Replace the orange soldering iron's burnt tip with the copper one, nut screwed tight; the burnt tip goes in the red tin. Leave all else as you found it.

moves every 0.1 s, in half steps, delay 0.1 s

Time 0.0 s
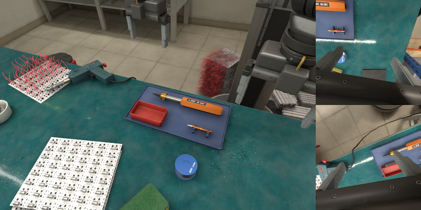C547 R489575390500600500583500444110e459483436 L552573311500600500583500444110e611544354

hold
B503500494
B510500480
B518499464
R496502500 L494502499 B521499457
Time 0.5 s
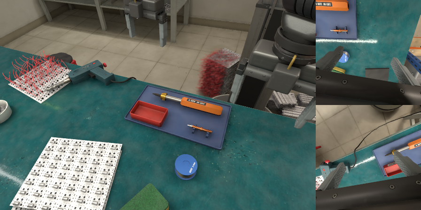C547 R487574392500600500581500441110e458483438 L547572312499600500581500441110e609544353

B517499465
B508500484
R506496501 L508496502
hold
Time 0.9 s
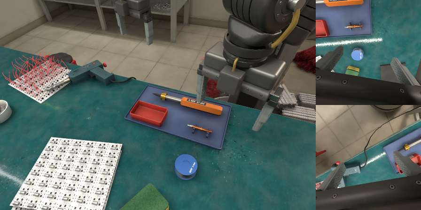C547 R479575398501600500576500435110e455483448 L531573313501600500576500435110e597544348

hold
hold
hold
hold
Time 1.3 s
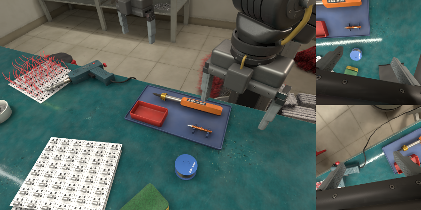C547 R480575398500600500576500435110e455483448 L533573312500600500576500435110e597544348

hold
hold
hold
hold
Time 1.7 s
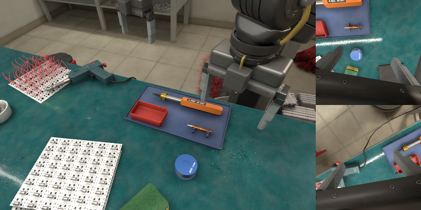C547 R480574398500600500576500435110e455483448 L533573313500600500576500435110e597544348

hold
L495498497497502501500
L479490492487510505500
L454480485473520511500
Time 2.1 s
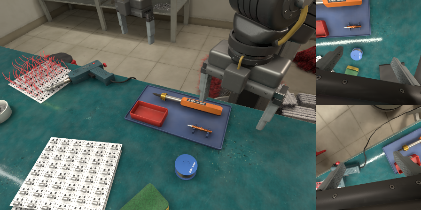C547 R480575398500600500576500435110e455483448 L532573312499600499575500434110e597544348

L426468483461532517500
L400458491451544523500e491482472
L380452510447558528500e489478468
L370454540449570533500e490476460
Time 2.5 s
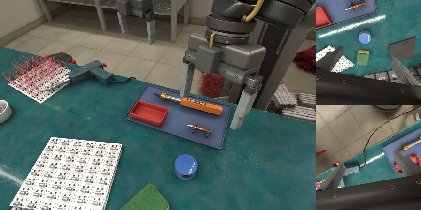C547 R480575398500600500576500435110e455483448 L517566310485595474559488420110e596541344

L375466573456578532500e494474453
L396490608468582529500e497470450
L431524627483582521500e501468445
L477560633498576508500e505468443
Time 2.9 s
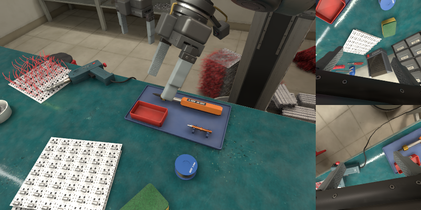C547 R480574398500600500576500435110e455483448 L495562325451580466519471406110e594536335

L525592625512568493500e507468443
L570610604520556476500e508466446
L606614575522544464500e509466449
L626608546521534457500e509468453
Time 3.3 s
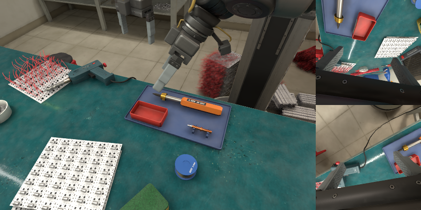C547 R480575398500600500576500435110e455483448 L501579347447585493477478405110e595530325

L628592523519524456500e508472460
L616572506515514459500e506476469
L591548499509508467500e503480479
L556526498506504478500e501488489
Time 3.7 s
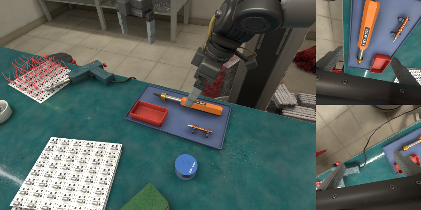C547 R480575398500600500576500435110e455483448 L524595351471595508461496408110e597525317

L527510499e498494495
hold
hold
hold
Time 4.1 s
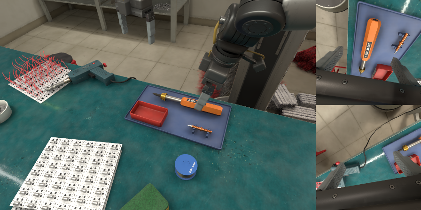C547 R480575398500600500576500435110e455483448 L529597351478597510459500409110e598523315

R511498492487508494460
R522496482474514490460
R533496473459522483460 L500500500
R538492467451524477460
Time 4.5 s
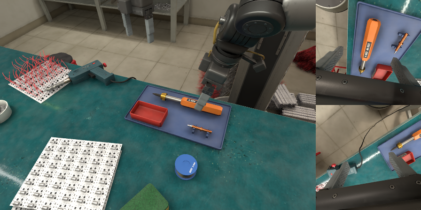C547 R483574395504599490572490431083e455484452 L529597351478597510459500409110e597523315

R539490465447526473470
R539488463444524469500
R537486464444522469500
R536484466445522467500
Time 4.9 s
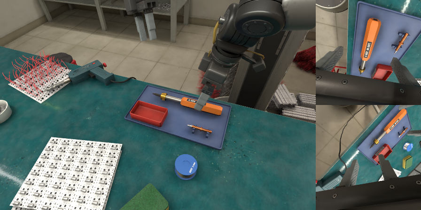C547 R490573389517588456555455430046e457489471 L529597351478597510459500409110e597523315

R539482465445520463500e528530573
R538484467447520462500
R532484471455516465500
R526488477463512471500
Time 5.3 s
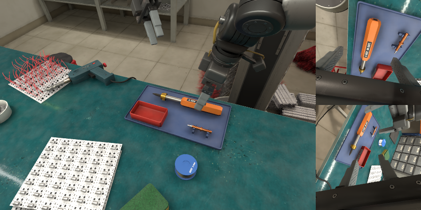C547 R497570382527563427532423445046e462495485 L529597351478597510459500409110e597523315

R516492485477508483500
R510496494
hold
hold
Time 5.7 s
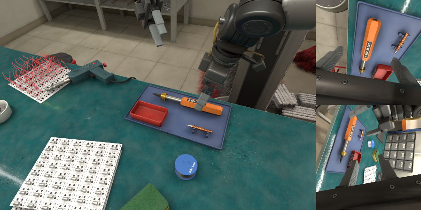C547 R500568380529550418522414454046e464500488 L529597351478597510459500409110e597523315

hold
L497510501496500494460
L494522504492500485460
L490534506489500477460
L490540506488500474460
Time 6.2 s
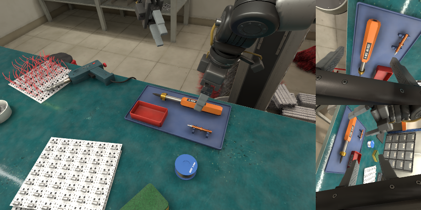C547 R500568380529550418522414454046e464500488 L528599351482598508459500409099e594523318

L493546506490500475471
L496548505490500480500
L496542503
L499536502495500496500
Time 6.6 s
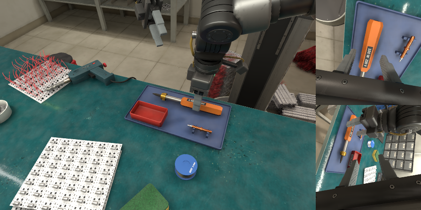C547 R500568380529550418522414454046e464500488 L527608352498600501459500409055e582521330

L500524500
R500500500 L500514500500500500460
L498504499500500500460
L500502500500500500460
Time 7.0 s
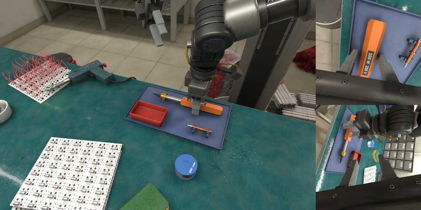C547 R500568380529550418522414454046e464500488 L526613352500600500459500409041e580521334

L500500500500500500490
L500500500500500500490
L500500500500500500490
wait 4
L498472495503504504500
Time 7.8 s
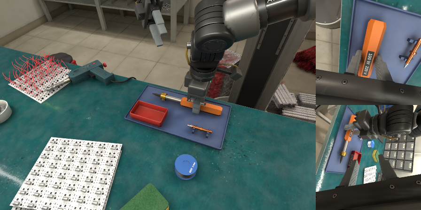C547 R500568380529550418522414454046e464500488 L526613352500600500459500409031e580522334

R501498498 L494448488504512511500
R504496491501504494500 L485434471510528525500
R509494480504508486500 L480442457515542538500
R515494467508512479500 L474452448515550549500
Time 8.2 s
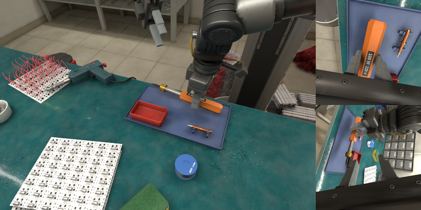C547 R500568379529550418519413454046e464501488 L524605349490599504449499414031e584520326

R517494459508514477500 L472456447512552554500
R518500458508512479500 L473460450508552557500
R517504459506510483500 L473460450506548558500
R514508465503506488500 L477466456502540552500
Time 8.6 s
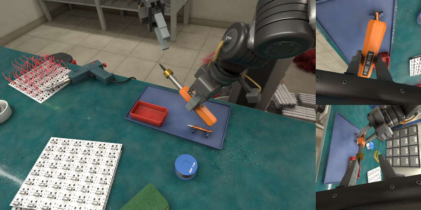C547 R503568372529550418503414448046e464504483 L519597339461590520426482435031e601519309

R513508473501504494500 L480472462499532544500e556496467
R505506485 L489482477498520528500
L494490488
R500500500
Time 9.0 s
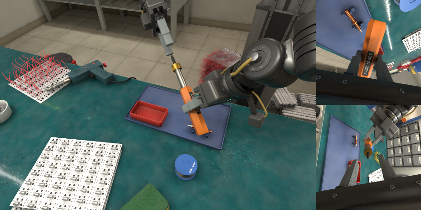C547 R505569367529550418498415448046e464507478 L516592333445579528422463450031e612519302

hold
hold
hold
hold
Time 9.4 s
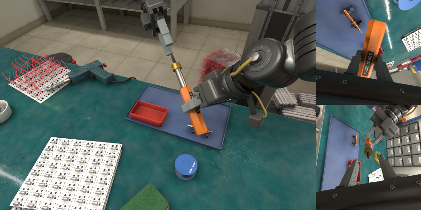C547 R505569367529550418498415448046e464508477 L516592333445579528422463450031e613519302

hold
hold
R504504491502502496500
R509510482503504493500
R512516470503506488500
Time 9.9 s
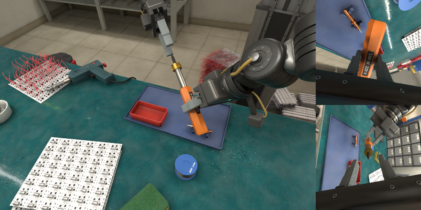C547 R505569366529550418497415447046e464508477 L516592333445579528422463450031e613519302

R512522466503508488500e505522462 L500498500502500501500
R512524461504510486500
R513522462504508486500
R513518468503508488500
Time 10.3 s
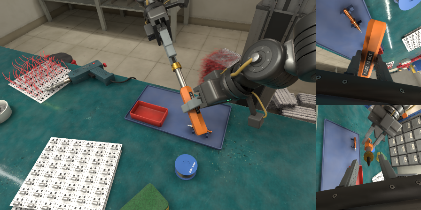C547 R508574359529549418487417446046e465512470 L516592333445578528422463450031e613519302

R510516474504506491500
R506510483503504495500 L502498501
R502506490501502498460
R501502498500500500460
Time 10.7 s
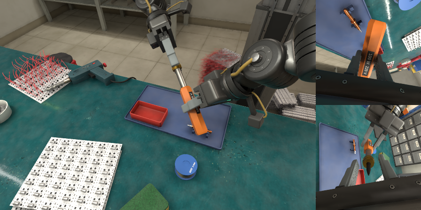C547 R509576355529549418480419444046e467516465 L516592333445578528422463450031e613519302

R500500500500500500460
hold
hold
hold
R502500501486476540500
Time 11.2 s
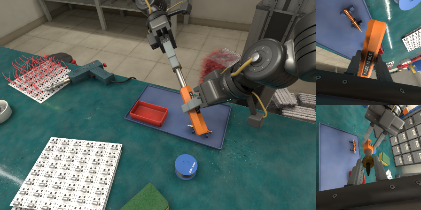C547 R509576355529549418480419444023e467516465 L516592333445578528422463450031e613519302

R502500501470452581500
R502500501462436608500e491484487
R502500501460434612500
R500500500460434612500
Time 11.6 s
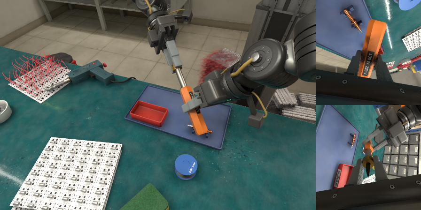C547 R509576355529549418529414459023e466515464 L516592333445578528422463450031e613519302

R502500501460432612500e489482486
R500498500462432613500
R502500501462434613500
R502500501460434612500
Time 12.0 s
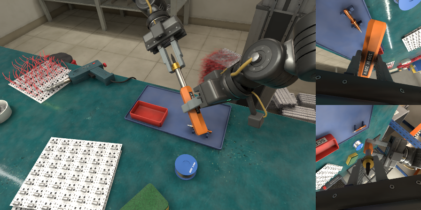C547 R509576355529549418589455505023e464511461 L516592333445579528422463450031e613519302

R501500503460434612500e492484485
R499500502460434612500
R499500502460432612500
R500500500460434612500e493484481
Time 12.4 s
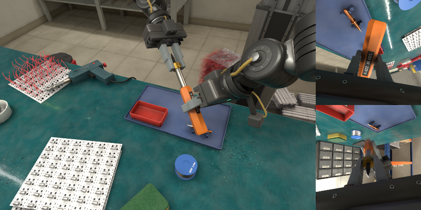C547 R510576355529549418583530548023e463509458 L516592333445579528422463450031e613519302

R500500500460434612500
R500500500460434612500
R500500500460434612500
R500500500460434612500e493482477
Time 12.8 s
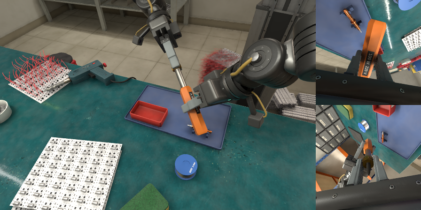C547 R509576355529549418514582555023e461506455 L516592333445579528422463450031e612518302

R500500500460432614500
R500500500460434612500
R500500500460432612500
R502500501460434612500e499496493
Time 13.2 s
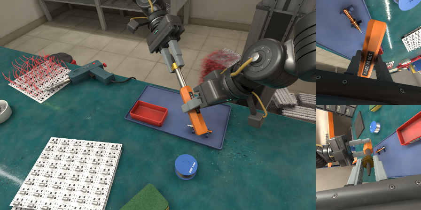C547 R509577355529550418435573521023e460502451 L516592333445579528422463450031e613519302

R502498501460434612500
R502500501460432612500e502504505
R500498500460432612500
R500500500460432612500
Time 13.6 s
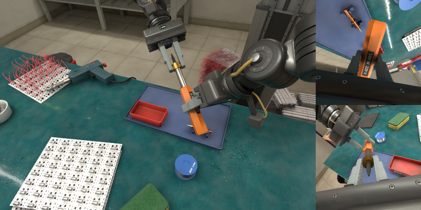C547 R509576355529550418404508472023e460501450 L516592333445578528422463450031e613518302

R502500501461436606500
R502500501476458570500
R502500501489480532500
hold
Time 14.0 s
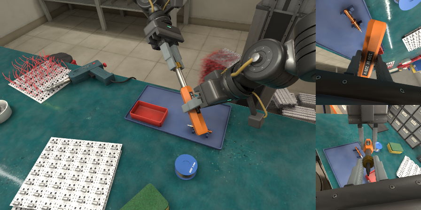C547 R509577355529549418438444445023e460501449 L516592333445578528422463450031e613518302

hold
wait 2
R502500501500500500511
hold
hold
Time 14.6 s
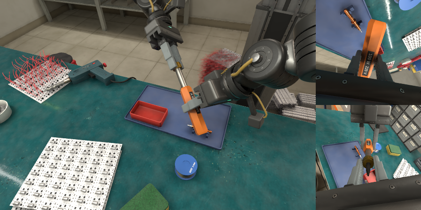C547 R509576355529549418441442444023e460500449 L516592333445578529422463450031e613518302

hold
R500498500508512479500
R500498500521534441500
R500500500532554409500e502512514
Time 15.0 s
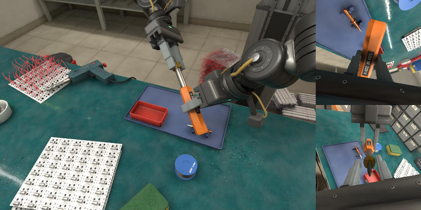C547 R510577355529549418438444445034e460501449 L516592333445578528422463450031e613518302

R500500500537564394500
R500500500538566392500
R500498500539566390500e506516520
R500498500538566392500
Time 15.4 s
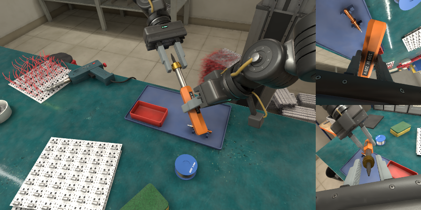C547 R509577355529549418405508471034e460503452 L516592333445578528422463450031e613519302

R500498500538566392500
R500500500538566392500e506514516
R502500501539566390500
R500500500539566390500
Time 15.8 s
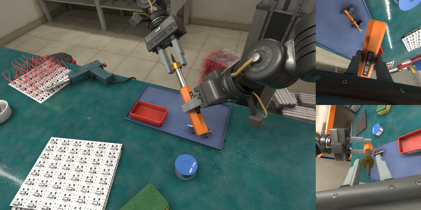C547 R509577355529549418432571519034e462506456 L516592333445578528422463450031e613519302

R502500501538566392500
R500498500538566392500e507512514
R500498500538566392500
R500500500538566392500
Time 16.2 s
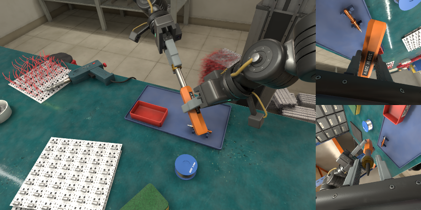C547 R510576355529549418508584553034e463509459 L516592333445578528422463450031e613518302

R502502501538564392500
R502500501538564392500e506512512
R500498500538564392500
R500498500538564392500
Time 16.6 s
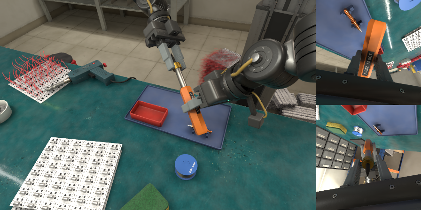C547 R510577355529550418579536550034e465512462 L516592333445578528422463450031e613518302

R500500500539566390500
R502500501538566392500e508512511
R500500500538566392500
R502498501538564392500
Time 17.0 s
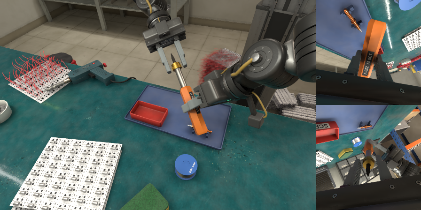C547 R509577355529550418592463510034e466515464 L516592333445578528422463450031e613518302

R502500501538564392500
R500498500536560400500e506512510
R500500500531554411500
R500500500522538435466
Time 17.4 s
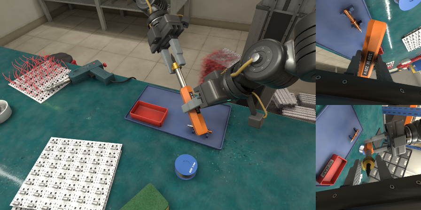C547 R510576355529550418541416464034e468517466 L516592333445578528422463450031e613519302

R502500501512520466500
R500498500
hold
R500500500492488523500
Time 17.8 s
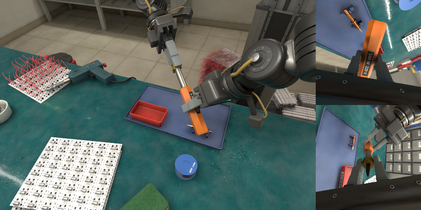C547 R509576355529549418509413451024e469519467 L516592333445578529422463450031e613519302

R500500500479464559500e493488492
R500500500468444591500
R500500500463436606500
R502500501461436610500e488484488
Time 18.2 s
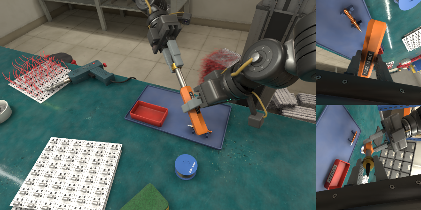C547 R509576355529549418544417466024e468517466 L516592333445578528422463450031e613518302

R502500501462436608500
R500498500462434608500
R500500500462434608500
R500500500461436610500
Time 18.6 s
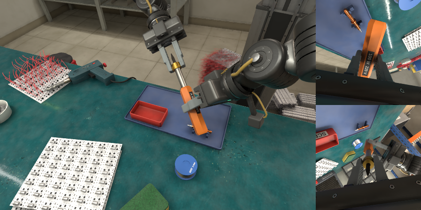C547 R509576355529549418593467513024e466514464 L516592333445578528422463450031e613519302

R502500501461436610500e492484485
R502498501461434610500
R500498500462434608500
R502500501462436608500
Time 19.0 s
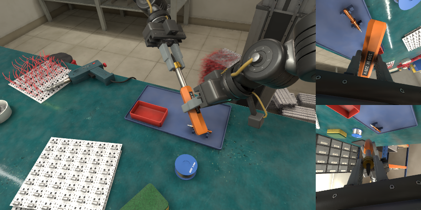C547 R509576355529549418576541551024e464511461 L516592333445578529422463450031e613518302

R502500501461434610500e492486483
R502500501462436608500
R500500500462434608500
R502500501462436608500
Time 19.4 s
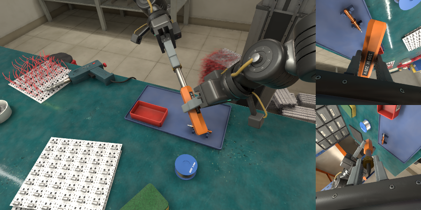C547 R509576355529549418504585552024e463509459 L516592333445578529422463450031e613519302

R502500501461434610500e492482481
R502500501462434608500
R500500500462434608500
R503500499462436608500
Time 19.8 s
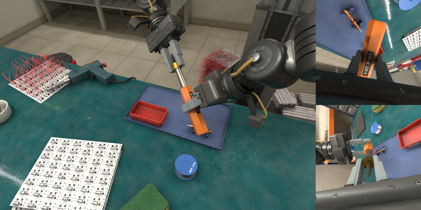C547 R509576355529549418429569516024e461506455 L516592333445578528422463450031e613519302

R502500501461434610500e494484480
R502500501462434608500 L500498500
R500500500462434608500
R500502500471448586500
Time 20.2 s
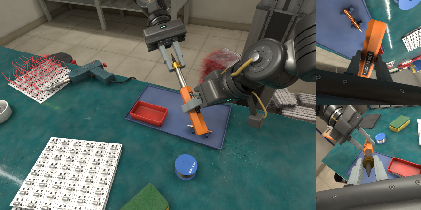C547 R509576355529549418405503468024e460503452 L516592333445578528422463450031e613519302

R502500501483470550500
R502500501
hold
hold
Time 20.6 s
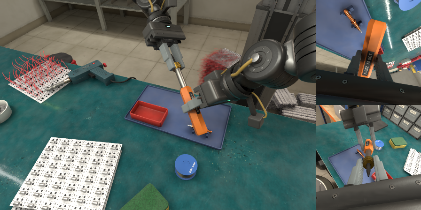C547 R509576355529549418422462450024e460502450 L516592333445578528422463450031e613519302

R500500500501500498510
hold
hold
hold
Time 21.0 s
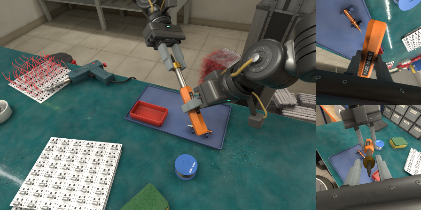C547 R509577355529549418422463450034e460502450 L516592333445578528422463450031e613519302

R500498500507512481500
R500500500519534445500e502504505
R502500501530552413500
R502500501536560400500
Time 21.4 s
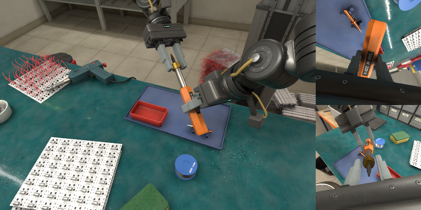C547 R509577355529549418410485459034e460502451 L516592333445578528422463450031e613519302

R500498500538562396500
R500498500537562398500
R499498502535562397500e504512515
R499500502535562397500
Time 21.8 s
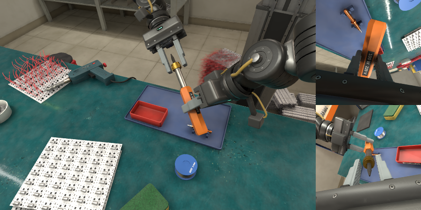C547 R510576355529549418415553502034e461505454 L516592333445578528422463450031e613519302

R500498500535562397500
R500500500537562398500
R502500501537560398500
R500500500537562398500e505510513
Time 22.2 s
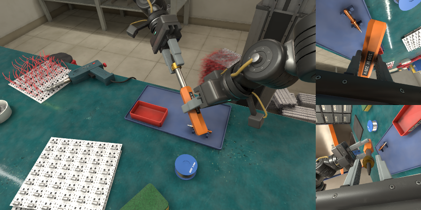C547 R509576355529549418475587543034e462508457 L516592333445578528422463450031e613519302

R500498500535562397500
R500498500535562397500
R502500501535562397500
R500500500538562396500e506510512
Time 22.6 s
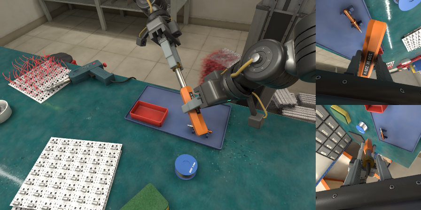C547 R509576355529549418551565556034e464510460 L516592333445578528422463450031e613519302

R500498500535560397500
R500498500535560397500
R502500501535562397500e506512512
R499500502538562396500
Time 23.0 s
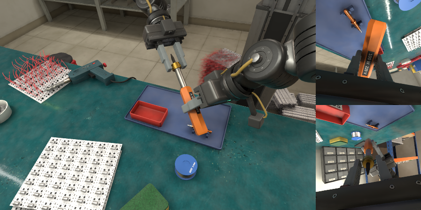C547 R509576355529549418594501534034e465513463 L516592333445578528422463450031e613519302

R500500500537562398500
R500498500537560398500
R502500501535562397500
R500498500535562397500e508510511
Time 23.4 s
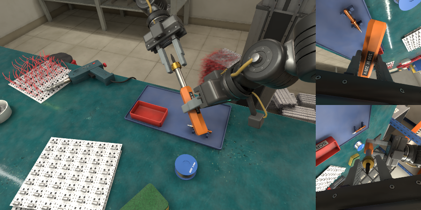C547 R509576355529550418576437488034e466515465 L516592333445578528422463450031e613519302

R500500500534558405500
R500498500529550416500
R502500501522536440466
R502500501511520468500
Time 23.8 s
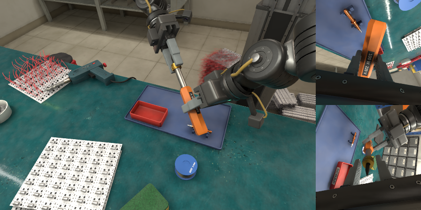C547 R509576355529550418518413454034e468518466 L516592333445578528422463450031e613519302

R500498500
hold
R500498500492486523500
R500500500478464560500
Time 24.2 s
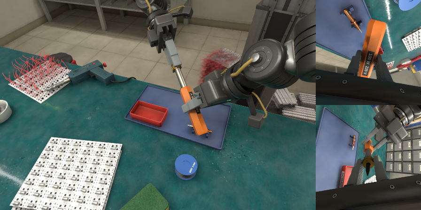C547 R509576355529550418509414450024e469518467 L516592333445578528422463450031e613518302

R500500500467444593500e488484488
R500500500463436606500
R500498500462434608500
R500500500462436608500
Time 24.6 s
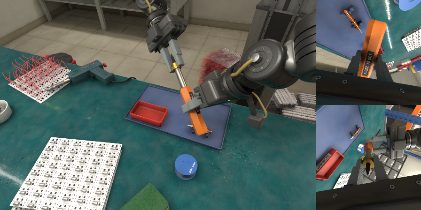C547 R509576355529550418569430482024e467516465 L516592333445578528422463450031e613519302

R500500500462434608500e491484487
R502500501462436608500
R500500500462436608500
R502500501462436608500e490484484
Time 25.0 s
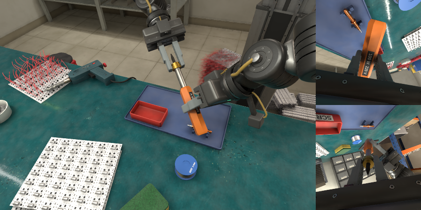C547 R509576355529549418595494530024e465513464 L516592333445578528422463450031e613518302

R500498500462434608500
R500498500461434610500
R501500498462436608500
R503500499461436610500
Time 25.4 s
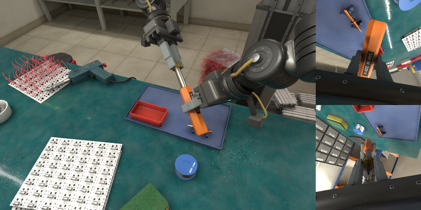C547 R509576355529549418553563557024e464510461 L516592333445578528422463450031e613519302

R500500500462436608500e492484483
R500500500461434610500
R500500500462436608500
R500500500461436610500e493484481
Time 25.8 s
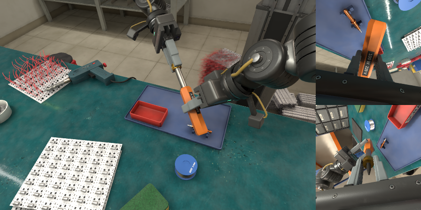C547 R509576355529549418474587543024e462508458 L516592333445578528422463450031e613518302

R500500500462436608500
R500500500462434608500
R501500498462434608500
R501500498461434610500e494486480
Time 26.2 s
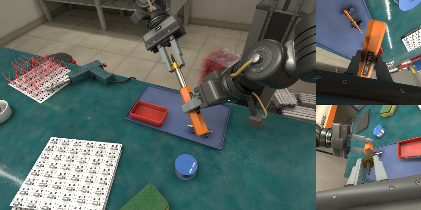C547 R509576355530549418413549498024e461505455 L516592333445578528422463450031e613518302

R503500499462436608500
R502500501461434610500
R500500500468448587500e496486480
R500500500481470549500
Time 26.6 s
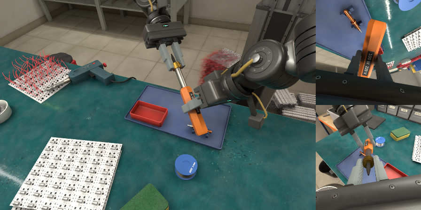C547 R509576355529550418414477455024e460502452 L516592333445578529422463450031e613519302

R501500498494490517500
hold
hold
R502500501500500500510
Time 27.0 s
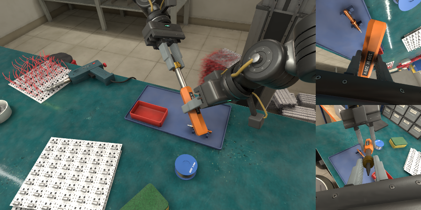C547 R509576355529550418422463450024e460500450 L516592333445578528422463450031e613519302

hold
R500500500
hold
R500500500502506492500
R500500500515526459500
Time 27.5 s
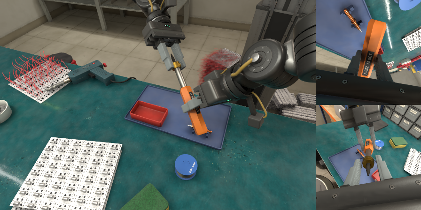C547 R509576355529550418422463450034e460500450 L516592333445578528422463450031e613519302

R502500501529548421500
R502498501538562396500
R501500503540568388500
R499500502539568390500e505512518
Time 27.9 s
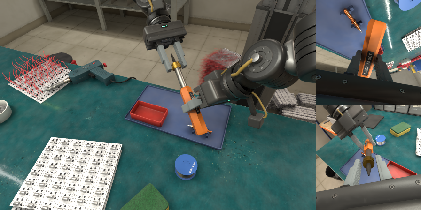C547 R509576355529550418405507470034e460503452 L516592333445578528422463450031e613519302

R500500500539568390500
R501498498539566390500
R500500500541568389500
R500500500541568389500
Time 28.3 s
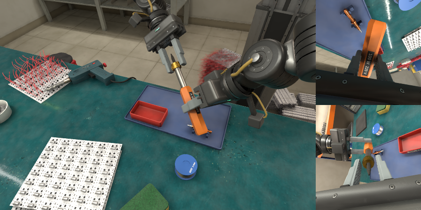C547 R509576355529549418433572520034e461506456 L516592333445578528422463450031e613518302

R502500501540568388500e505512513
R500498500540568388500
R500498500539566390500
R500498500540568388500
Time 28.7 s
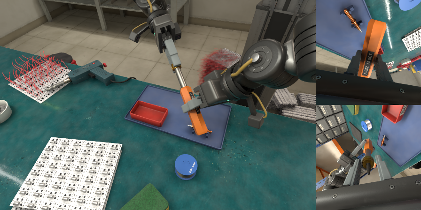C547 R509576355529550418512583555034e463508459 L516592333445578528422463450031e613519302

R501502503539566390500
R502500501540568388500e507514512
R500500500540568388500
R500498500540568388500
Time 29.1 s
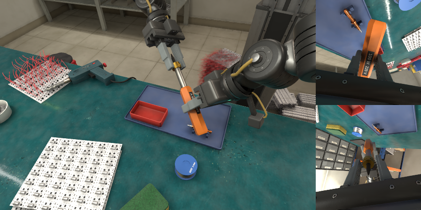C547 R509576355529549418581532548034e464512462 L516592333445578528422463450031e613519302

R500500500540566388500
R502498501540566388500e508514511
R500500500540568388500
R500498500539568390500
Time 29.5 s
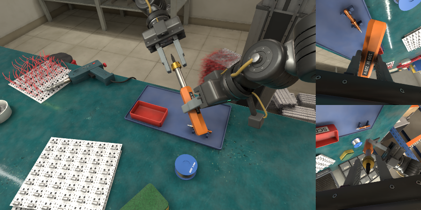C547 R509576355530549418590456506034e466515464 L516592333445578528422463450031e613519302

R500500500538566392500e510514511
R502500501534558401500
R500500500528548418466
R500500500518530449500
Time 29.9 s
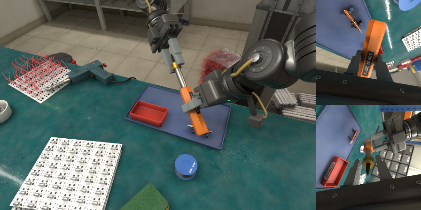C547 R509576355529549418534414461034e468517466 L516592333445578528422463450031e613519302

hold
hold
R502500501500500500500
hold
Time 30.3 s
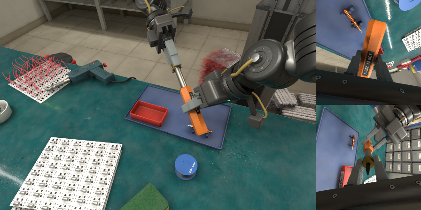C547 R509576355529549418508413451024e469518467 L516592333445578528422463450031e613519302

R502500501497496505500
R502500501486476540500
R502498501472454578500
R500498500465440603500e486482487
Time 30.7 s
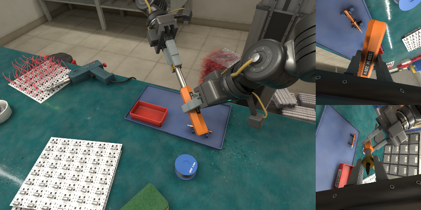C547 R509576355529549418525413457024e469518467 L516592333445578528422463450031e613519302

R500498500462434608500
R500500500462434608500
R500500500462436608500
R502500501462436608500e491482487
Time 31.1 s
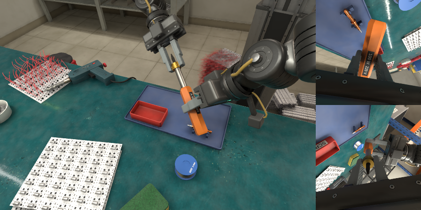C547 R509576355530549418586449501024e466515465 L516592333445578528422463450031e613519302

R502500501461434610500
R500500500461434610500
R500502500462436608500
R500500500462436608500e490484484
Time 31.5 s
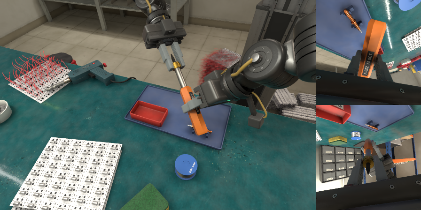C547 R509576355530549418587522545024e465512463 L516592333445578528422463450031e613518302

R500500500462436608500
R500498500461436610500
R500500500462436608500
R500500500461434610500e492484483
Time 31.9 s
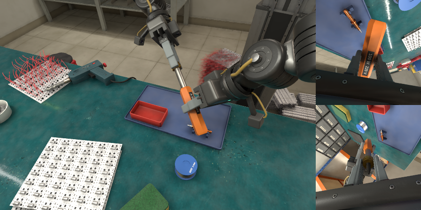C547 R509576355529550418525578557024e463509460 L516592333445578528422463450031e613519302

R500500500461434610500
R500500500461434610500
R500500500462436608500e493484481
R500498500460436607500
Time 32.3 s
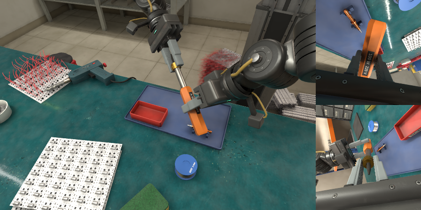C547 R509576355529550418445579529024e462507457 L516592333445578528422463450031e613519302

R500498500460434607500
R499498502462434608500
R499496502461434610500e492482483
R501498503459434609500
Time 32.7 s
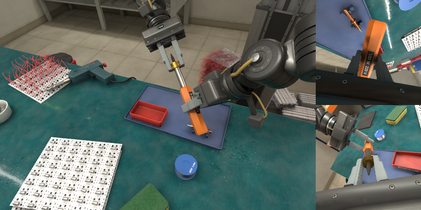C547 R509576355529550418405523480024e461504454 L516592333445578528422463450031e613519302

R501498503463438602500
R499498502475460568500
R499498502490482531500
R499498502497496505500
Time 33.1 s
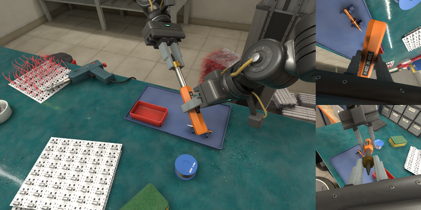C547 R509576355529549418421464451024e460501451 L516592333445578529422463450031e613519302

hold
hold
hold
R501498503500500500510
hold
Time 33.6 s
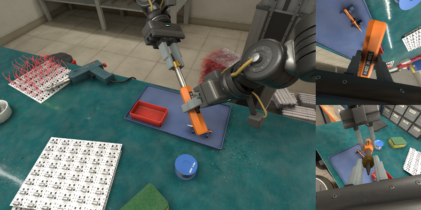C547 R509576355529549418422463450024e460501451 L516592333445578529422463450031e613519302

hold
hold
R500500500508514477500
R500500500520538439500e503506508
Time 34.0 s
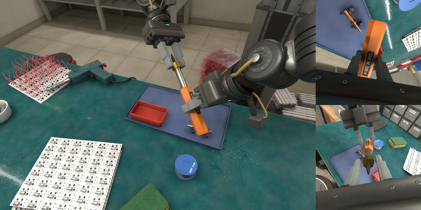C547 R509576356529549418421464450034e460501451 L516592333445578528422463450031e613519302

R500500500534558405500
R502500501539566390500
R502500501540566388500
R501500503540568388500e505514518
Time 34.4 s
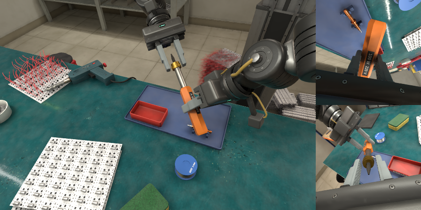C547 R509576356529550418405526482034e460503454 L516592333445578528422463450031e613518302

R500498500539568390500
R500498500539568390500
R500500500540568388500
R500500500539566390500e505512513
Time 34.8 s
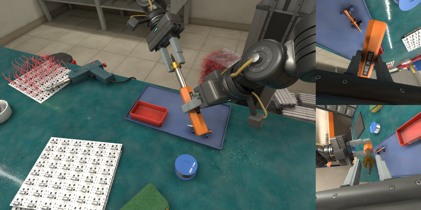C547 R509576356528550418450581532034e461506457 L516592333445578528422463450031e613519302

R502500501538566387500
R502500501538568387500
R500500500539566390500e507512514
R500498500539566390500
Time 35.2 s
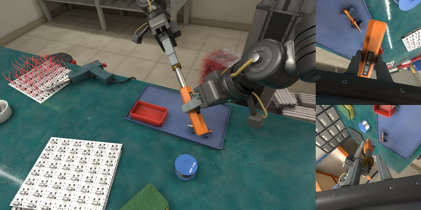C547 R509576356529549418533575557034e463509460 L516592333445578528422463450031e613519302

R500498500540566388500
R502500501540568388500
R500500500540568388500e506512510
R502500501540568388500
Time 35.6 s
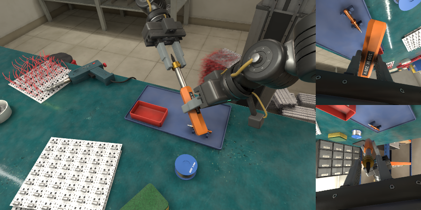C547 R509576356529549418591513540034e464512463 L516592333445578528422463450031e613518302

R500498500540566388500
R500500500540566388500
R500500500540566388500e508514511
R502500501540568388500
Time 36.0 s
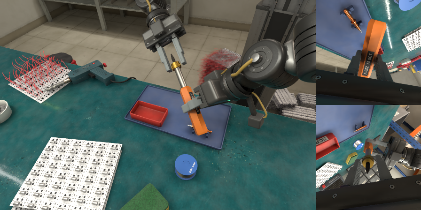C547 R509576356529550418581441493034e466514465 L516592333445578528422463450031e613519302

R502498501536564395500
R500498500533556407500
R500500500523540433466e505506504
R500500500512520466500
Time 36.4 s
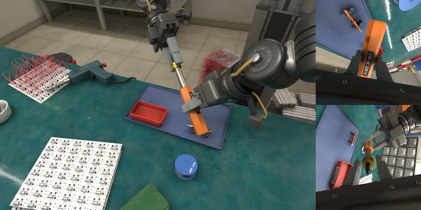C547 R509576356529549418519413454034e468517467 L516592333445578528422463450031e613519302

hold
hold
R502500501500500500500
hold
R502500501492488521500
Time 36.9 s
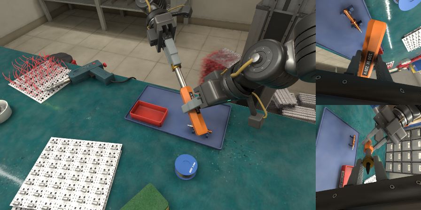C547 R509576356529549418508413451024e468517467 L516592333445578528422463450031e613519302

R500500500478464560500
R500500500467444593500
R500498500463436606500e488482488
R500498500462436608500
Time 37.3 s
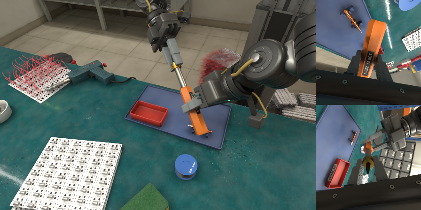C547 R509576356529549418544417466024e467517467 L516592333445578528422463450031e613519302

R500498500462434608500
R501500498462434608500
R501500498462434608500e489484486
R502500501462436608500
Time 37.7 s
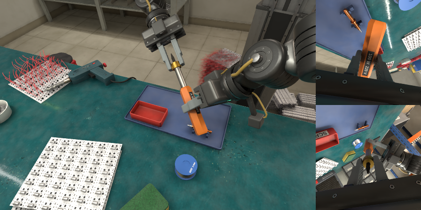C547 R509576356529550418593467513024e465513464 L516592333445578528422463450031e613519302

R502500501462436608500
R502498501461434610500e492484485
R501500498462434608500
R501500498462434608500
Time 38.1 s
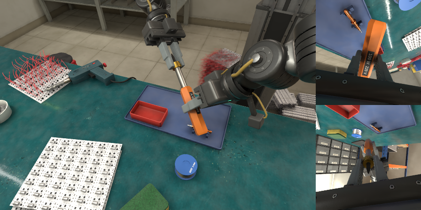C547 R509576356529550418576540551024e464511462 L516592333445578529422463450031e613519302

R501500498460434607500
R502500501460436607500e492484483
R502498501459434609500
R502498501462436608500
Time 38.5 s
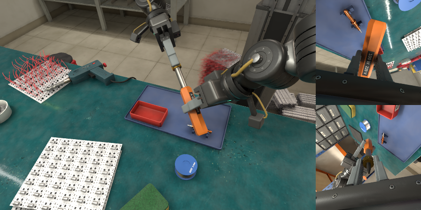C547 R509576356529550418504585553024e462508459 L516592333445578528422463450031e613519302

R501500498461434610500
R503500499461434610500
R500500500460434607500e494486484
R499498502460434607500
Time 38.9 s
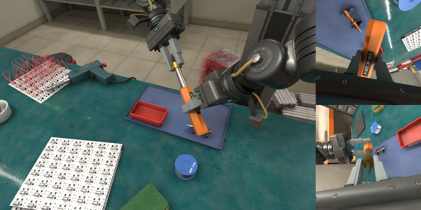C547 R509576356529550418429569517024e461505456 L516592333445578528422463450031e613519302

R499498502462434608500
R501498503462436608500e494484484
R501498503462434608500
R500498504469446589500
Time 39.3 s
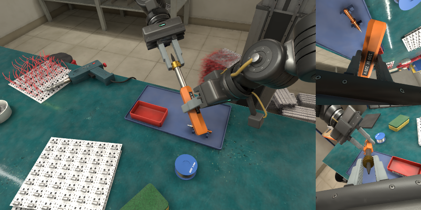C547 R509575356529549418405504469024e460502454 L516592333445578528422463450031e613519302

R499498502483470550500
hold
R500500500
hold
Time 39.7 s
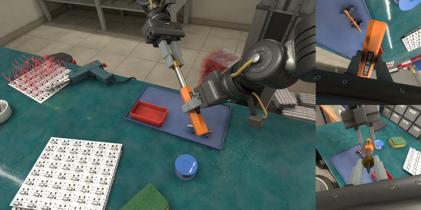C547 R509575356529550418422463450024e459500452 L516592333445578529422463450031e613519302

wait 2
R494488517
R487480536498500499500
R479476554496498498500
R473486556494496495500e491476556
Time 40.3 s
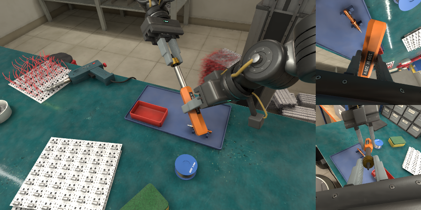C547 R508574359529550418421464450024e459499455 L516592333445578529422463450031e613519302

R467528533494490490500
R465576503498486486500
R470600488520492490500
R474588490544500501500e503506451 L500498500502500501500
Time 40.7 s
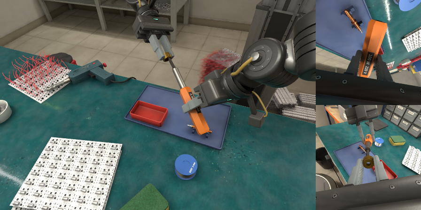C547 R502577366536545418422466447024e459499460 L516592333445579527422463450032e612519302

R479564497557508509500e494476448 L507500499499496497500
R485548504561510516500 L516504499494492493500
R488540507562512518500 L525510494488486488500
R486534507561512520500e503466409 L527512490484484486500
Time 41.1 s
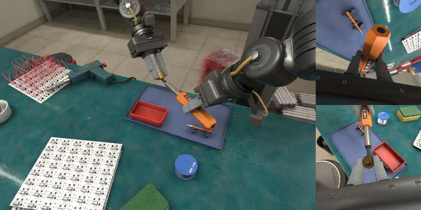C547 R498592365533569435421482441024e459498450 L517593333446581525422464449031e613519302

R486534507559512521500e512476404 L529516490484482483500
R486532507558512523500e524486392 L529514490482482483500
R485536508557514525500e538492378 L531514490481482484500
R485540508557514525500e552500372 L530512492481482484500
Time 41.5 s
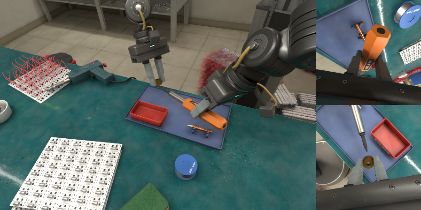C547 R495599366518592465418494443024e460493433 L522596331453588510425466444031e612519302

R486550507549512523500e561514381 L532516493481482484500
R489556504540510519500 L530514492481482484500
R494554504524506514500 L526512492484484486500
R497540501 L520508496487488490500
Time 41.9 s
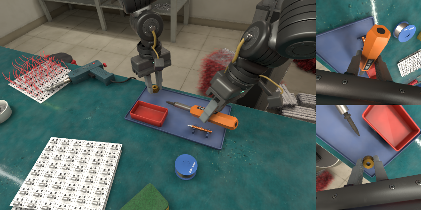C547 R492608368503600495414500449024e471495411 L528599329462592493428466439031e609519304

R500524504 L512504497
R501512503500500500514
Re501510507
L500498500
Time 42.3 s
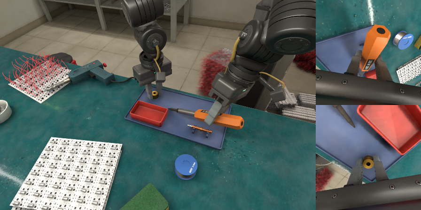C547 R492613368500600500413500450024e475499407 L531600328467593486430466437031e607520306

R500502500
hold
hold
hold
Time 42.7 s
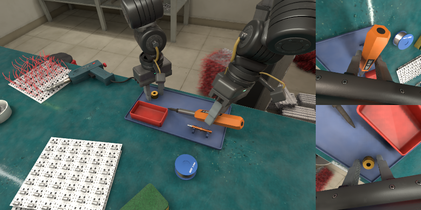C547 R492614368500600500413500450038e475500408 L531600328467593486430466437031e607520306

hold
L499500502508502506500
L498500504517508515500
L498500504526512524500
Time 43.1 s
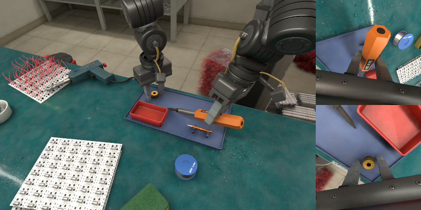C547 R492614368500600500413500450038e475500408 L531600329466593488430466437031e607520306

L499498502532516531500
L498496504537518533500
L498494504537518535500
L498494504532516531500
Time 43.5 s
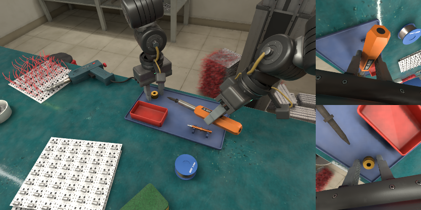C547 R492614368500600500413500450038e475500408 L530600329451587510430467437030e621522301

L499494502524512525500
L500496500515506516500
L500496500506502507500
hold
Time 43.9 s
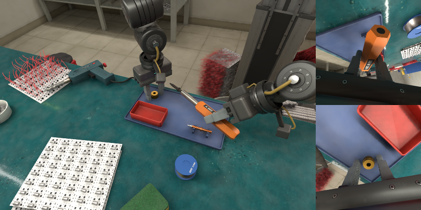C547 R492614368500600500413500450038e475500408 L530599330439574528430466437030e630524300

hold
hold
R503474499
R506444496496498498490
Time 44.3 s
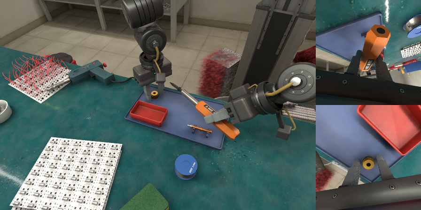C547 R492614368500600500413500450038e475500408 L530599330439574528430466437030e630524300

R522416486492492494500
R541406479485486489500
R563406466481480484500
R571416458477478483500
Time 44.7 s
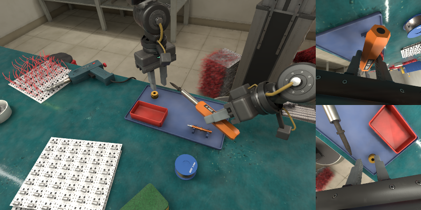C547 R497598365505600493416500445028e470492410 L530599330439574528430466437030e630524300

R570444451482482487500
R555474453488490492500
R536494466
R514500484499498497500
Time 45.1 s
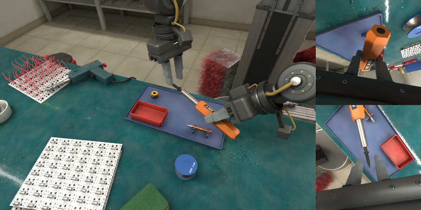C547 R509589356513598484423500437028e469487410 L530599330439574528430466437030e630524300

hold
hold
hold
hold
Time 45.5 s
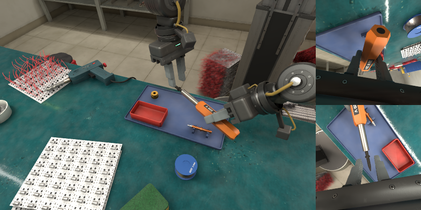C547 R510589355514598484423500436028e470487408 L530599330439574528430466437030e630524300

R500510504
R497522507
R494530513
R492528512499502502500
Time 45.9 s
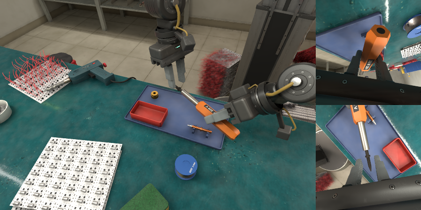C547 R509591356514598484423501436028e470488409 L530599330439574528430466437030e630524300

R496522509
R500512504500500500472
R501504503500500500500
hold
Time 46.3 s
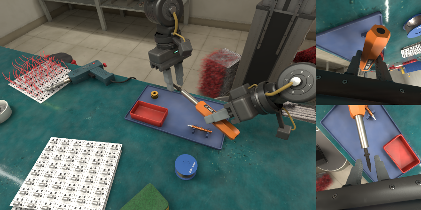C547 R509595357514598484423500437021e470491410 L530599330439574528430466437030e630524300

hold
R500500500
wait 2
L500498500502500501500
hold
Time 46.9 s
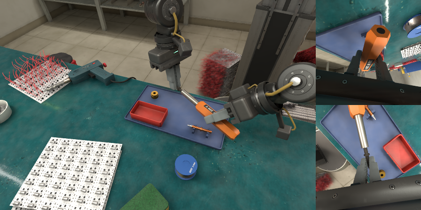C547 R509595357513598484422500437007e470491410 L530599330439574528430466437030e630524300

hold
hold
hold
R493498510
R486498520
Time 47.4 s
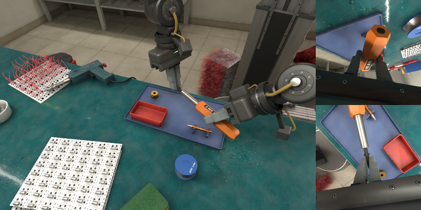C547 R509595357513598484422500437007e470491410 L530599330439574528430466437030e630524300

R476496533
R467498533500498500500e479486530
R454504505498488499500
R439514469496480498500 L504500502
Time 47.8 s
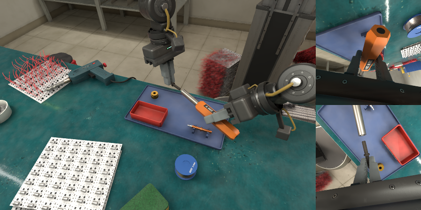C547 R503595363513598484423500436007e467490415 L530599330439574529430466437030e630524300

R433524442495472497500 L513500510
R431526432492470498500 L524500520
R439524438492472498500 L536498531e529504496
R451518450493478501500 L546496539
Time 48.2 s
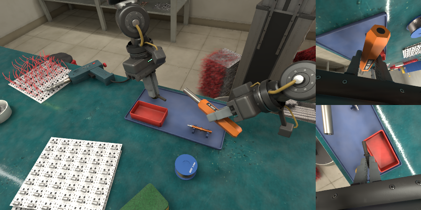C547 R491599352518597483436499423007e469490412 L533599332439574528430466437030e632525300

R472510471496486500500 L550496544
L551498546
L550498544
L549498545
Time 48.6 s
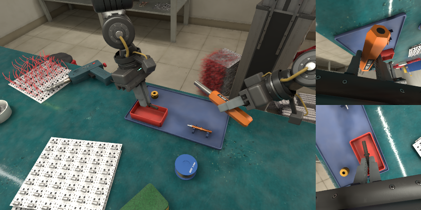C547 R486601347520596482443497418007e472492407 L542599340439574528430466437030e640526300

L542496538500498500500
L534498531
L521498517
hold
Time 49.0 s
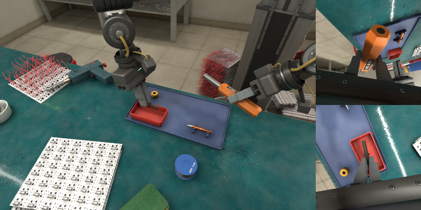C547 R486601347520596482442497418007e472492407 L550598347439574528431466437030e647528301

hold
hold
hold
R500514500
R500528500
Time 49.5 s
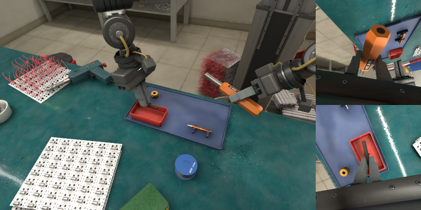C547 R486601347520596482442497418007e472492407 L550598347439574528430466437030e648529302

R500540500
R500540500
R502536501
R502530501499502502500
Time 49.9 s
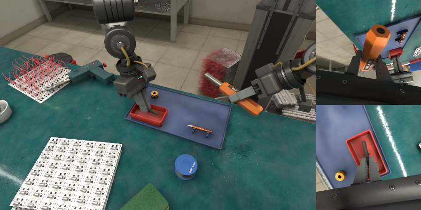C547 R486608347520596482442497418007e475497406 L550598347439574528430466437030e648529302

R500518500
R500510500499500502511
hold
hold
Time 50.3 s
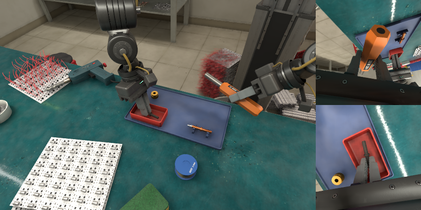C547 R486612347519596482442496419007e477501405 L550598347439574528430466437030e648529302

hold
hold
hold
hold
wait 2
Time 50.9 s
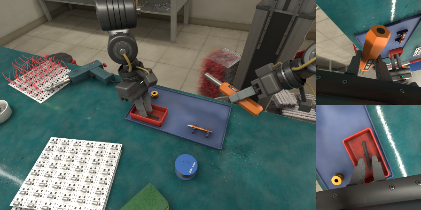C547 R486612347519596482442496418018e477501405 L550598347439574528430466437030e648529302

hold
R500474500
R505448498500500500508
R531438486498496499500
R566452474496490498500
R596476461496484498500
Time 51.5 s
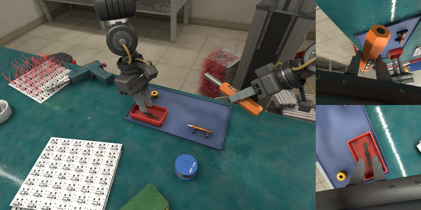C547 R487604346519596481443496418025e474495406 L550598347439574528430466437030e648529302

R608494454496482498500
R614506450495482497500
R612508451495482497500
R599506458495484497500
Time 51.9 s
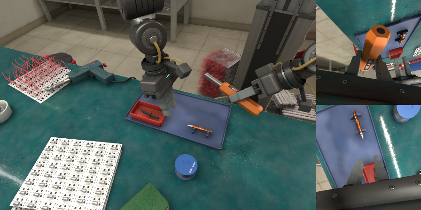C547 R506602338522596481452494413026e480495398 L550598347439574528431466437030e648529302

R577504468494488499500
R544502481
R519502493498498499500
hold
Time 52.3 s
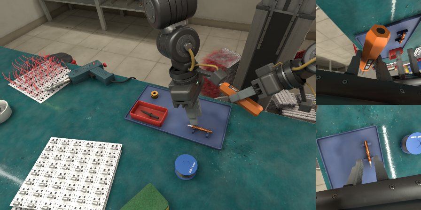C547 R522603331525595480459491409026e488498391 L550598347439574528431466437030e648529302

R499500502
hold
hold
R502510496
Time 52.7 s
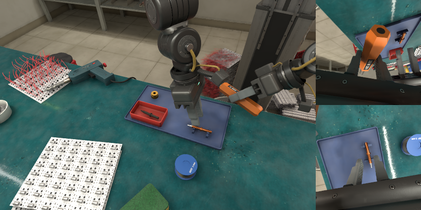C547 R522603331525595480459491409026e488498391 L550598347439574528430466437030e648529302

R504522495
R510536494
R508538493
R510534494
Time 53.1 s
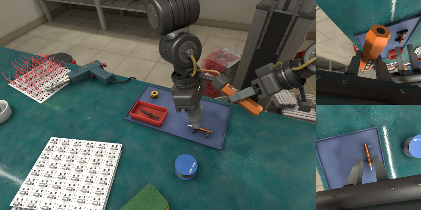C547 R523606331525595480459491409026e491500390 L550598347439574528430466437030e648529302

R505524494
R504516497
R503508499500498500475
hold
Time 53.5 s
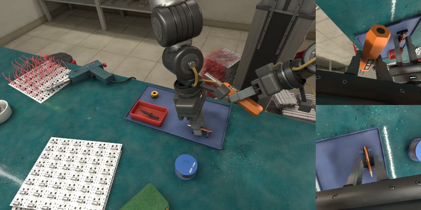C547 R524612329525595480459491409026e495505389 L550598347439574528430466437030e648529302

hold
hold
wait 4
R497500501
hold
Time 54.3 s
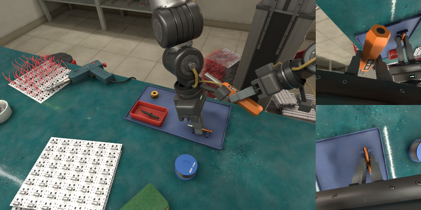C547 R524612329525595480460492409011e495505389 L550598347439574528430466437030e648529302

hold
hold
R492474507
R483448518502504501500
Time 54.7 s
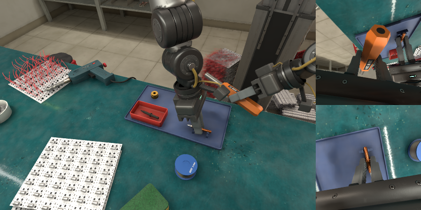C547 R524612329525595480460492409011e495505389 L550598347439574528431466437030e648529302

R463434546504514502500
R451442576508526502500
R440454598513538502500
R437462605513542502500 L497498501
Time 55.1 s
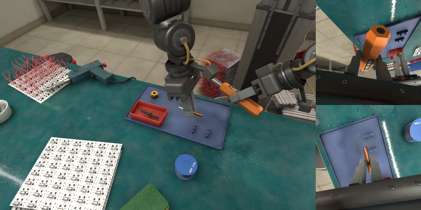C547 R517601339522596480450494414011e483497396 L550598347439574528431466437030e648529302

R436470607513544502500 L485500489
R441474601513542502500e440470576 L471500473
R470482563510534502500e470482541 L452500457e455484488
R499492517506522501500e496494503 L441502448e445482490
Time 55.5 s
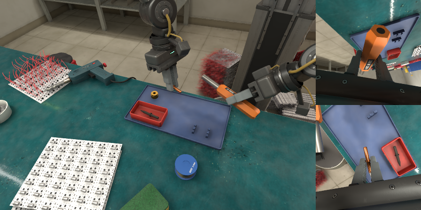C547 R505595359515597483428499431011e469491412 L546599344438574528431466437030e646528301

R512500493504510502500 L435502441
R508500493502504501500 L440502440501502498500
L445500448
L454498461
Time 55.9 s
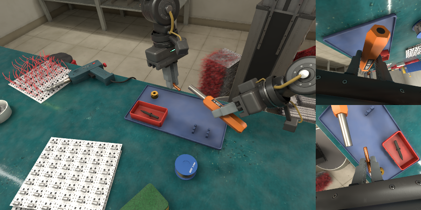C547 R507595359513598484423500436011e469490412 L535599333439574529430467437030e635525300

R499500502 L474500479
R500500500
hold
hold
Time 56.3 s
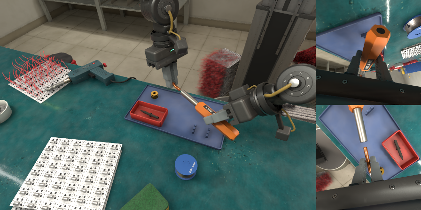C547 R506595359513598484423500436011e469490412 L530599329439574529430467437030e629524300

hold
R501500498
R504500495
R508502493
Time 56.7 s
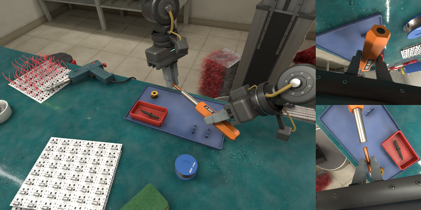C547 R507595359513598484423500436011e469490412 L530599329439574529430467437030e629524300

R509502491500502500500
R510500489
R510500489
R509500491
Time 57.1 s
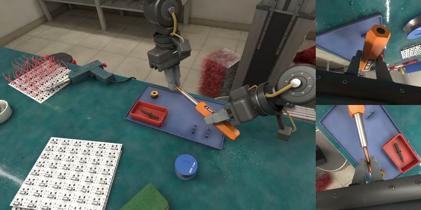C547 R508595357513598484422500437011e470491410 L530599329439574529430467437030e629524300

R507502490
R507500490
R509500491
R509500491
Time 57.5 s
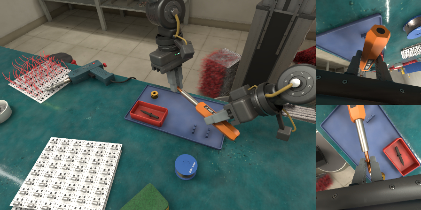C547 R510595355513598484422500437011e471491408 L530599329439574529430467437030e629524300

R509502491
R508502493
R504500495
hold
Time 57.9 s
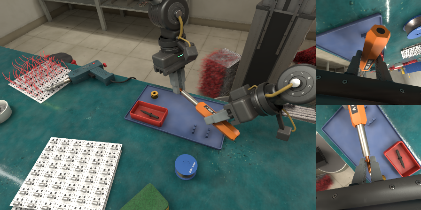C547 R511596354513598484422500437011e473492406 L530599329439574529430467437030e629524300

hold
R500500500500500500516
hold
hold
hold
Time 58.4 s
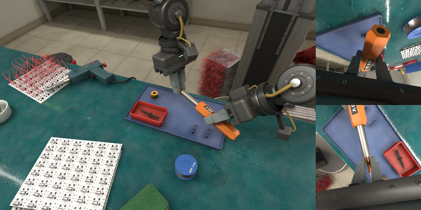C547 R511596353513598484422500437019e473492406 L530599329439574529430467437030e629524300

hold
hold
R486480516502500501519
R467470533505504503500
R436498552514512509500
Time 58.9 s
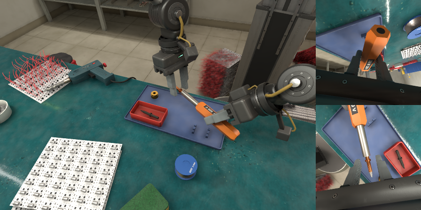C547 R511595354513598484422500437041e472491406 L530600329439574529430467437030e629524300

R417544563522520515500
R415564559525522516500
R430556544522518515500
R459532525513510510500
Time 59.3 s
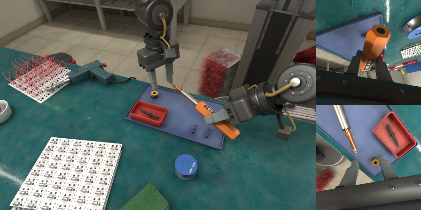C547 R497599365505600495416501446046e470491410 L530599330439574529430467437030e629524300

hold
R498500504
hold
hold
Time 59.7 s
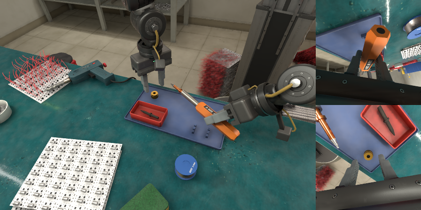C547 R492603368500600500414500450046e471493409 L530599329439574529430467437030e629524300

R499514502
R501528503
R500538504
R501540503
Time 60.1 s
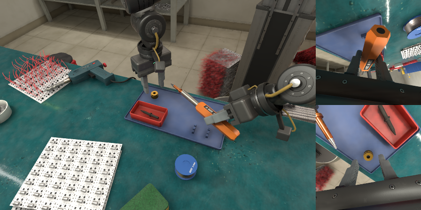C547 R491606368500600500414500450046e472495409 L530600329439574529430467437030e629524300

R499536502
R500528500
R501516498
R500508500500502500460
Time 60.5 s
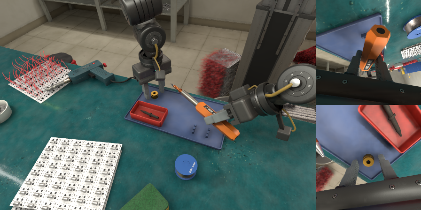C547 R491613368500600500414500449046e474500409 L530599329439574529430467437030e629524300

R502502501500500500460
R502500501500500500460
R500498500500500500460
hold
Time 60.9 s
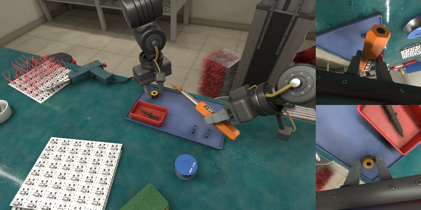C547 R492614368500600500414500450027e475501409 L530599329439574529430467437030e629524300

hold
hold
hold
R502500501
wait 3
R502470501498498499500
R502438501492496498500 L499498502
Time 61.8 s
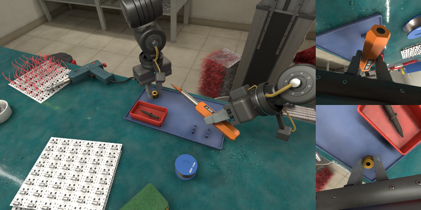C547 R492614368500600500413500450024e475501409 L530599329439574529430467437030e629524300

R506408505477490493500 L494494504505504504500
R517400510461482488500e426434600 L486490507509508509500
R522404515450476485500 L479486508514514513500
R524416511443474484500 L473484511517516515500
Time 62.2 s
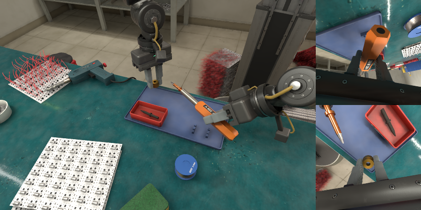C547 R493599369504599487417496445024e465491419 L529599330438572532429467438030e629524300

R522428510440474487500 L471482510519518516500
R523428508436476490500 L472482509519518516500
R522426510435476492500 L472482509519518516500
R521424512435478493500 L473482510519516516500
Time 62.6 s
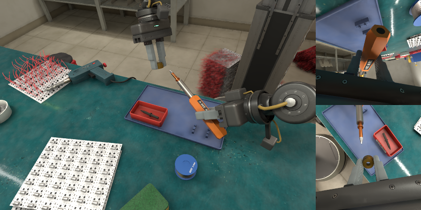C547 R497584371516587453426479436024e456488446 L524596332436561547425467443030e624524301

R522424510433480497500 L473484511518516517500
R523426508436482501500 L474484508516516517500
R522452491451486501500 L476484509516514514500
R518480475469492501500e508526502 L482486505513512510500
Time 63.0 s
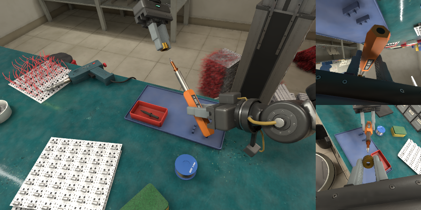C547 R502570373526561425434455440024e457492470 L518593334437547561423465447030e615524305

R515500474 L489492504507506508500
L496498498
hold
R504500502499500502500
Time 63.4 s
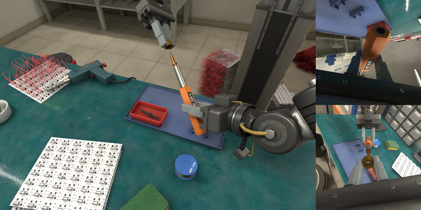C547 R504568369529550419436447444024e458496470 L516591334437540567422464449030e610524307

hold
R500500500
R501504494
R505512485501500498500
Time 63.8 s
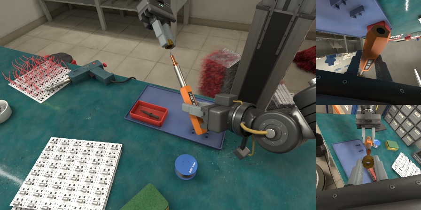C547 R504568369529550418436446445024e458496470 L516591334437541567422464449030e610524307

R510520474
R511524463501498498500
R513524459
R513522459
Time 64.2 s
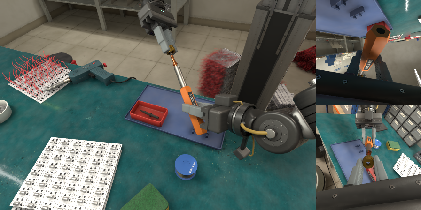C547 R506571365530550419436447444024e459499465 L516591334437541567422464449030e610524307

R512518466
R510514474
R507508486
hold
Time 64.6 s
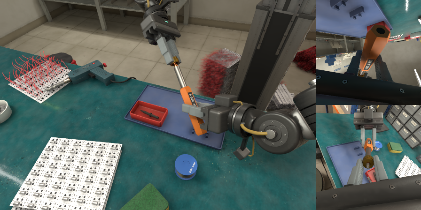C547 R508575358530550419436447444024e460503458 L516591334437541567422464449030e610524307

hold
R500500500
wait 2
R501502498
R502504496
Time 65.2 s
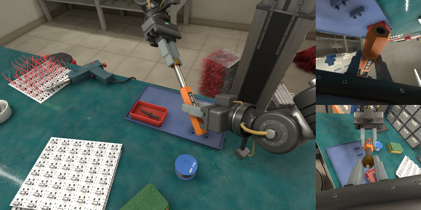C547 R508575357530550419436447444024e460503457 L516591334437541567422464449030e610524307

R503504493
R504504491501504494500
R504504491514526460500 L500498500502502501500
R504506491528550422500
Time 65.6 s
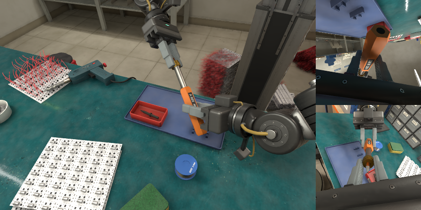C547 R508576356530550419435448444024e461504456 L516591334437541566422464449030e610524307

R503504495540564397500e507514503 L497496505502502501500
R502504496541568389500 L497496505
R501502498541568389500
R503502499541570389500 L500496504
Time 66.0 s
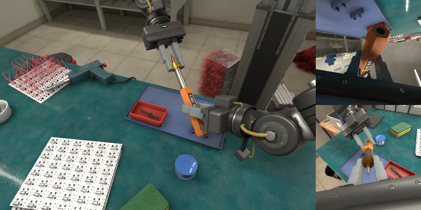C547 R509576355530550419405506469024e462507457 L516592334438541567422464449030e609523307

R502502501541568389500
R502502501541568389500e506512510
R501502498541568389500
R501502498543568390500
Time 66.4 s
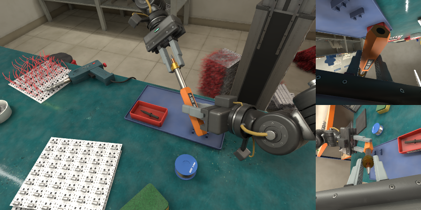C547 R509577355530550419433571519024e464510461 L516592334438541566422464449030e610523307

R501502498543568390500
R503502499541568389500
R502502501542570387500
R502502501541568389500e507512508
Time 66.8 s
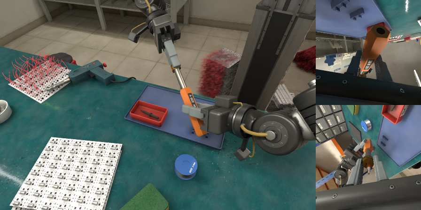C547 R509576355530550419511583555024e465513463 L516592334438541566422464449030e610523307

R501502498541568389500
R501502498541566389500
R501502498541566389500
R503502499541568389500
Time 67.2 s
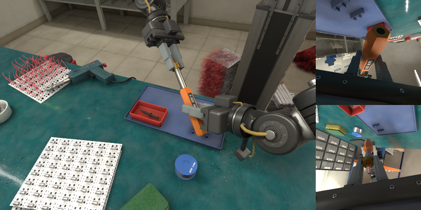C547 R509576355530550419581532549024e467516465 L516592334438541567422464449030e610523307

R503502499541568389500e510514507
R503502499541566389500
R501502498541566389500
R503502499541566389500
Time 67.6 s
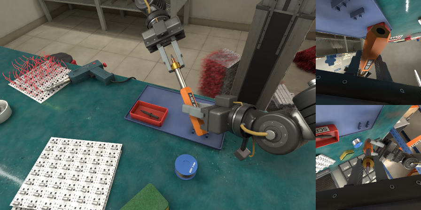C547 R509576355530550418590457506024e469519467 L516592334438541567422464449030e609523307

R503502499541568389500
R503502499542568387500e512516508
R502502501541568389500
R501502498538564396500
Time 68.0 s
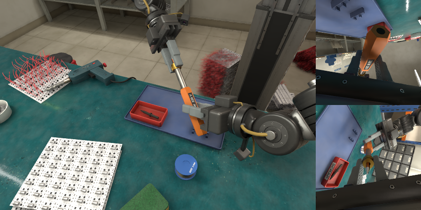C547 R509576355530550419531414459024e472522469 L516592334438541567422464449030e609523307

R501502498527544429500
hold
hold
hold
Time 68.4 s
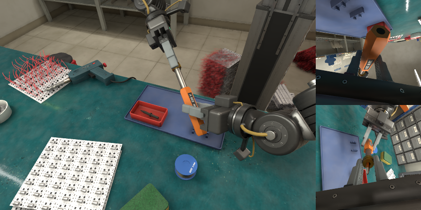C547 R509576355530550419474422443024e474524470 L516591334438541567422464449030e609523307

R503502499500500500510
hold
hold
hold
R500500500497496507500
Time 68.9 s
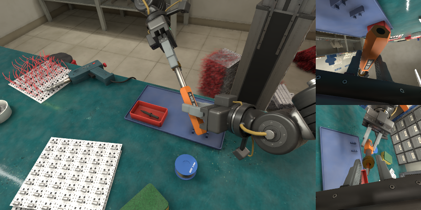C547 R509577355530550419474422443034e474525470 L516591334438540567422464449030e609523307

R500500500486476540500
R499500502472452578500e486484493
R499498502463438602500
R502498501460434607500
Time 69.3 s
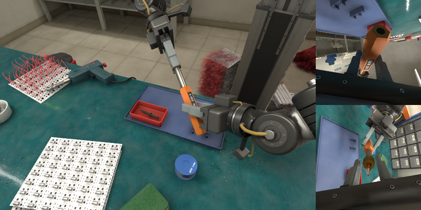C547 R509577355530550419501415448034e473524470 L516591334438540567422464449030e609523307

R502500501460434607500
R500500500459432609500e485480489
R499500502459434609500
R500498500459434609500
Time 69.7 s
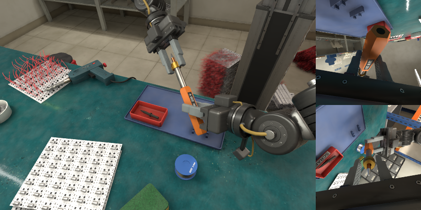C547 R509577355530550419574434487034e470521468 L516591334438540567422464449030e609523307

R502500501460434607500
R502500501460434607500e486480487
R502500501459434609500
R502500501461434610500
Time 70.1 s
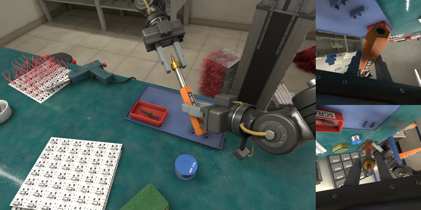C547 R509577355530550419594501535034e468517466 L516591334438540567422464449030e609523307

R500500500462434608500
R500498500459432609500
R500498500459432609500
R502500501460434607500e489482486
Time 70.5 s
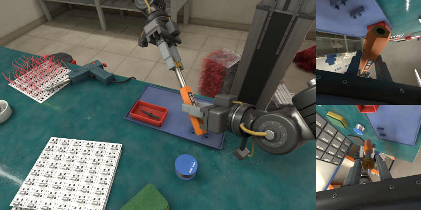C547 R509577355530550419545567558034e466514464 L516591334438540567422464449030e609523307

R502500501459434609500
R502500501459434609500
R500500500459432609500
R500498500460434607500
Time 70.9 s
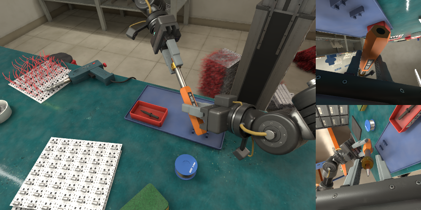C547 R509577355530550419464585539034e464511461 L516591334438540567422464449030e609523307

R502500501460434607500e491482482
R502500501460434607500
R500500500459432609500
R500500500461434606500
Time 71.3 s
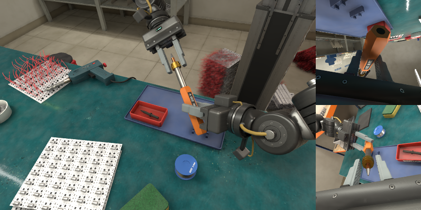C547 R509577355530550419409541491034e463508458 L516591334438540567422464449030e609523307

R500498500465442596500
R501500503471452579466
R502500501481470549500
R500500500
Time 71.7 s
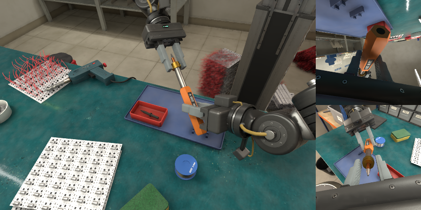C547 R509577355530550419415475454034e462506456 L516591334438540567422464449030e609523307

R500500500
hold
hold
R502500501503504493500
R502500501514524460500e500500500
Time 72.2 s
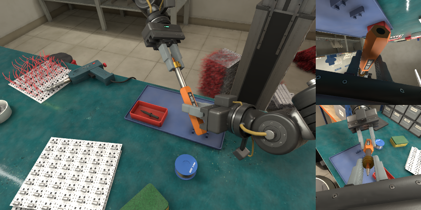C547 R509577355530550419421466450024e462506456 L516591334438540567422464449030e609523307

R502500501529546425500
R502500501539562399500
R502500501540566393500
R499500502540566393500
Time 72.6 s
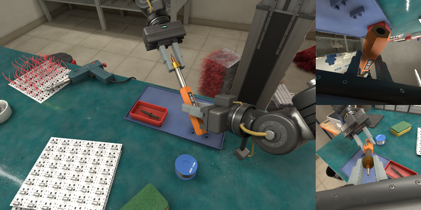C547 R509577355530550419405508470024e462507457 L516591334438540567422464449030e609523307

R499500502540566393500
R500500500540566393500e504510511
R500500500541566391500
R500500500541566391500
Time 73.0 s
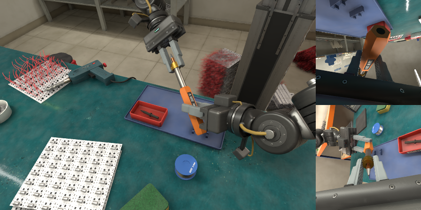C547 R509577355530550419432571519023e464510460 L516591334438541567422464449030e609523307

R500500500541566394500
R501500503541566394500
R499500502542566394500
R499500502540566393500e506510510
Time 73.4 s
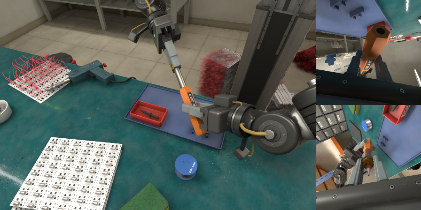C547 R509577355530550419508584554023e465513463 L516591334438541567422464449030e609523307

R499500502541566394500
R499500502542566392500
R501502503542566392500
R501502503540566393500
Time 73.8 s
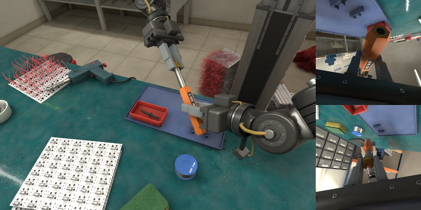C547 R509576355530550419578536551023e467516465 L516591334438541567422464449030e609523307

R501500503540566393500
R502500501540564393500e507510508
R502500501541566391500
R502500501541566391500
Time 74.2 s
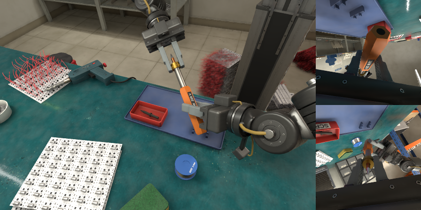C547 R509577355530550418592463511023e469519467 L516591335438541567422464449030e609523307

R502500501541566391500
R501500503540566393500
R501500503539562399500e508510506
R499500502527540433500
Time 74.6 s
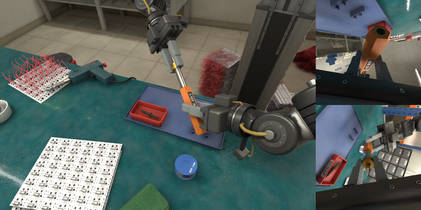C547 R509577355530549418540416464023e472522469 L516591335438540568422464450030e609523307

R500500500513518468500
hold
hold
hold
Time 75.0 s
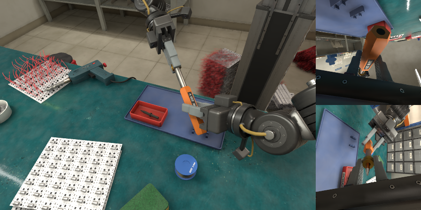C547 R509577355530550419506414450023e472523470 L516591334438540568422464450030e609523307

R501500503501500503511
hold
hold
R500498500500500500500
R500498500493488519500
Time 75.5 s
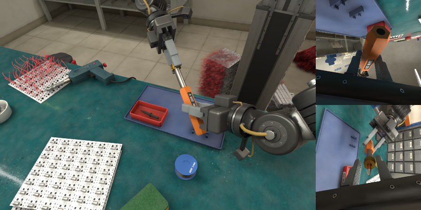C547 R509577355530550419506414449034e472523470 L516591334438540567422464449030e609523307

R500498500481466555500
R500498500468446587500
R501498498464438600500
R500500500462438604500
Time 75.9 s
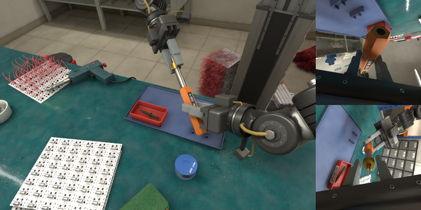C547 R509577355530550419540416463034e471522469 L516591334438540567422464449030e609523307

R500500500463438602500e487484490
R500500500462438604500
R500498500463438602500
R502500501463438602500
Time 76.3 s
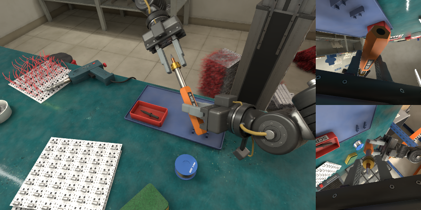C547 R509577355529550418591460508034e469519467 L516591334438540567422464449030e609523307

R502498501463436602500e488482488
R502498501463436602500
R500498500463438602500
R500500500461438601500
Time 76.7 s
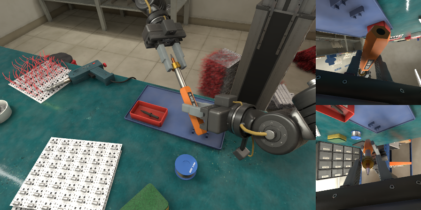C547 R509576355530550419583529548034e467516466 L516591334438540567422464449030e609523307

R502500501461438601500e491484487
R502500501463438602500
R502498501463438602500
R502500501463438602500
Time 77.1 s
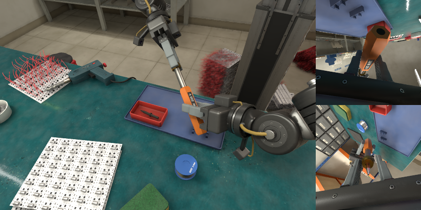C547 R509577355530549418521580556034e465513463 L516591334438540567422464449030e609523307

R502498501463438602500
R500500500463438602500
R500498500463436602500e488480483
R502500501463436602500
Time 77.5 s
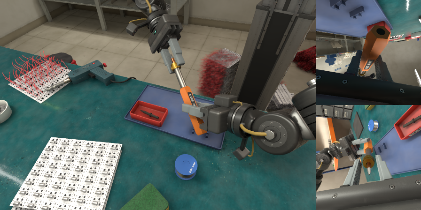C547 R509576355530550419446579529034e464511461 L516591334438540567422464449030e609523307

R500498500460436603500
R502500501463438602500
R502500501463438602500e492484483
R502498501465442596500
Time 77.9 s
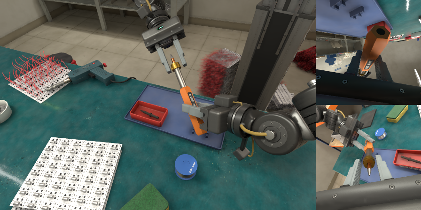C547 R509577355531550419406528482034e462508459 L516591334438540567422464449030e609523307

R500500500469448585500
R500500500478462560466
R500500500487480532500
hold
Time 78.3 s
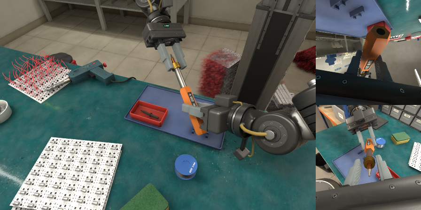C547 R509576355530551419418470451034e461506456 L516591334438540567422464449030e609523307

hold
hold
hold
R502500501508512477500
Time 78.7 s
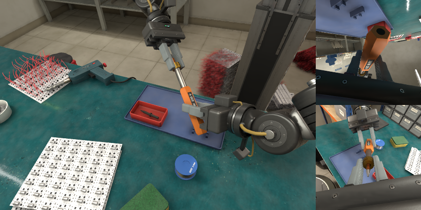C547 R509576355530550419421465449023e461506456 L516591334438541567422464450030e609523307

R502500501524536440500
R502500501535556408500e504508511
R501500503539564394500
R501500503540564393500
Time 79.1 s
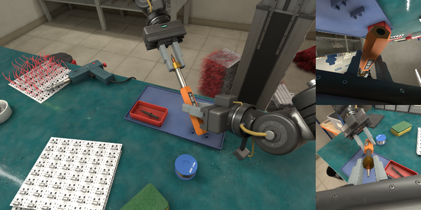C547 R509576355530550419405508470023e462507457 L516591334438540567421464450030e609523307

R502500501540564393500
R502500501540566393500
R502500501540566393500e506512512
R502500501541566391500
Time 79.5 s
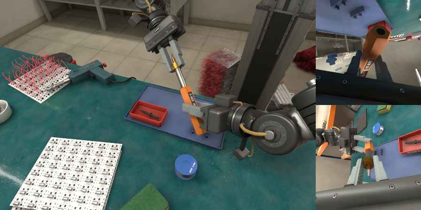C547 R509576355530549418432571518023e463510461 L516591334438540568421464450030e609523307

R502500501540566393500
R502500501541566394500
R502500501541564394500
R502498501540566393500
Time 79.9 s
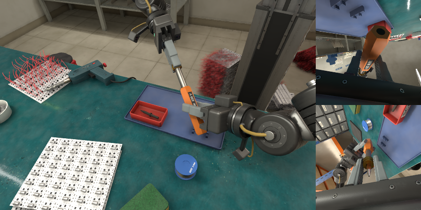C547 R509576355530549418508584553023e465513463 L516591334438540568421464450030e609523307

R502500501540566393500e507510508
R502500501541566391500
R500500500540564393500
R502500501541564394500
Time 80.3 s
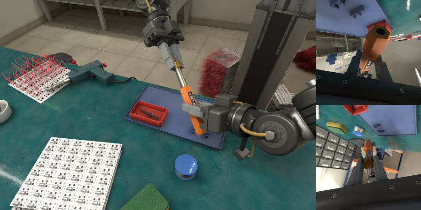C547 R509576355529549418578537550023e467515465 L516591334438540568422464449030e609523307

R502498501542566392500
R502498501541566391500e507512508
R502500501540566393500
R500500500540566393500
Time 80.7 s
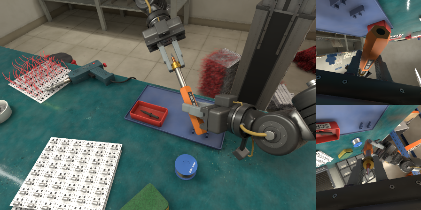C547 R509577355529550419593464511023e469518467 L516591334438540568422464449030e609523307

R500498500540566393500
R500500500540566393500e510512507
R499500502540566393500
R499500502534554414500
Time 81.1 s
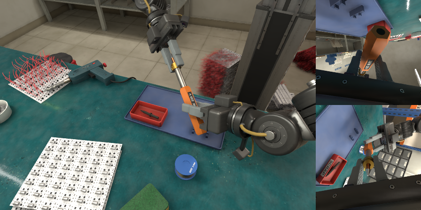C547 R509576355530550419541416464023e471521469 L516591334438540567422464449030e609523307

R499500502520532452500
hold
hold
hold
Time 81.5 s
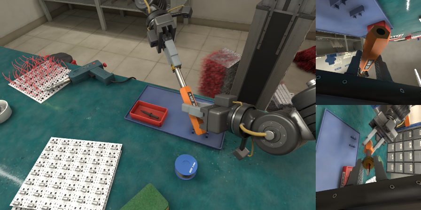C547 R509576355530550419507414449023e472523470 L516591334438540567422464449030e609523307

R499500502500500500511
hold
hold
hold
R503500499493486523500
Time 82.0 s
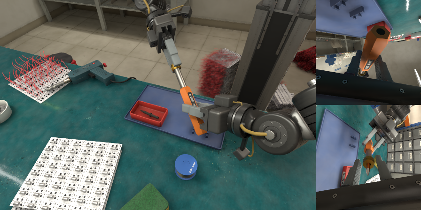C547 R509576355530550419507414449034e472523470 L516591334438540567422464449030e609523307

R503500499478462560500
R502500501467442593500
R500500500460434607500e485480490
R500498500459432609500
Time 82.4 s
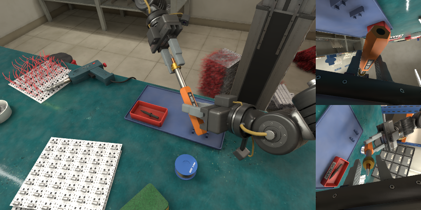C547 R509577355530551419553421470034e471522469 L516591334438540567422464449030e609523307

R500498500459432611500
R500500500459432611500
R500500500459432609500
R500500500459432609500e486482487
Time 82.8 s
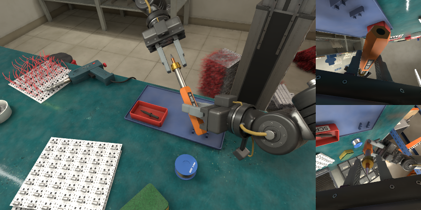C547 R509577355530550419595477521034e469518467 L516591334438540567422464449030e609523307

R500500500459432609500
R500500500459432609500
R500500500460432612500
R500498500459432611500
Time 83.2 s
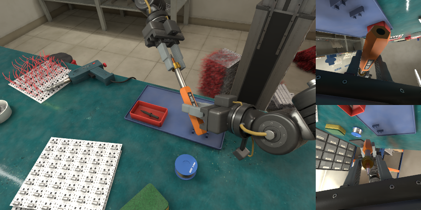C547 R509577355530550419566550556034e467515465 L516591334438540567422464449030e609523307

R502500501459432611500e491484487
R502498501459432611500
R502500501459432611500
R502500501459432611500
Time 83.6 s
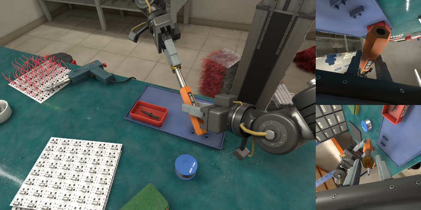C547 R509576355530550419488587549034e465512463 L516591334438540567422464449030e609523307

R501500498459432611500e491484482
R501500498459432611500
R500500500459432611500
R500500500461432610500
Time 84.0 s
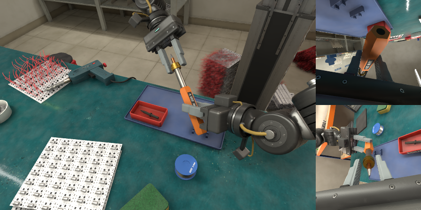C547 R509577355530550419418557505034e463510460 L516591334438540567422464449030e609523307

R500498500459432609500e492480481
R500500500462436604500
R499500502466444590500
R500500500476460566466
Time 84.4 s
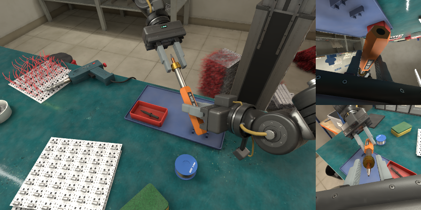C547 R509577355530550419409489459034e462506457 L516591334438540567422464449030e609523307

R502500501487478536500
hold
hold
hold
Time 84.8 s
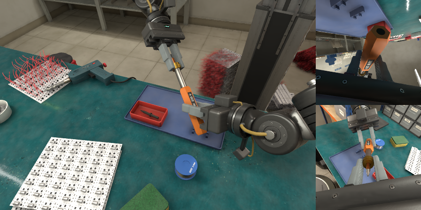C547 R509577355530550419421465449024e461505456 L516591334438540567422464449030e609523307

hold
R500500500508512477500
R500500500522536440500
R502500501535556408500
R502500501539564394500e505514513
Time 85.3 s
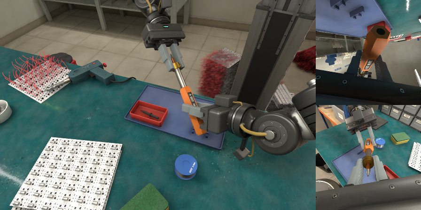C547 R509577355530550419412481456023e462506456 L516591334438540567422464449030e609523307

R502500501539566394500
R500500500540566393500
R500498500541566394500
R500500500541566394500
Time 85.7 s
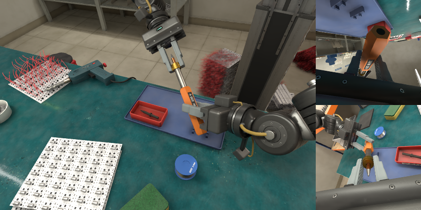C547 R509577355530550419414552500023e463509459 L516591334438540567422464449030e609523307

R502500501541566394500e508512511
R500502500540566393500
R500500500540566393500
R500500500541566394500e506512510
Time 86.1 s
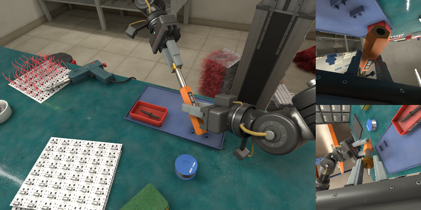C547 R509577355531549419477587544023e465512462 L516591334438540567422464449030e609523307

R500500500541566395500
R500500500541566394500
R502502501541566394500
R501500503542566392500e507512508
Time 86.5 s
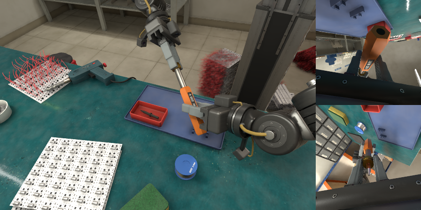C547 R509577355530549418556560557023e466515465 L516591334438540567422464449030e609523307

R501500503541566394500
R500500500540566393500
R500500500540566393500
R500500500541566391500e510512507
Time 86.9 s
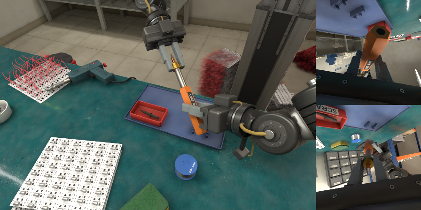C547 R509577355530550419595491529023e468518467 L516591334438540567422464449030e609523307

R500500500541566391500
R502500501541566394500
R501500503541566394500
R501500503541568394500e510514507
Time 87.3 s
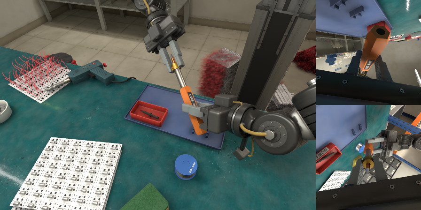C547 R509577355530550419566428480023e470521468 L516591334438540567422464449030e609523307

R499502502531554415500
R500500500519530451500
R500500500508510484500
hold
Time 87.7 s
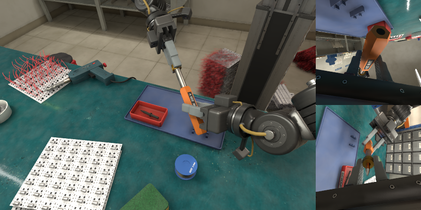C547 R509577355530550419508414450023e472523470 L516591334438540567422464449030e609523307

hold
R501500503502500501511
hold
hold
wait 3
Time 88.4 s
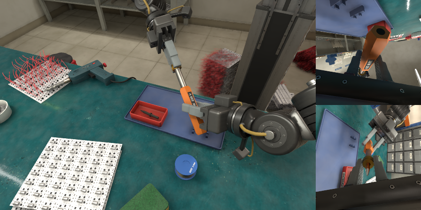C547 R509577355530550419506414449023e472523470 L516591334438540568422464449030e609523307

hold
hold
R500500500497496507500
R500500500484476539500
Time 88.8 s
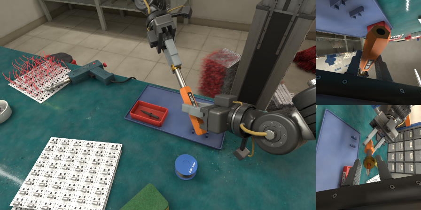C547 R509577355530551419507414449034e472523470 L516591334438540567422464449030e609523307

R500500500470454577500
R498498499463438602500
R500498500460434607500e485480489
R501498498460434607500
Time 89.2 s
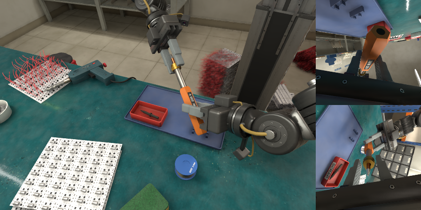C547 R509577355530550419552420470034e471522469 L516591334438540567422464449030e609523307

R500500500460434607500
R500500500460434607500
R500498500460434607500e487484490
R502500501460434607500
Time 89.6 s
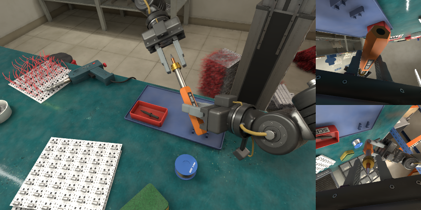C547 R509577355530550419595474519034e469519467 L516591334438540567422464449030e609523307

R502500501460434607500
R502500501460434607500e490484489
R500498500460434607500
R500498500460434607500
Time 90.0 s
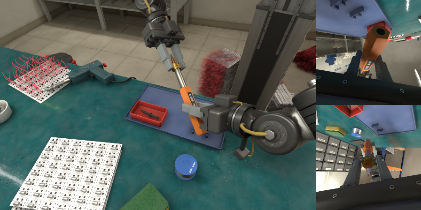C547 R509577355530550419570546554034e467516465 L516591334438540567422464449030e609523307

R502500501460434607500
R502500501460434607500e490482484
R502500501460434607500
R501498498459434606500
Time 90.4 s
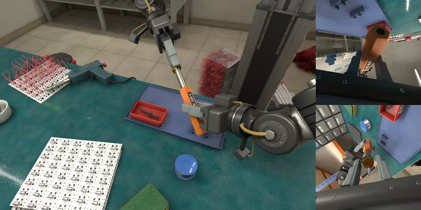C547 R509577355530550419495586551034e465513463 L516591334438540567422464449030e609523307

R500500500460434607500
R500500500460434607500
R500500500460434607500e489480481
R502500501460434607500
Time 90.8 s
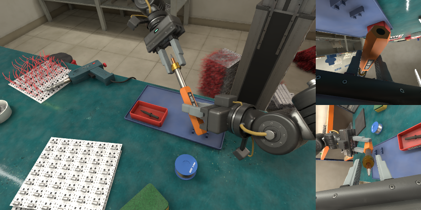C547 R509577355530550419424564511034e463510460 L516591334438540567422464449030e609523307

R500500500460434607500
R500500500460434607500
R500500500461434606500
R500500500464442594500e492482483
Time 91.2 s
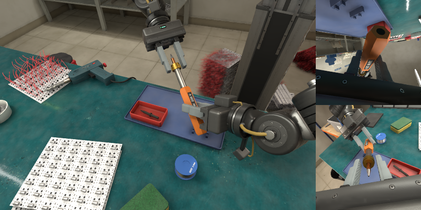C547 R509577355530550419407497463034e462507457 L516591334438540567422464449030e609523307

R502500501472452578466
R502500501482470547500
R502498501492486521500
hold
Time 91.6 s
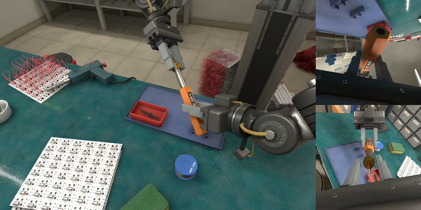C547 R509577355530551419438446443032e461504454 L516591334438540567422464449030e609523307

hold
hold
R500500500503504493500
R500500500515526459500
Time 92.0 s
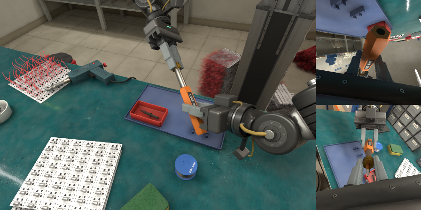C547 R509577355530550419440444443024e461504454 L516591334438540567422464449030e609523307

R502500501530548421500
R501500503539564399500
R501500503541568391500
R502500501541568391500e507514514
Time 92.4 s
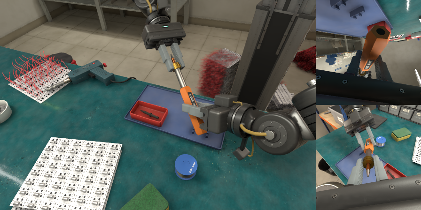C547 R509577355530550419408493461024e461506456 L516591334438540567422464449030e609523307

R500500500541568389500
R500500500541568389500
R500500500541568389500
R502500501541570389500
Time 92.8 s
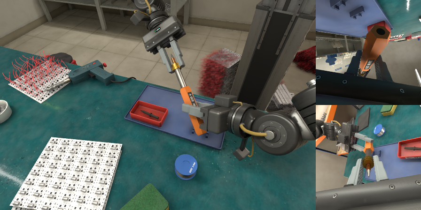C547 R509577355531549419423564509024e463509459 L516591334438540567422464450030e609523307

R502498501542568392500e507514512
R502500501542568392500
R500500500541568391500
R500500500541568389500e508514511
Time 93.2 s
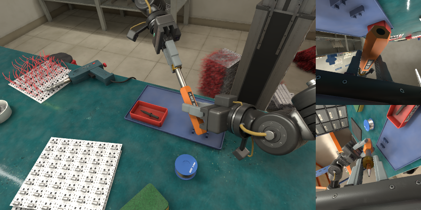C547 R509577355530549418496586551024e465513462 L516591334438540568422464450030e609523307

R500500500541568389500
R500500500543566390500
R502500501542566392500
R502500501541568389500e509512509
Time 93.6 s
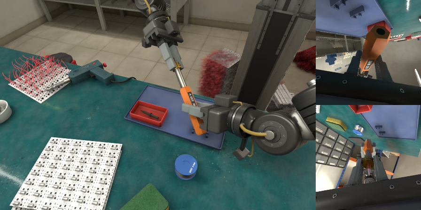C547 R509577355530549418572544553024e467516465 L516591334438540567422464449030e609523307

R502500501541568389500
R502500501541568389500
R500500500541568389500
R502500501541568389500
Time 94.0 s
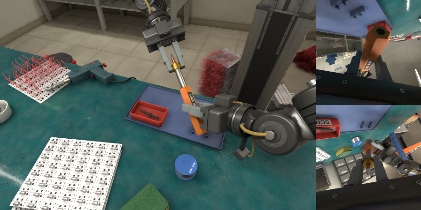C547 R509577355529550419594469515024e469518467 L516591334438540568422464449030e609523307

R500500500541568391500e508512506
R500500500494492513500
hold
L502500501
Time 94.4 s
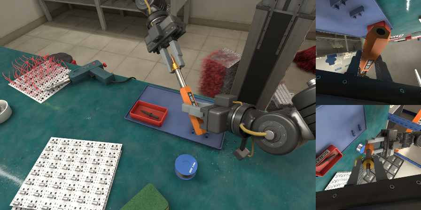C547 R509577355529550418578438490024e470521468 L516591334438540567422464449030e609523307

R502498501496492514500 L504500502503502499500
hold
R500498500501500498500
R500498500504506486500
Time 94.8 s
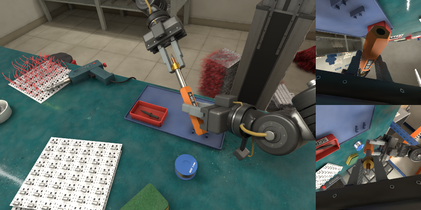C547 R509577355529550419586449499023e469520467 L516591334438540568422464449030e609523307

R500498500507516475500
R500498500512522466500 L500498500
R500498500513522464500
R500498500508516473500
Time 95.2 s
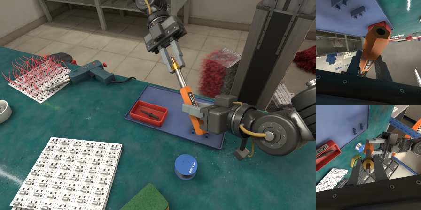C547 R509577355529550419576436488023e470520468 L516591334439540568421465449030e609523307

hold
R500500500
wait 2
R500500500504508486500
R500500500509516476500
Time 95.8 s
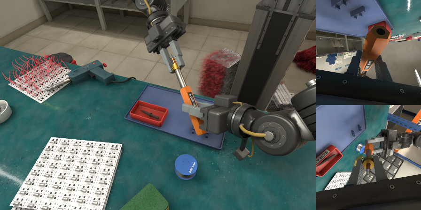C547 R509577355530550419570431483023e470521468 L516591334439540568421465449030e609523307

R500500500513520468500
R500498500512518470500
R500498500508512479500
R502500501502506490500
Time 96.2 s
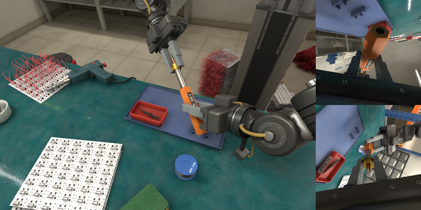C547 R509577355530550419555422472024e471522469 L516591334439540568421465450030e608523307

hold
hold
hold
R502498501498500499523
hold
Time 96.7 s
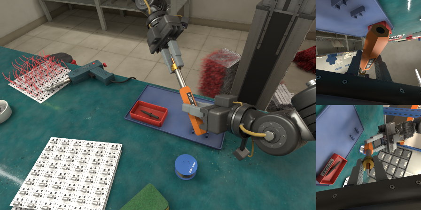C547 R509577355529550419551420469023e471522469 L516591334439540568421465450029e609523307

hold
hold
hold
hold
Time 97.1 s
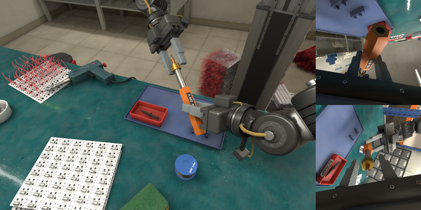C547 R509577355530550418551420470046e471522469 L516591334438540568421464450029e609523307

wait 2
R492486523
R482472547500500500514
R469458576498494510500
R459458591492486523500 L501500503501498498500
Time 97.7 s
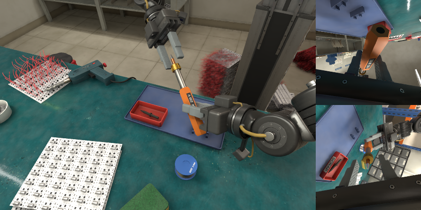C547 R507574360529550418551420470046e470519473 L516591334438540568421465450029e609523307

R444468600481470549500 L505506513499492488500
R435482595474456569500 L511514523497482474500
R438490584474454574500 L517522535496472461500
R450494565477462562500 L521528541495464454500
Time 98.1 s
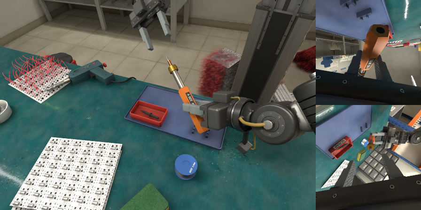C547 R496568379530550418580440492060e468507489 L517593337438548562422472444029e612524307

R471496537487478538500 L522530546494460451500
R488498516 L522530546492456452500
L523530544490454455500
L524532542491452458500
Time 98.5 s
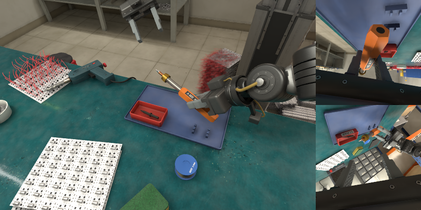C547 R491567385529550418591460508060e467500496 L521599345443570543435493424029e619529308

L521540539492456465500
R500500500 L516548532492464474500
L510546520496478485500
L506536507499490493500
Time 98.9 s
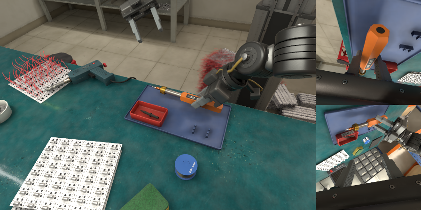C547 R491567385529550418591459508060e467500496 L525608353451584524457500410029e617534314

L503522499e495502506
L500512500500500500531
L500504500
hold
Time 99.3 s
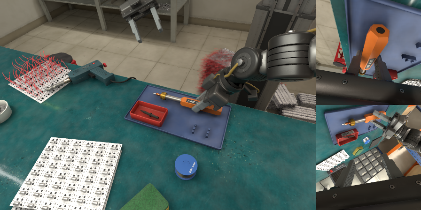C547 R491567385529550418591459508060e467500496 L525612353452585522459501409031e616536317

hold
hold
hold
hold
hold
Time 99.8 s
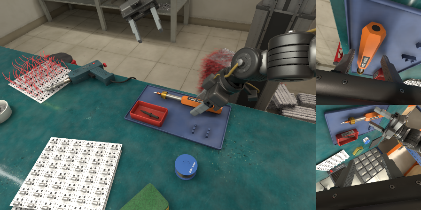C547 R491567385529550418591459508060e467500496 L525612353452585522459501409060e616536317

L502476501
L507450499498500499500
L529430496498498495500
L557428492496498489500
L578428488496498485500
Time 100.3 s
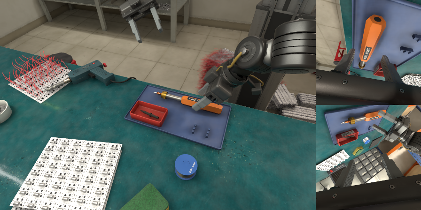C547 R491567385529550418591459508060e467500496 L527604353452585522460501409060e617534313

L586434486496498485500e524462454
L577446488496496485500
L564460491497496488500
L537476496498498490500
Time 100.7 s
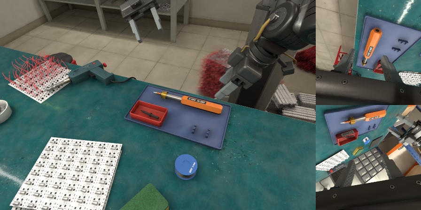C547 R491567385529550418591459508060e467500496 L542592350460590518462501408060e623528305

L517490497
hold
hold
hold
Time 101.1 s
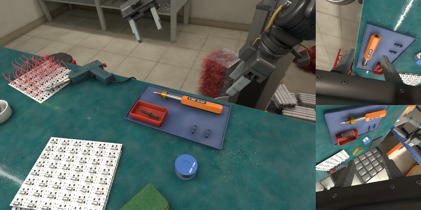C547 R491567385529550418591459508060e467500496 L546588350463591517463502407060e623525303

hold
hold
hold
hold
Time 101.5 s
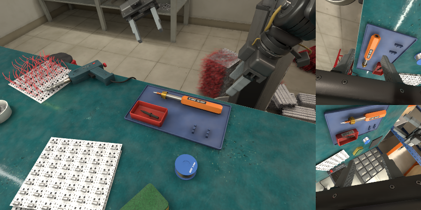C547 R491567385529550418591459508060e467500496 L546589350463591517462502407060e623525303

hold
hold
hold
hold
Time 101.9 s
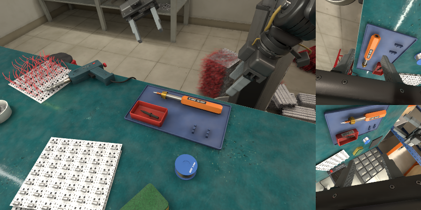C547 R491567385529550418591459508060e467500496 L546589350463591517462502407060e623525303

done
